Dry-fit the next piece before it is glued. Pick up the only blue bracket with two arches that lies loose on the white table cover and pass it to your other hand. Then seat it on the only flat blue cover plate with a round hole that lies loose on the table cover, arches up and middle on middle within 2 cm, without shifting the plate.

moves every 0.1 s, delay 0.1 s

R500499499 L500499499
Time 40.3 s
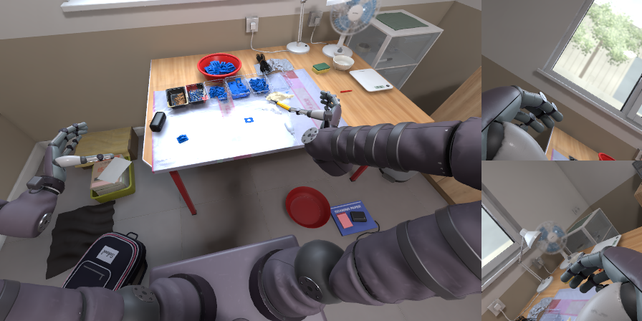C554 R557608385455519587588490547114t515476637i521609641m504609641r487610636l472611618e581540264 L390616351560521577571532437114t515524637i521391641m504391641r487390636l472389618e402544248

Lm500502500
Li498500500m500520499r500512501l500503502
Li496500500m500552482r501549491l498528508
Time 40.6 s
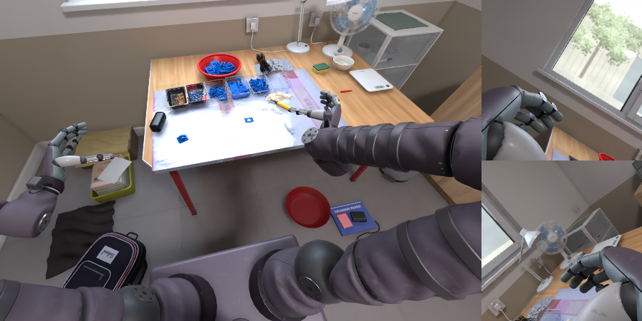C554 R557608385455519587587490547114t515476637i521609641m504609641r487610636l472611618e581540264 L390616351560521577571532437114t515524637i521391641m504393640r487391636l472389618e402544248

Li495500500m502564459r502570464l501567494
Li496500500m503546445r503556438l505573459
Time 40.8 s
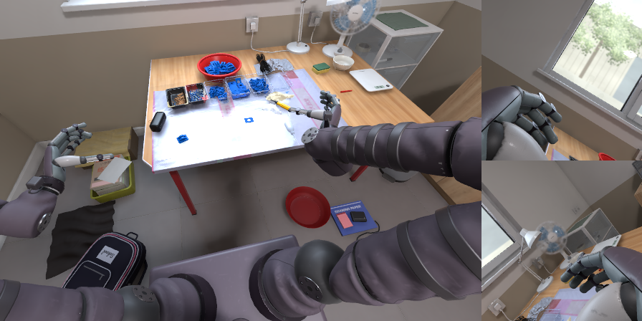C554 R557608385455519587587490547114t515476637i521609641m504609641r487610636l472611618e581540264 L390616351560521577571532437097t515524637i518391641m504434629r488428631l471411626e402543248

Lm502519462r502525454l506540441
Lr502504476l504509459
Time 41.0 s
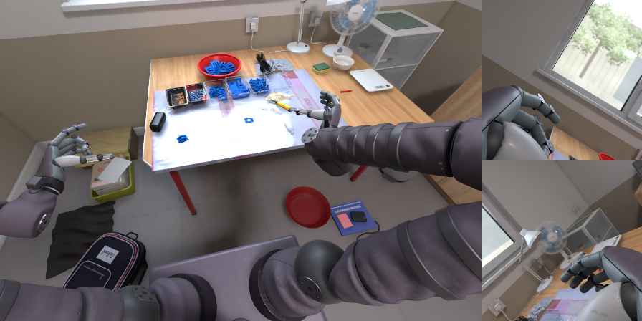C554 R557608385455519587587490547114t515476637i521609641m504609641r487610636l472611618e581540264 L390616351560521577571532437082t515525637i515391641m506464589r490467585l475469593e402543248

Lm500500496r501500491l502498483
Ll501499494
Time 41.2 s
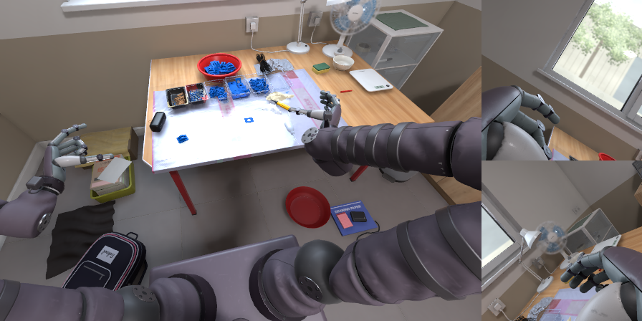C554 R557608385455519587587490547114t515476637i521609641m504609641r487610636l472611618e581540264 L390616351560521577571532437082t515525637i515391641m506465581r491468574l477469567e402543248

Rm500498500
Ri498500500m500476498r500488501l500497502
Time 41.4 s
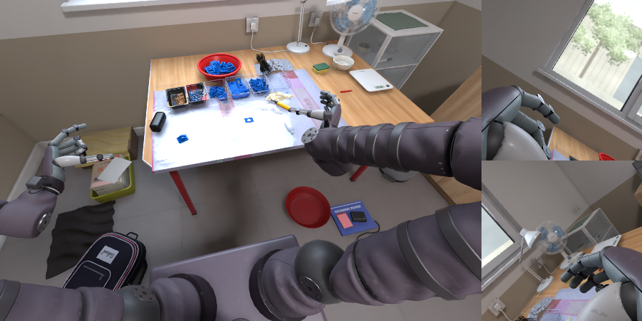C554 R557608385455519587587490547114t515476637i521609641m504609641r487610636l472611618e581540264 L390616351560521577571532437082t515525637i515391641m506465581r491468570l478468564e402543248

Ri496500500m501444479r501451491l498472508
Ri495500500m502436453r502430464l501433494
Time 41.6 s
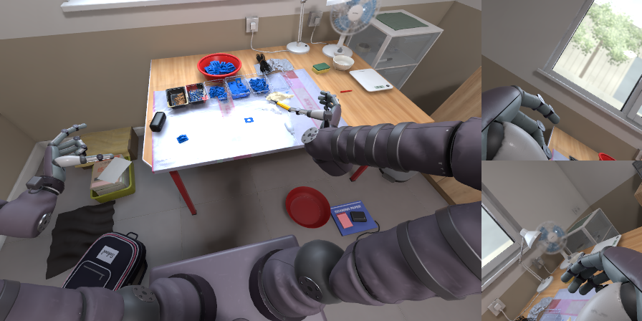C554 R557608385455519587587490547110t515476637i520609641m504591639r488600637l472608620e581540264 L390616351560521577571532437082t515525637i515391641m506465580r491468570l478468563e402543248

Ri496500500m502459448r503444438l505427459
Rm502485466r502475454l506460441
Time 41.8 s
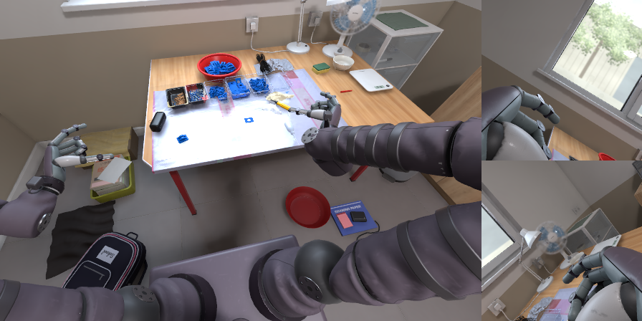C554 R557608385455519587587490547086t515475637i516609641m505542604r489544610l472554619e581540264 L390616351560521577571532437082t515525637i515391641m506465580r491468570l478468563e402543248

Rl504491459
Rm500499495r501500492l502502483
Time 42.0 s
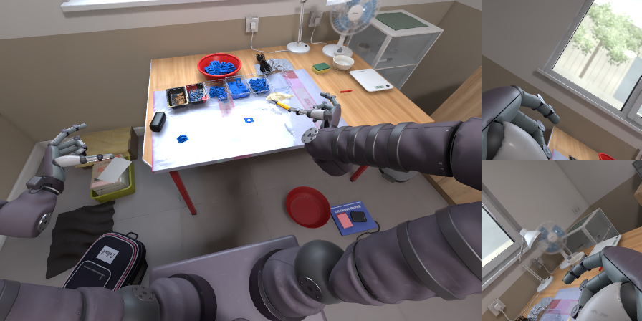C554 R557608385455519587587490547082t515475637i515609641m507536583r491531577l476530573e581540264 L390616351560521577571532437082t515525637i515391641m506465580r491468570l478468563e402543248

Rr500501494l501501494 Lt500499500i500501500
L505505507498501501500t500489502i500512500
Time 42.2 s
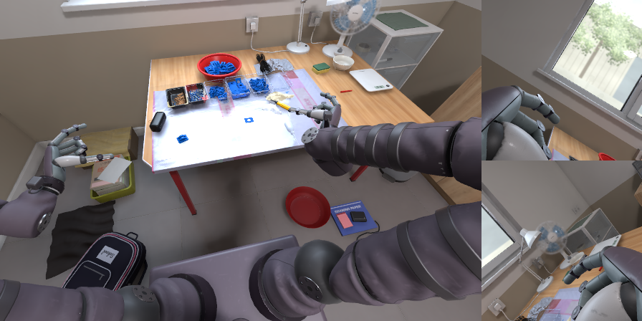C554 R557608385455519587587490547082t515475637i515609641m506535580r491532573l478531565e581540264 L390616351560521577571532437082t515525637i515391641m506465580r491468570l478468563e402543248

L512513518495502502500t500486502i500512500
Rr500500499 L519522532491504503500t500485502i500512500
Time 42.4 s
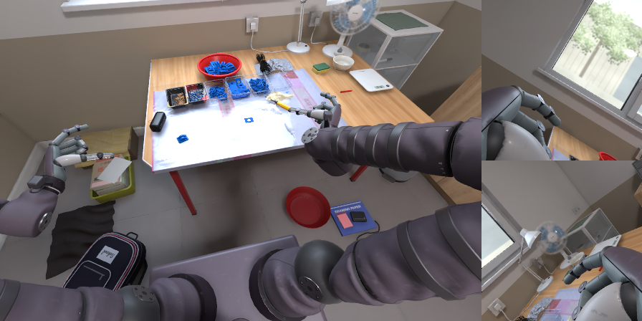C554 R557608385455519587587490547082t515475637i515609641m506535580r491532571l478532563e581540264 L390617352560522577570532436072t515519638i515399641m506465580r491468570l478468563e401544248

R501500500 L525529541487504504500i500512500
L528534547485505505500i500512500
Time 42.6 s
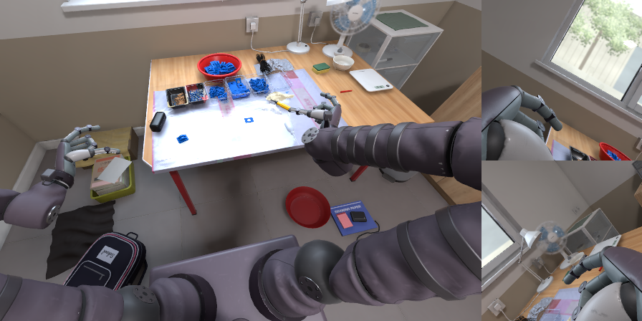C554 R557608385455519587587490547082t515475637i515609641m506535580r491532570l478532563e582540264 L394622357561528574568529433059t515510640i515406641m506465580r491468570l478468563e400545251

L530535549485505505500i500512500
L529535549485505505500t500495498i500512500
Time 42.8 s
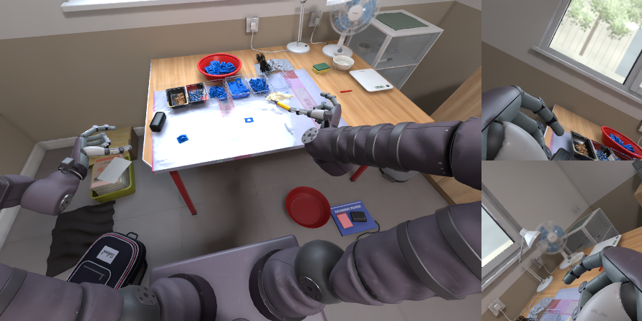C554 R557608385455519587587490547082t515475637i515609641m506535580r491532570l478532563e581540264 L399628366563536569565525428051t515506641i515414641m506465580r491468570l478468563e398547255

L529535549485505505500t500491499i500505500
L529535549485505505500t500490500i500505500
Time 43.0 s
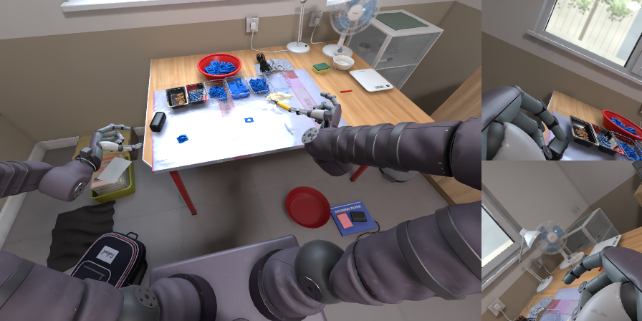C554 R557608385455519587588490547082t515475637i515609641m506535580r491532570l478532563e581540264 L404635374564543563562520424044t515503640i515422641m506465580r491468570l478468563e396549261

L530535549485505505500t500490500
R500499499 L530535549485505505500t500492500i501512498m500500498r500499499l500500498
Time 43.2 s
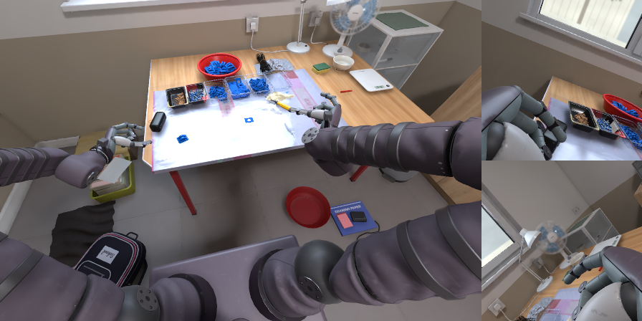C554 R557608385455519587588490547082t515475637i515609641m506535580r491532570l478532563e581540264 L409642382565551557558515420037t515496640i515424641m506465580r491468570l478468563e395553268

L529535549486505506500t500500499i500501500m500500499r500499500l500500499
L529536547487504505500t500501500
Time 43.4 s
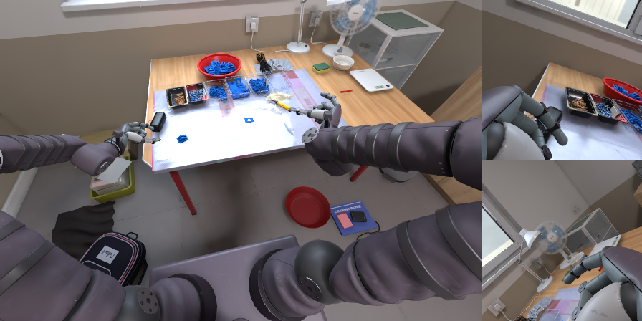C554 R557608385455519587588490547082t515475637i515609641m506535580r491532570l478532563e581540264 L415649390565557550555509417028t515491640i515430640m506465579r491468569l478468562e394556276

L528537543488504505500t500501500r500500501l500500501
L524535534491502504500t500498500
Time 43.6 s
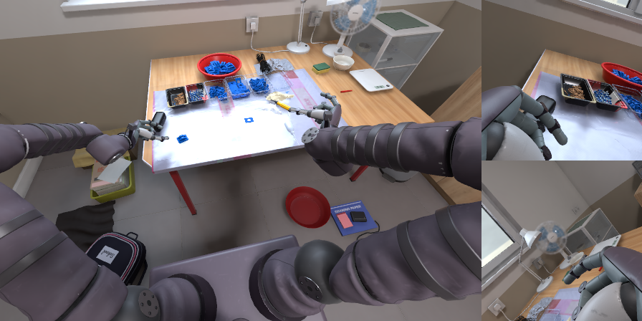C554 R557608385455519587588490547082t515475637i515609641m506535580r491532570l478532563e581540264 L420655398565563543553504415032t515493640i515426641m506465579r491467570l478468562e395561285

L518530522495501503500t500488499i501513497m500500499r500500498l500500499
L511521510t501477497i502525493m500500496r500500496l500500497
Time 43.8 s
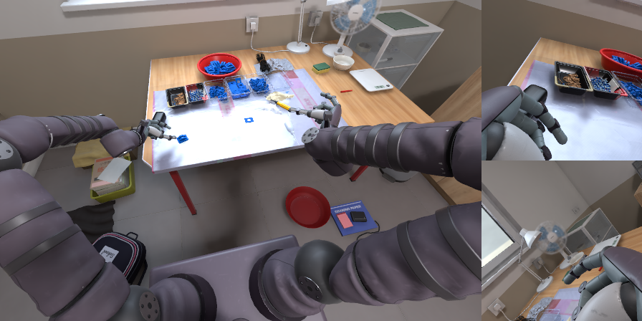C554 R557608385455519587588490547082t515475637i515609641m506535580r491532570l478532563e581540264 L424662404564566538551500414030t515491639i515426641m506465579r491467570l478468562e398565293

Lt500502500i500496500m500500501r500501500l500500501
Li499485503l500500502
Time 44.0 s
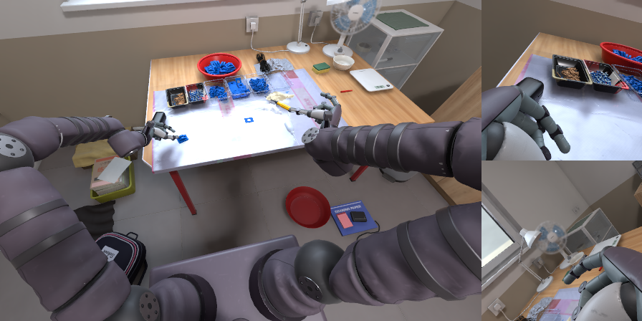C554 R557608385455519587587490547082t515475637i515609641m506535580r491532570l478532563e581540264 L426666405564567538551500414007t516476638i516444636m506465577r491467567l478468560e398568296

hold
hold
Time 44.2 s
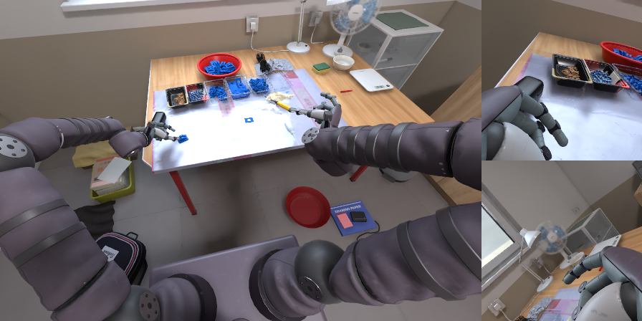C554 R557608385455519587587490547082t515475637i515609641m506535580r491532570l478532563e582540264 L426666406563567538551500414027t515488639i515427640m506465580r491468569l478468563e398569297

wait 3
L501498499
hold
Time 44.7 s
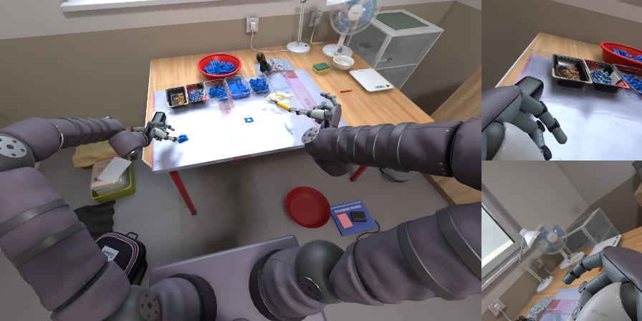C554 R557608385455519587587490547082t515475637i515609641m506535580r491532570l478532563e581540264 L426666406563567538551500414030t515490639i515425640m506465580r491468570l478468563e398569297

hold
hold
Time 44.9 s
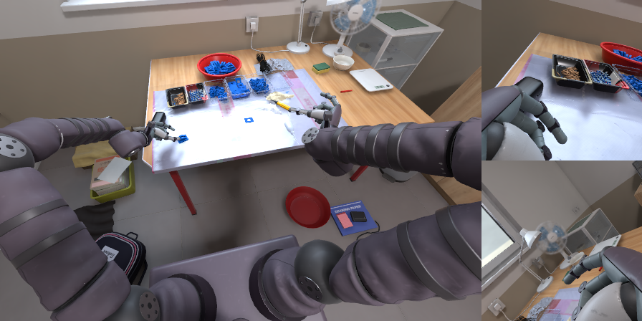C554 R557608385455519587587490547082t515475637i515609641m506535580r491532570l478532563e581540264 L426666406563567538551500414030t515490639i515425640m506465580r491468570l478468563e398569296

L500500499
L503505499t500496500i500504500
L506510499
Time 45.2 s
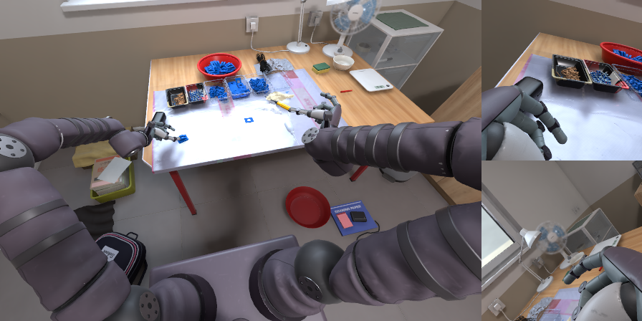C554 R557608385455519587587490547082t515475637i515609641m506535580r491532570l478532563e581540264 L426666406563567538551500414030t515490639i515425640m506465580r491468570l478468563e398569296

L508515499500500499500i500504500
L507515499i500504500
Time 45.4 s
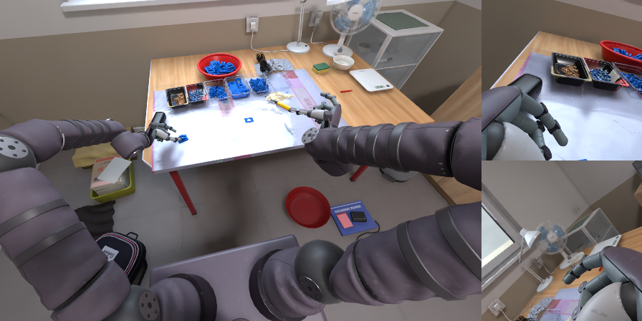C554 R557608385455519587587490547082t515475637i515609641m506535580r491532570l478532563e581540264 L427668406563567538551500414025t515487639i515429640m506465580r491468570l478468563e397570297

L505513499t500499500i500504500e495512505
L503509499t500497500
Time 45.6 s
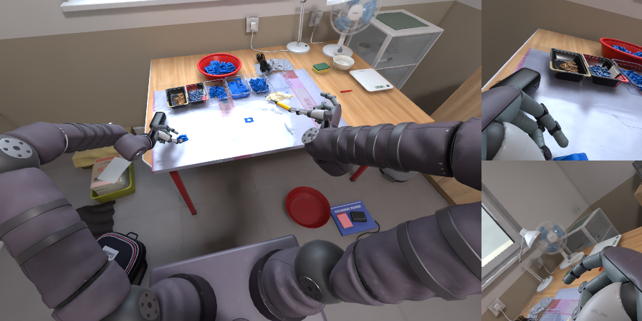C554 R557608385455519587587490547082t515475637i515609641m506535580r491532570l478532563e581540264 L429671406564567538551500414023t515486639i515432640m506465580r491468570l478468563e397572298

L501505499t499500500i500500501
Lt500493499i500507498m500500498r500499499l500500499
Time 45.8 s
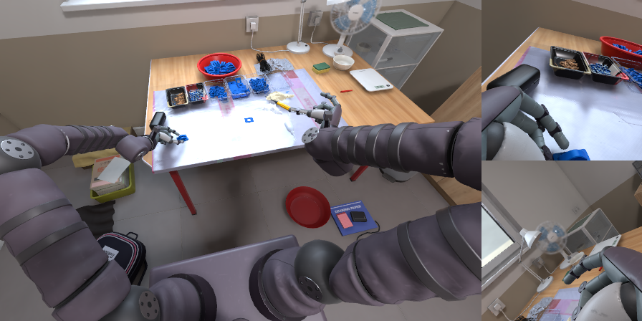C554 R557608385455519587587490547082t515475637i515609641m506535580r491532570l478532563e582540264 L429672406564567538551500414021t515485639i515433640m506465580r491468570l478468563e396574299

Lt500498500i500501500m500501500r500499501l500501500
Lt501493499i501507498m500500499r500500499l500500499
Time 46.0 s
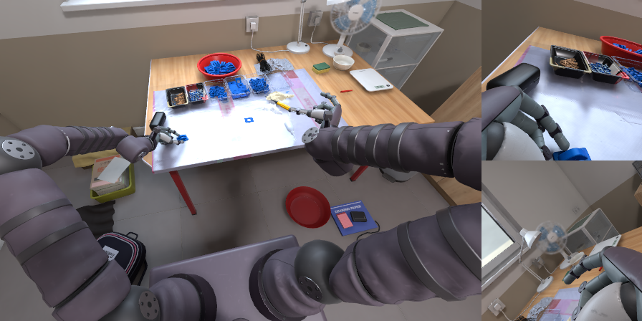C554 R557608385455519587587490547082t515475637i515609641m506535580r491532570l478532563e582540264 L429673406564567538551500414016t515482639i515437639m506465579r491468569l478468562e396574299

Lt500501501i500497501m500500501r500500501l500500501
Lt500497501i500502501
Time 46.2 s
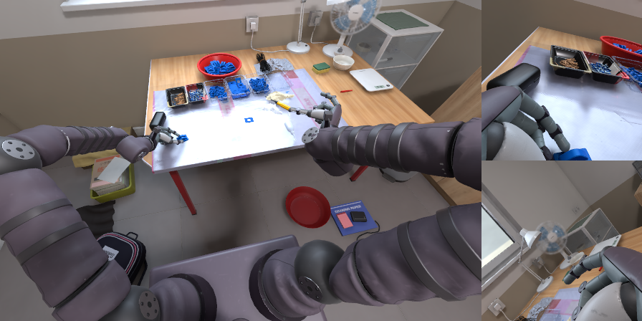C554 R557608385455519587587490547082t515475637i515609641m506535580r491532570l478532563e582540264 L429673406564567538551500414013t516480639i516438639m506465579r491468569l478468562e396574299

Lt499497500i499502501
Lt500495500
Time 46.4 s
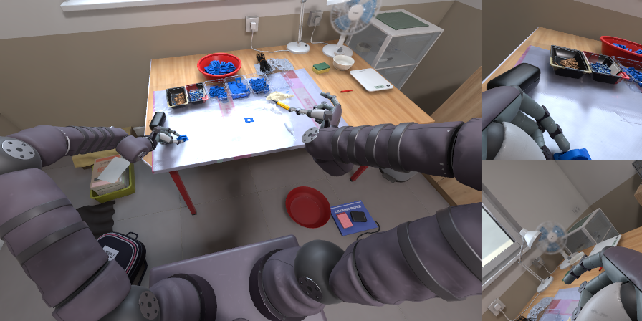C554 R557608385455519587587490547082t515475637i515609641m506535580r491532570l478532563e582540264 L429673406564567538551500414013t515480640i515437641m506465580r491468570l478468563e396574299

Lt500499500i500505500l500500499
Lt500496499i501506498m500500499r500500499
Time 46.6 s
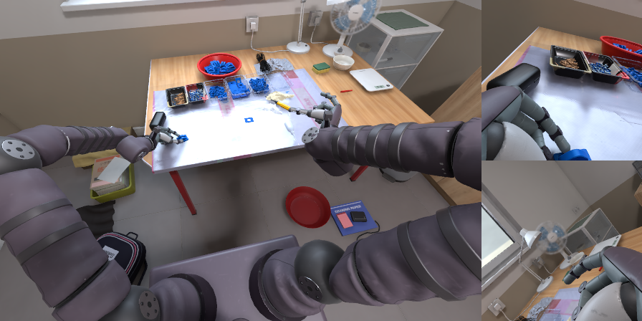C554 R557608385455519587587490547082t515475637i515609641m506535580r491532570l478532563e582540264 L429673406564567538551500414011t515478640i515438641m506465580r491468570l478468563e396574299

Lt501489498i502511496m500500496r500500496l500500497
Lt501484496i502515494l500500497
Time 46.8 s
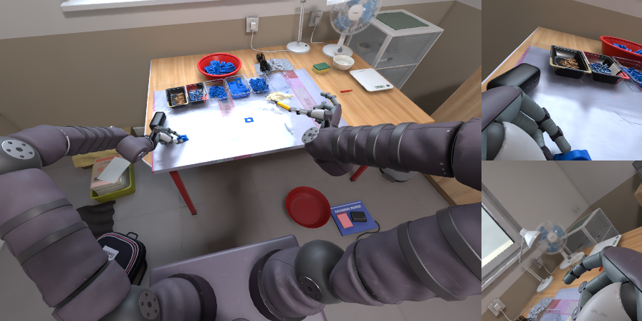C554 R557608385455519587587490547082t515475637i515609641m506535580r491532570l478532563e582540264 L429673406564567538551500414011t515478639i515439641m506465579r491468570l478468562e396574299

Lm500500496r500500496l500500497
Lm500500496r500499496l500499497
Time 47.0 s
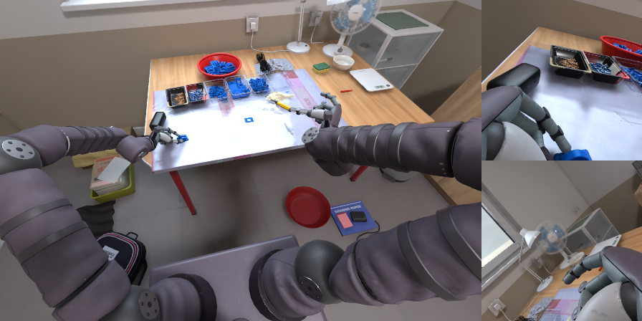C554 R557608385455519587587490547082t515475637i515609641m506535580r491532570l478532563e582540264 L429673406564567538551500414010t515477639i516439641m507465576r491468566l478468560e396574299

Lm500500496l500499497
Lm500500496r500499497l500499497
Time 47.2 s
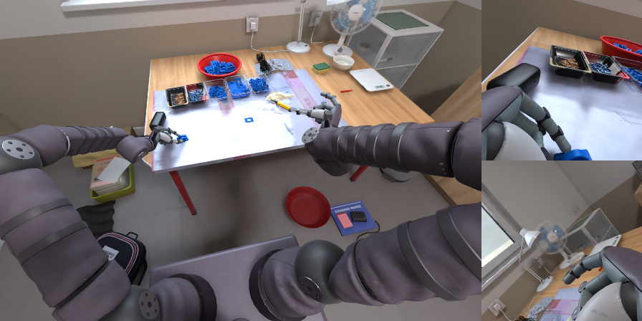C554 R557608385455519587587490547082t515475637i515609641m506535580r491532570l478532563e582540264 L429673406564567538551500414010t516477639i516439641m507465573r491467564l478468558e396574299

Lm500500496r500499497l500499497
R499500500500499500500t500505502i500494500
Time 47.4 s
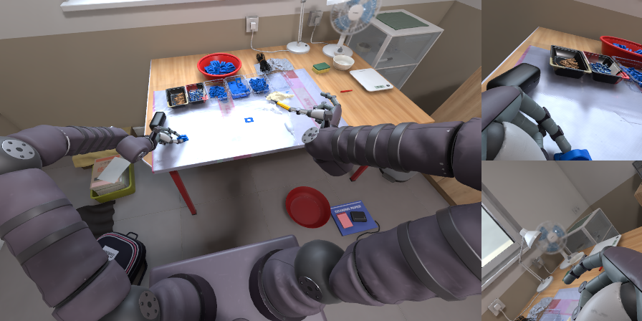C554 R557608385455519587587490547082t515475637i515609641m506535580r491532570l478532563e582540264 L429673406564567538551500414010t516477639i516439641m507465571r491466562l478467556e396574299

R492505505498496498500t500511502i500488500 L500494499m500499497r500499497l500499497
R484510512496491496500t500511502i500488500 L502488500500501500500
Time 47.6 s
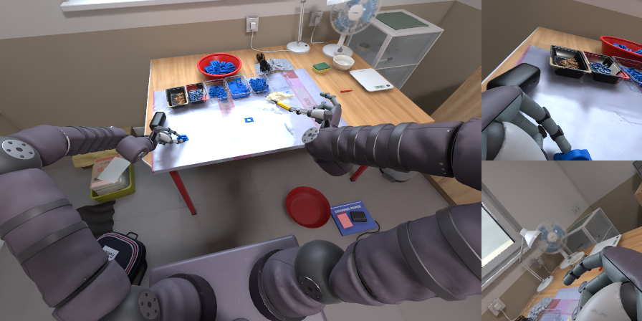C554 R557608385454519587587490548077t515478638i515605641m506535580r491532570l478532563e582540264 L429673406564567538551500414010t516477639i516439641m507465569r491466560l478466554e396574299

R475516520494487494500t500513500i500488500 L509482503500503500500m500499498r499499498l499499498
R471519524493484493500t500512500i500488500 L517479506500506500500m500498498r499498499l499498499
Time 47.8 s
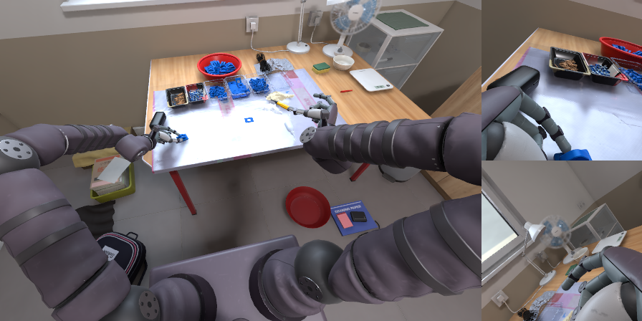C554 R553610388450523583584489553064t515487640i515596641m506535580r491532570l478532563e580540266 L429671406564567538551500414011t516477639i516439641m507464567r491465559l478466553e396573298

R468521527493483492500t500511500i500488500 L525477510500509500500
R467522527493482492500t500511500i500488500 L529477512500511501500
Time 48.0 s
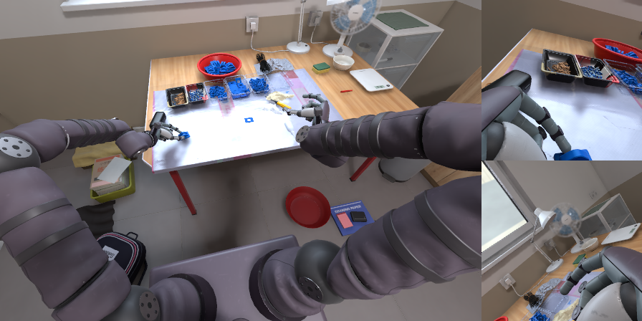C554 R548614392443529577578489562051t515496640i515588641m506535580r491532570l478532563e576538272 L433667407566567535547500412012t516477639i516439641m507462566r490464558l477464552e397571298

R466522528493482492500t500511500i500488500 L533478513500512501500
R467521528492482492500t500505500i500495499l500500499 L535480514500512500500
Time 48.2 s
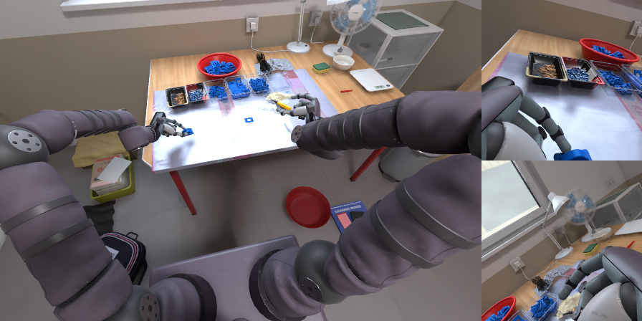C554 R541619397437535569570488570040t515503640i515580641m506535580r491532570l478532563e570537279 L438663409568567531541500409012t516477639i516439641m507462565r490463558l477464552e402569300

R466521528492482492500t500517499i501483496m500500497r500501497l500500497 L537482515500513500500
R466521528492482492500t500499500i500499500m500499500r501500500l500499500 L539485515500513500500
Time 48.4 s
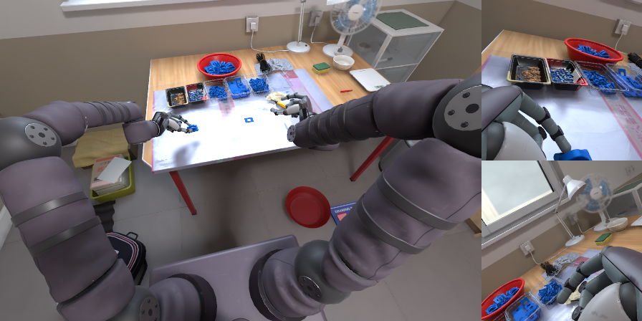C554 R535623401431541560561488578033t515507640i515575640m506535579r491532570l478532562e565537286 L444660411570567526534500406012t516477639i516439641m507462565r490463558l477464552e408567303

R465522528492482492500t500497500m500500501r500500501l500500501 L540487516500514501500
R465522528492482492500t500498500i500500501m500500501l500500501 L540490515500514500500
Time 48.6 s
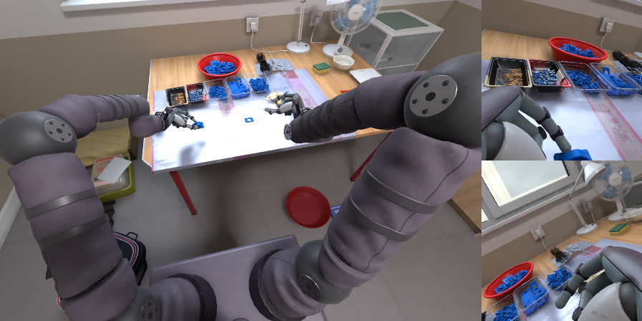C554 R529627406427547550552490585027t515511640i515571639m506535579r492532569l478531562e560538292 L451657413572567520527500404012t516477639i516439641m507462565r490463558l477464552e414566305

R465522528493483492500t500501500i500502501m500500501 L540492516500514500500
R465522528493483492500 L541494516500514500500
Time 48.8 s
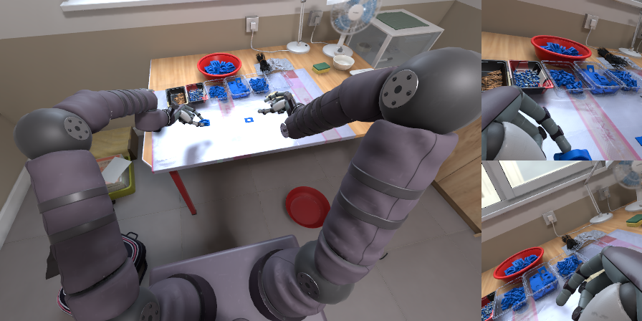C554 R523631410425553539541492591028t515510640i515571640m506535579r491532570l478532562e556540299 L458656416573567513518500402012t516477639i516439641m507462565r490463558l477464552e419567309

R464522527493483493500t500499500e486519538 L542494517500514500500
R464522526493484493500 L542494517501514500500
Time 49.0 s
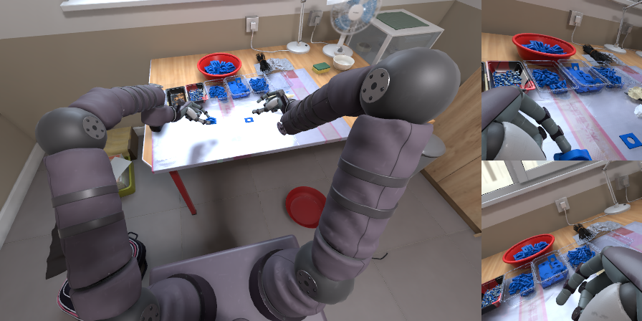C554 R516636415424558529531494595030t515510640i515574641m506535580r491532570l478532562e554543305 L465655418574567507510500400012t516477639i516439641m507462565r490463558l477464552e424570312

R463523523494486494500 L542494516501514500500
R464524519496489495500 L540495515501514500500
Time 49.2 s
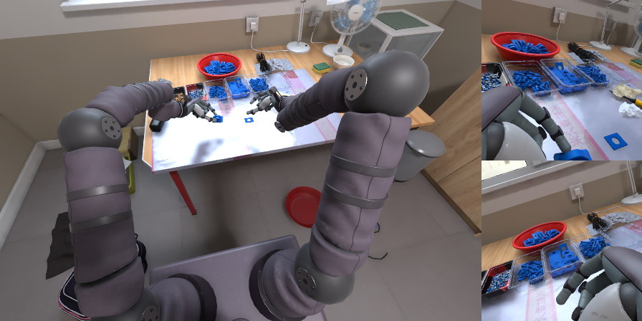C553 R512636422424562519523498597030t515510640i515575641m506535580r491532570l478532562e553542315 L475650425574567500500500400012t516477639i516439641m507462565r490463558l477464552e429569319

R468522512498493497500 L534495513500512500500
R475518506 L527496510500509500500
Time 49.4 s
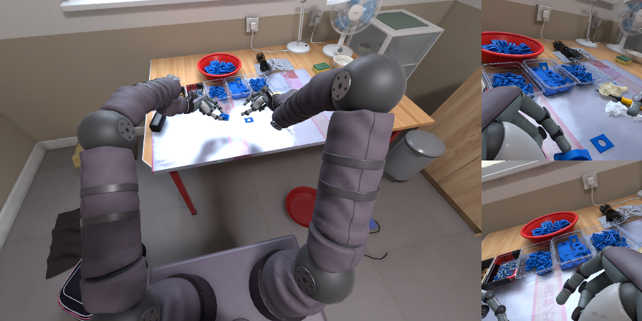C553 R506641425425565513516500599030t515509640i515575641m506535580r491532570l478532562e551546320 L482649427574567494491500400012t516477639i516439641m507462565r490463558l477464552e433573323

R485510502 L515497506500505500500
hold
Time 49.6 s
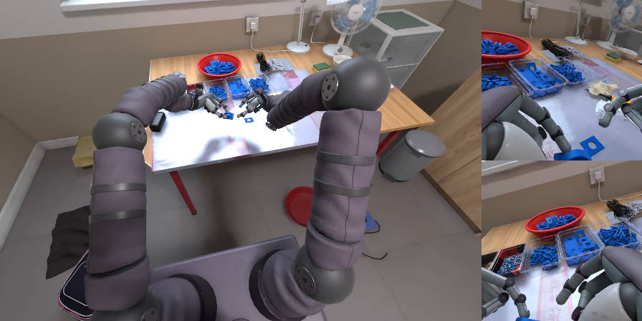C553 R502644426425565511514500599030t515509640i515575641m506535580r491532570l478532562e548549323 L486649428573567490486500401012t516477639i516439641m507462565r490463558l477464552e437576325

hold
hold
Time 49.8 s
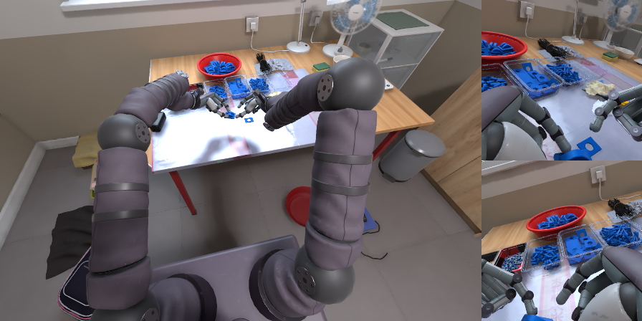C553 R501645427425565511515500599030t515509640i515575641m506535580r491532570l478532562e547549324 L487649429573567489485500401012t516477639i516439641m507462565r490463558l477464552e438578326

hold
hold
R499498498
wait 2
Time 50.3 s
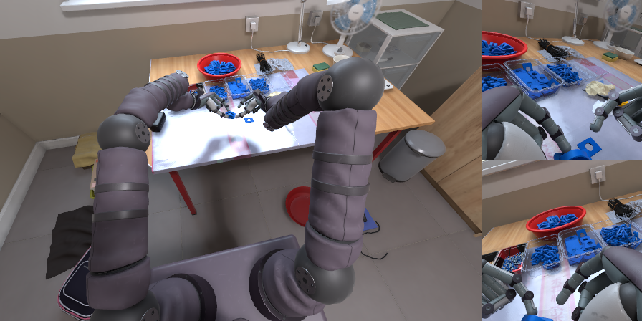C553 R501645427425565511515500599030t515509640i515575641m506535580r491532570l478532562e547549324 L487649429573567489485500401012t516477639i516439641m507462565r490463558l477464552e438578326

hold
R494504500499501500500t500505500i500494500
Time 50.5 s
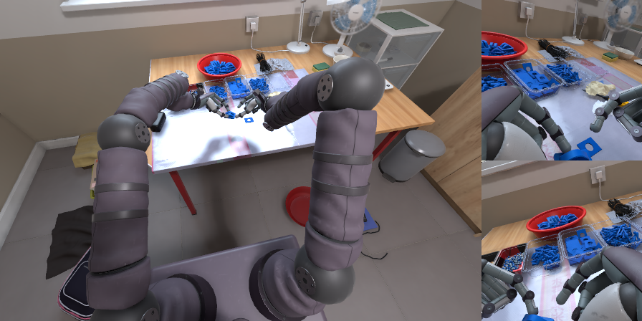C553 R501644426425565511515500599030t515509640i515575641m506535580r491532570l478532562e547549324 L487649429573567489485500401012t516477639i516439641m507462565r490463558l477464552e438578326

R487508500498501500500
R482511501i500494500
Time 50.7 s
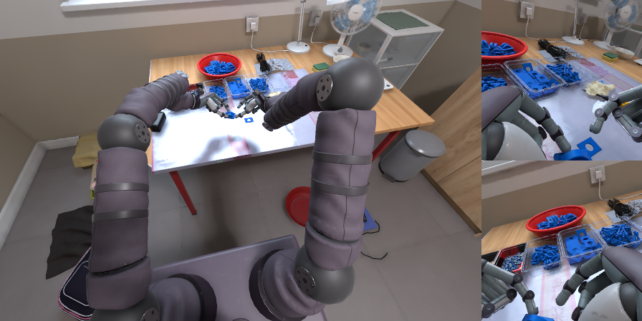C553 R500645427425565511515500599026t515512640i515571641m506535580r491532570l478532562e546549324 L487649429573567489485500401012t516477639i516439641m507462565r490463558l477464552e438578326

R482509501499501501500i500497500
R486505501
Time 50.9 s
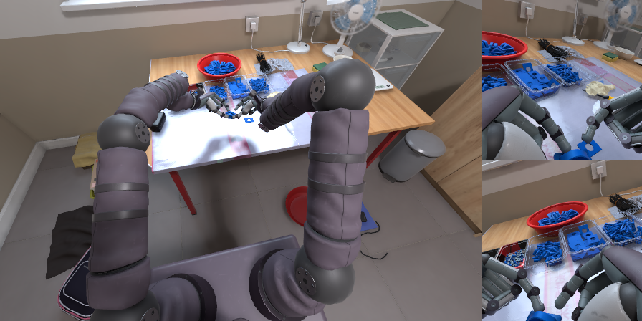C553 R497647427425565511516502599022t515514640i515568641m506535580r491532570l478532562e544550326 L487649429573567489485500401012t516477639i516439641m507462565r490463558l477464552e438578326

R490502500t500503500
R495500500500500500500t500504499i500495498m500500499r500500499
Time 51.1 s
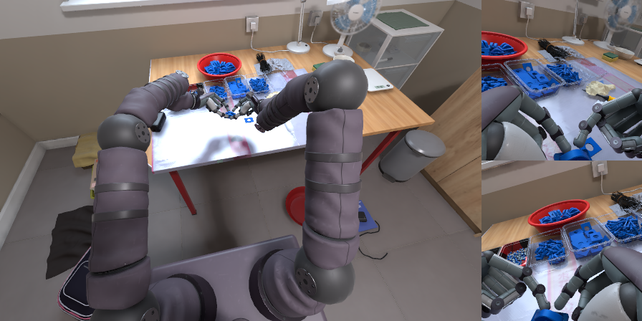C553 R494648427425565511516502599021t515515640i515567641m506535580r491532570l478532562e542551327 L487649429573567489485500401012t516477639i516439641m507462565r490463558l477464552e438578326

Rt500502500i500499500m500501500r500499500
Ri500501500
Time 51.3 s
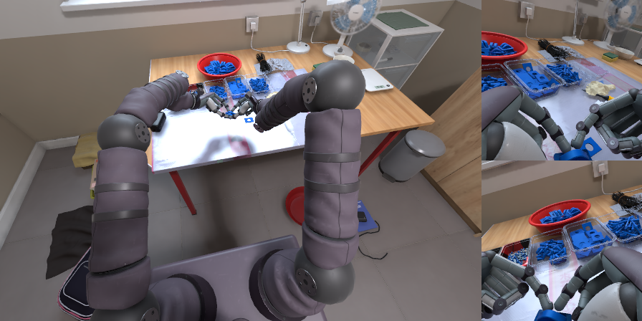C553 R494648427425565511516502599017t515518639i515564640m506535580r491532570l478532562e541551327 L487649429573567489485500401012t516477639i516439641m507462565r490463558l477464552e438578326

Rr500500501
hold
Rt500505500i500495500m500499500
Ri500495500
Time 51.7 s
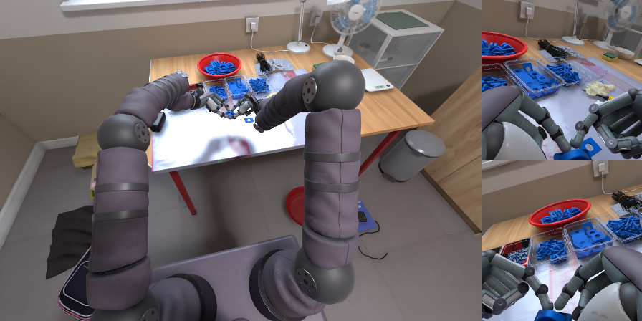C553 R493649427425565511516502599019t515517640i515566640m506536580r491532570l478532562e541552327 L487649429573567489485500401012t516477639i516439641m507462565r490463558l477464552e438578326

Rt500505500i500495500
Rt500505500i500495500
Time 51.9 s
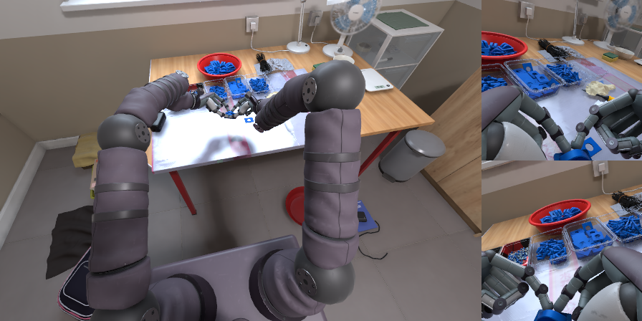C553 R494649427425565511516502599013t515521640i515563641m506535580r491532571l478532562e541552327 L487649429573567489485500401012t516477639i516439641m507462565r490463558l477464552e438578326

Ri500499500
Rt500503499i500496498r500500499
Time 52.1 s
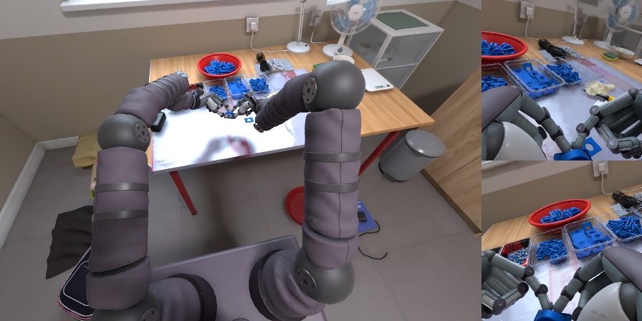C553 R494649427425565511516502599011t515522640i515562641m506535580r491532571l478532562e541552327 L487649429573567489485500401012t516477639i516439641m507462565r490463558l477464552e438578326

Rt500508498i501490496m500501497r500501497l500501498
Rt501514496i502484494m500500496r500500496l500500497
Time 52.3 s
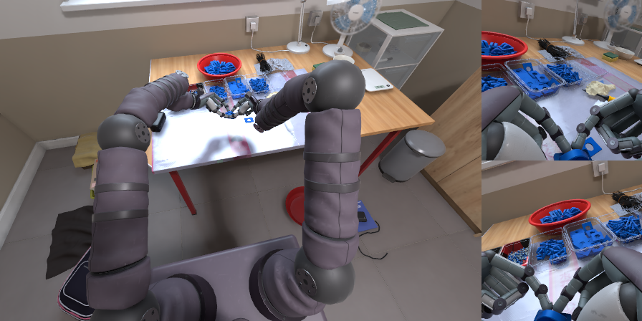C553 R494649427425565511516502599011t515523640i515563641m506535580r491532570l478532562e541552327 L487649429573567489485500401012t516477639i516439641m507462565r490463558l477464552e438578326

Rt501515496i502483494m500500496r500500496l500500497
Rm500500496r500501496l500501497
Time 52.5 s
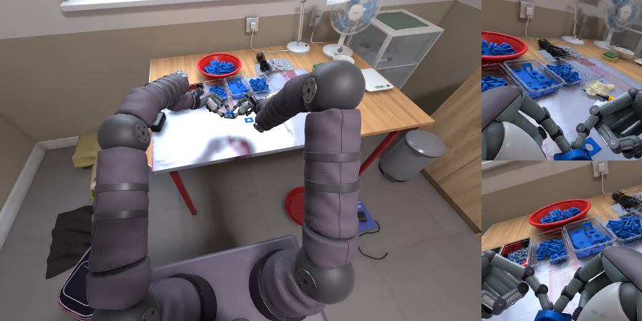C553 R494649427425565511516502599010t515524639i515562641m506535577r491533568l478532560e541552327 L487649429573567489485500401012t516477639i516439641m507462565r490463558l477464552e438578326

Rm500500496r500501496l500501497
Rm500500496r500501497l500501497
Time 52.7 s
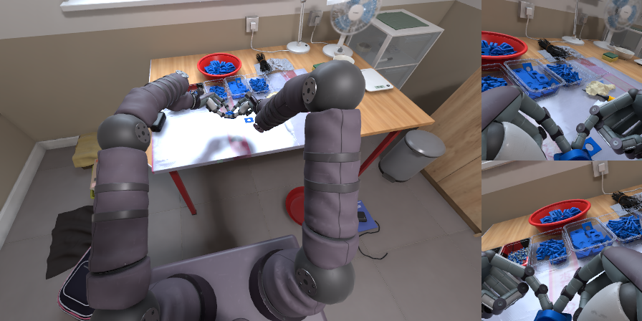C553 R494649427425565511516502599010t515524639i515562641m506535575r491533565l478532558e541552327 L487649429573567489485500401012t516477639i516439641m507462565r490463558l477464552e438578326

Rm500500496r500501497l500501497
hold
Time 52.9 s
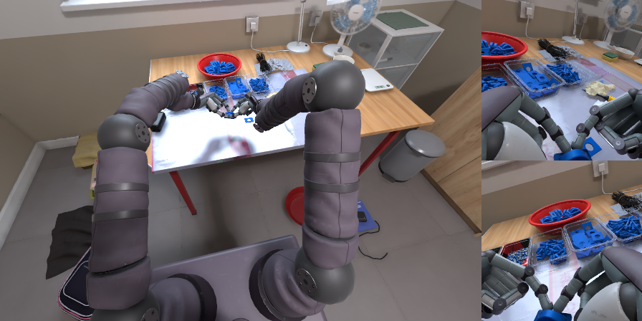C553 R494649427425565511516502599010t515524639i515562641m506535572r491534563l478533556e541552327 L487649429573567489485500401012t516477639i516439641m507462565r490463558l477464552e438578326

Rm500501496r500501497l500501497
Lt500495499i500506497m500501503r500502502l501502502
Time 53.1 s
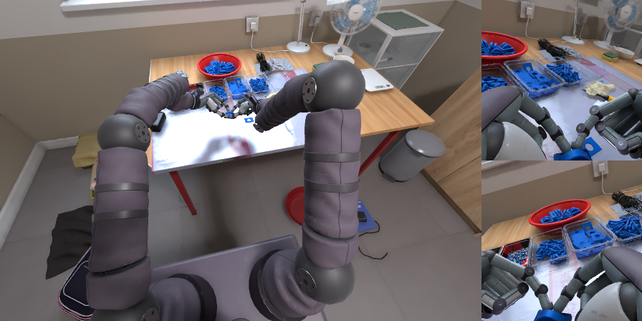C553 R494649427425565511516502599010t515524639i515562641m506535570r491534561l478534555e541552327 L487649429573567489485500401012t516477639i516439641m507462565r490463558l477464552e438578326

Rm500501498r500501498l499501498 L500498499t499512501i499488500m500501507r501504508l501502505
Rm500502498r500502498l499501499 L499496499t500522501i500476500m500503510r501502507l501504508
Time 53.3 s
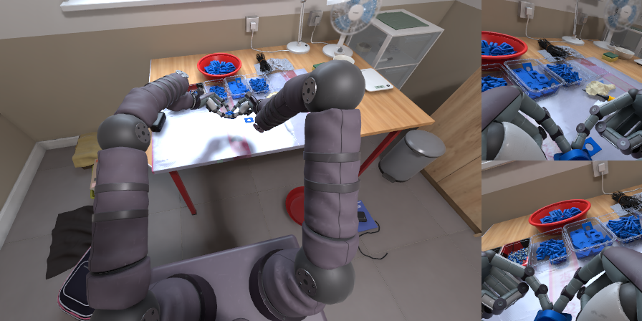C553 R494649427425565511516502599010t515524639i515562641m506536567r491535559l478534553e541552327 L487649429573567489485500401012t516477639i515439641m507462566r490464558l477465552e438578326

R501500500500499500500 L497494499t500525500i500475501m500501508r501503508l500501506
R510505507501495500500e510511511 L494490499t500515499m500501507r500501506l500501505
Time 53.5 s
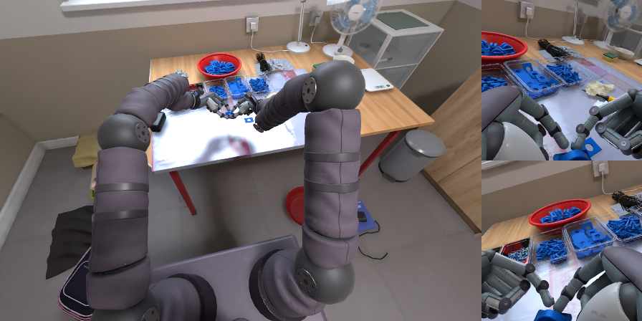C553 R493649427425565511516502599011t516524639i515562641m506537566r491536558l477535552e541552327 L487648429573567489485500401028t515489640i515427641m507464573r491467564l478467557e438578326

R521512516501490500500e522523521 L491487500
R532520524502485500500e531536530 L487482500t500501500l500501502
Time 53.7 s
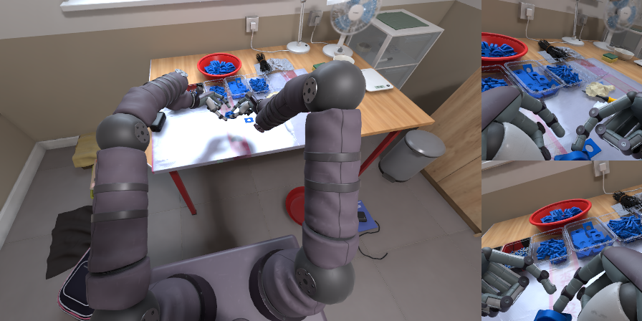C553 R494649428425565510514502599011t516524639i515562641m506538565r491537557l477535552e542552328 L486647429573567489485500401048t515502640i515414641m507465577r492468569l478468561e438577326

R539524528502482500500e532546534 L484479500
R539526526502483500500 L480476498
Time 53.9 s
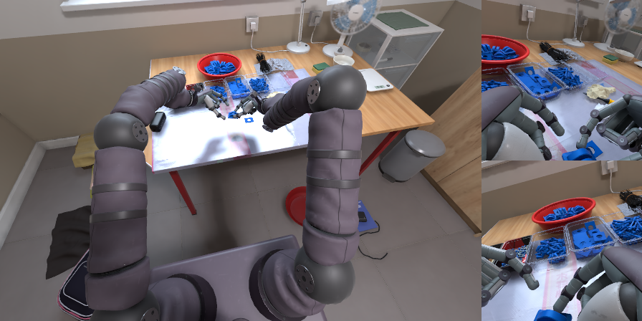C553 R499652432424565504506501600011t516524639i515562641m506538565r491537557l477535552e547557332 L485645429573567489485500401049t515504640i515413641m507465579r491468570l478468562e438576325

R536526523501485500500 L477476496
R529524518501489500500 L474476493
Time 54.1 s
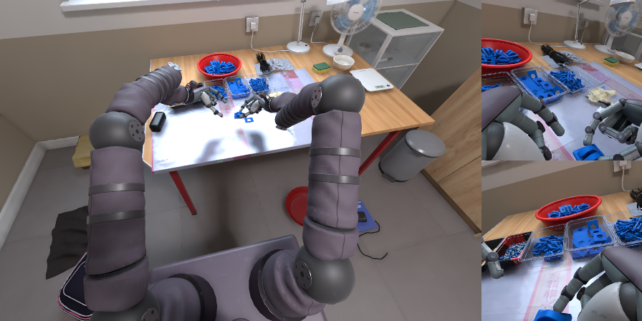C553 R506657436424565497496500600011t516524639i515562641m506538565r491537557l477535552e552566338 L481641429573567489485500401050t515504640i515413641m507465580r491468570l478469563e436575324

R523522515501492500500 L472476491
R516518510 L475480491500501499500
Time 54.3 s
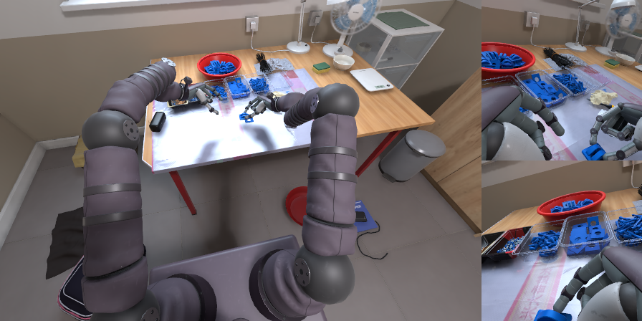C553 R512661439425566491488499599011t516524639i515562641m506538565r491537557l477535552e555573342 L477637428573567489485500401050t515504640i515413641m507465580r491468570l478469563e434573323

R511513507 L480485493
R506507503500499500500 L488491495
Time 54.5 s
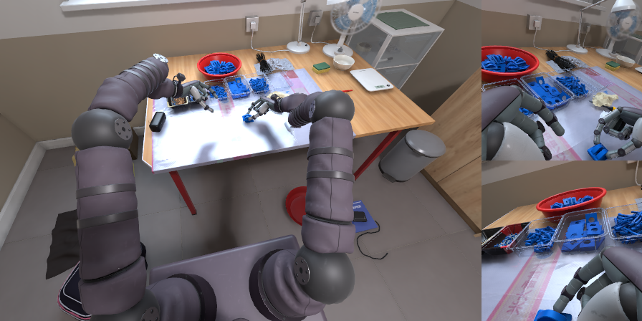C553 R515665441425566489484499599011t516524639i515562641m506538565r491537557l477535552e556579345 L472633427573567489485500401050t515504640i515413641m507465580r491468570l478469563e432571321

hold
hold
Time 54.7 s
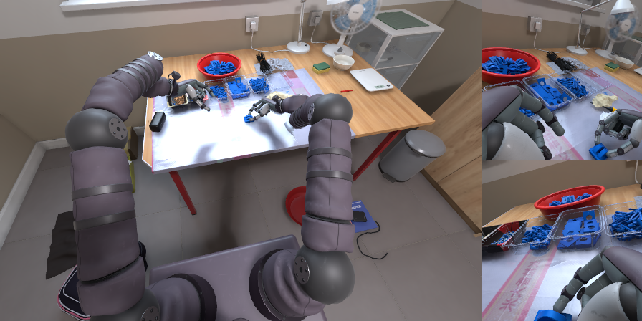C553 R516667442425565488484499599011t516524639i515562641m506538565r491537557l477535552e556581346 L470631426574567489485500401050t515504640i515413641m507465580r491468570l478469563e431570320

R500499499
hold
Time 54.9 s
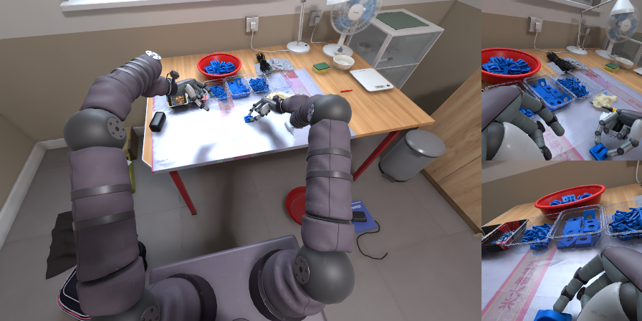C553 R517667442425566488483499599011t516524639i515562641m506538565r491537557l477535552e556582346 L469631426574567489484500401050t515504640i515413641m507465580r491468570l478469563e430570320

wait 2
R499498497505500497500
R498498496508500495500
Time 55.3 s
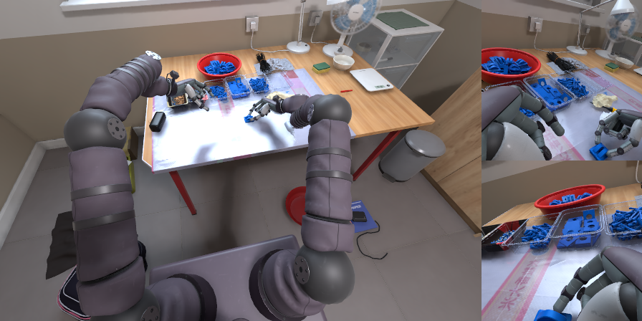C553 R517667442426566488483499599011t516524639i515562641m506538565r491537557l477535552e556582346 L469631426574567489484500401050t515504640i515413641m507465580r491468570l478469563e430570320

R497498496508500495500
hold
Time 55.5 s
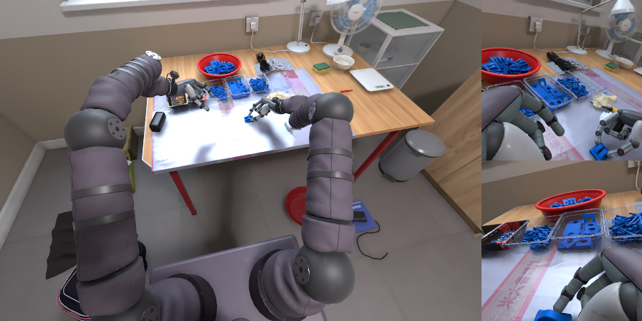C553 R517667442428569492483494598011t516524639i515562641m506538565r491537557l477535552e556580345 L469631426574567489484500401050t515504640i515413641m507465580r491468570l478469563e430570320

R499500499
R501499501
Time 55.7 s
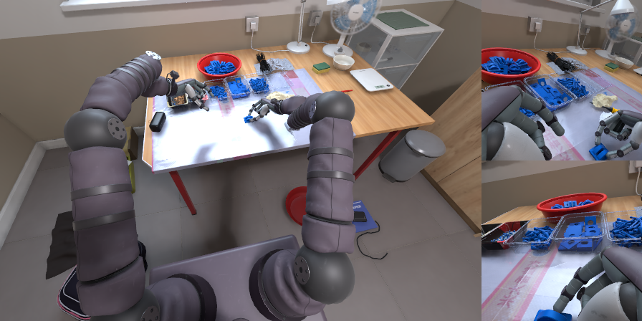C553 R516667442429570493483492598011t516524639i515562641m506538565r491537557l477535552e556579345 L469631426574567489484500401050t515504640i515413641m507465580r491468570l478469563e430570320

R501500501498500502500
R502502501496500503500
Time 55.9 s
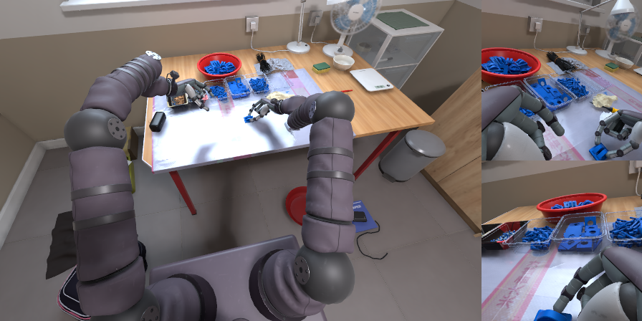C553 R516667442429570493483492598011t516524639i515562641m506538565r491537557l477535552e556579345 L469631426574567489484500401050t515504640i515413641m507465580r491468570l478469563e430570320

R502503501494500504500
R501503501494500504500
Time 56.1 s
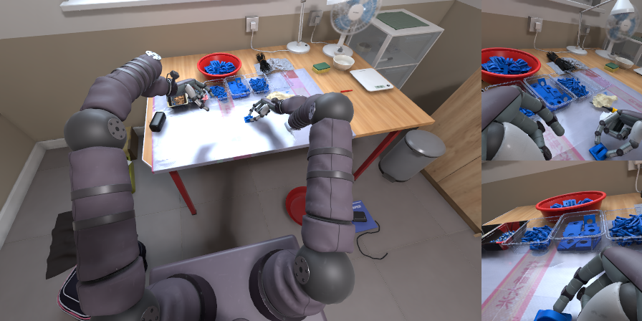C553 R517668442427568491483495598011t516524639i515562641m506538565r491537557l477535552e556580345 L469631426574567489484500401050t515504640i515413641m507465580r491468570l478469563e430570320

R501501500
hold
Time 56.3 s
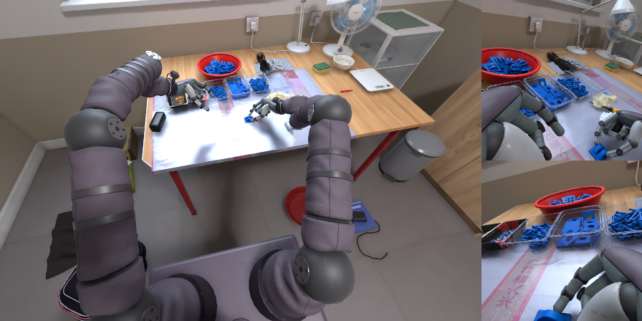C553 R517668443426566489483498599011t516524639i515562641m506538565r491537557l477535552e556582346 L469631426574567489484500401050t515504640i515413641m507465580r491468570l478469563e430570320

hold
hold
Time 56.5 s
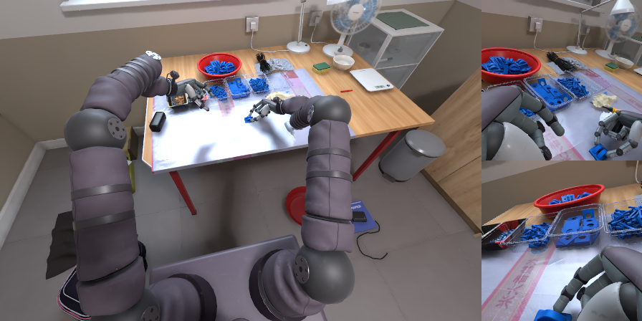C553 R517668443425565488483499599011t516524639i515562641m506538565r491537557l477535552e557583346 L469631426574567489484500401050t515504640i515413641m507465580r491468570l478469563e430570320

hold
R499498499t500510498i501487496m500499501r500499501l500500501
Rt499493502i500505500m500498506r500498505l501498504
R499497500t500477501i500525500m500498510r500497509l501497508
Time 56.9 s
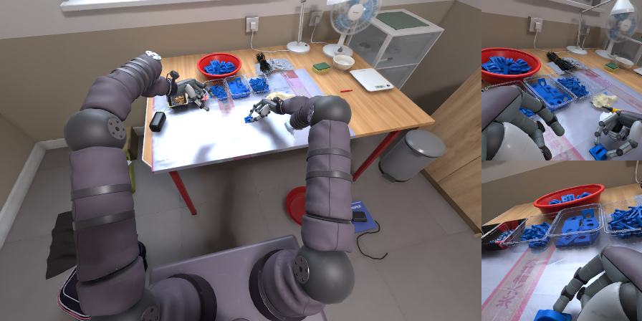C553 R517668443425565488483498599011t516524639i515562641m506538565r491537557l477535552e557583346 L469631426574567489484500401050t515504640i515413641m507465580r491468570l478469563e430570320

R500494500t500470500i500532500m500501509r500499508l500499507
R503487500t500475499m500500508r500499507l500499506
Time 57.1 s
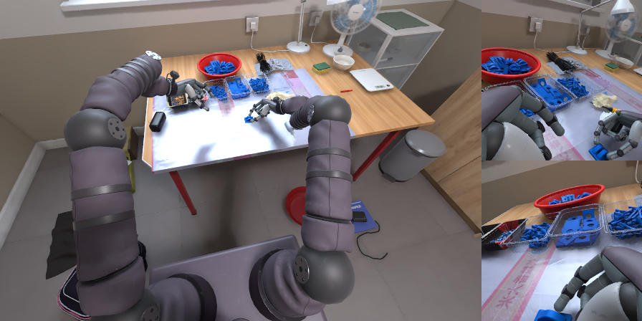C553 R517668443425565488483499599024t515515641i515571641m506536572r491534563l478533556e557583346 L469631426574567489484500401050t515504640i515413641m507465580r491468570l478469563e430570320

R508478499m500499505r500498504
R517466497t500495499
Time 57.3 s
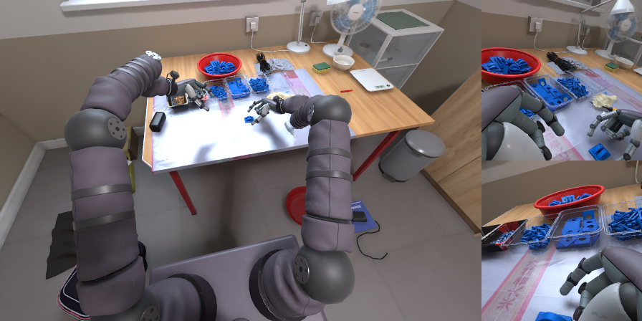C553 R517667443425565488483499599055t515494640i515592641m506536577r491534568l477533561e557582346 L469631426574567489484500401050t515504640i515413641m507465580r491468570l478469563e430570320

R526457493r500499501
R534451489
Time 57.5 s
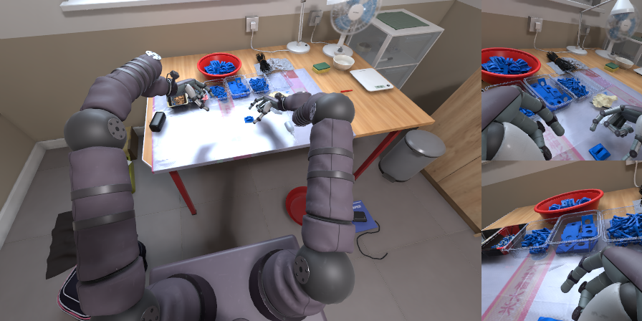C553 R519662443425565488483499599060t515490640i515594641m506535580r491532570l478532562e557579345 L469631426574567489484500401050t515504640i515413641m507465580r491468570l478469563e430570320

R538450485
R535457486
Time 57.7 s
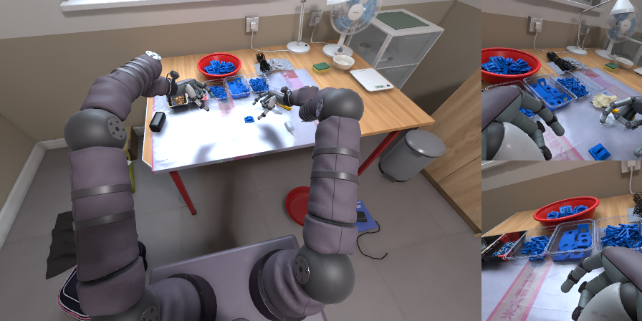C553 R525654441425566489484498599060t515490639i515594641m506535580r491532570l478532562e560574342 L469631426574567489484500401050t515504640i515413641m507465580r491468570l478469563e430570320

R527466488
R516480492
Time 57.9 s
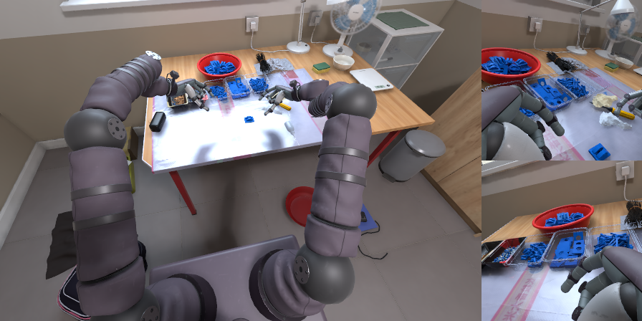C553 R531646438425566489484498599060t515490639i515594641m506535580r491532570l478532562e562569338 L469631426574567489484500401050t515504640i515413641m507465580r491468570l478469563e430570320

hold
hold
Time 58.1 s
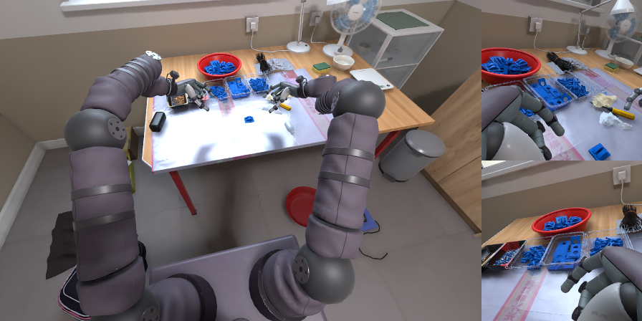C553 R535641437425566489484498599060t515490639i515594641m506535580r491532570l478532562e563567336 L469631426574567489484500401050t515504640i515413641m507465580r491468570l478469563e430570321

hold
hold
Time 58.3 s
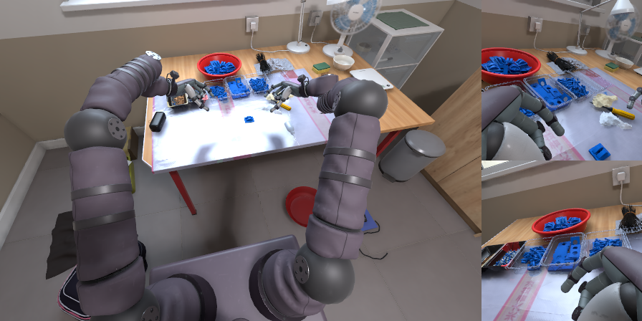C553 R536641437425565488483498599060t515490639i515594641m506535580r491532570l478532562e564566336 L469631426574567489484500401050t515504640i515413641m507465580r491468570l478469563e430570321

R499498499
hold
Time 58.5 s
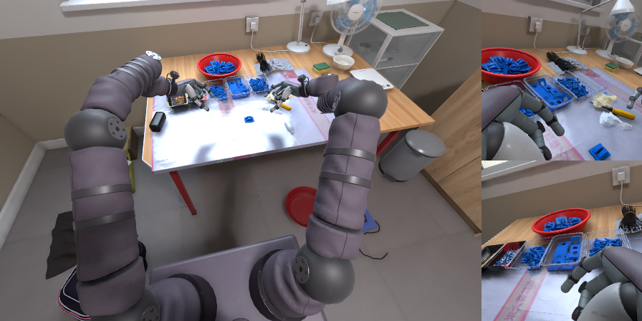C553 R536641437425565488483499599060t515490639i515594641m506535580r491532570l478532562e564566336 L469631426574567489484500401050t515504640i515413641m507465580r491468570l478469563e430570320

hold
hold
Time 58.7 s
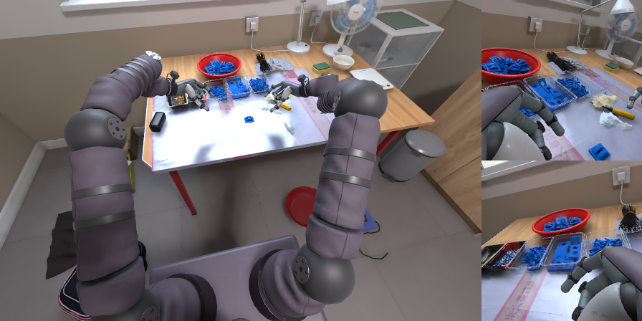C553 R535641437425565488483499599060t515490639i515594641m506535580r491532570l478532562e564566336 L469631426574567489484500401050t515504640i515413641m507465580r491468570l478469563e430570320

hold
hold
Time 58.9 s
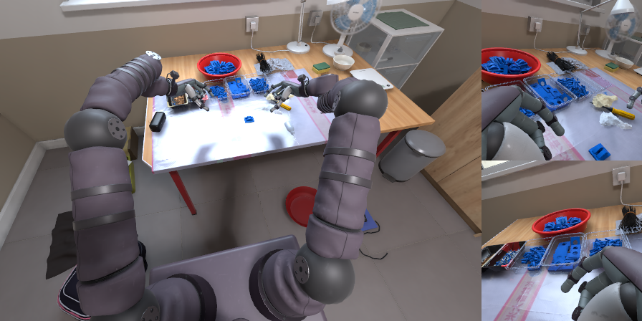C553 R535641437425565488483499599060t515490639i515594641m506535580r491532570l478532562e564566336 L469631426574567489484500401050t515504640i515413641m507465580r491468570l478469563e430570320

done
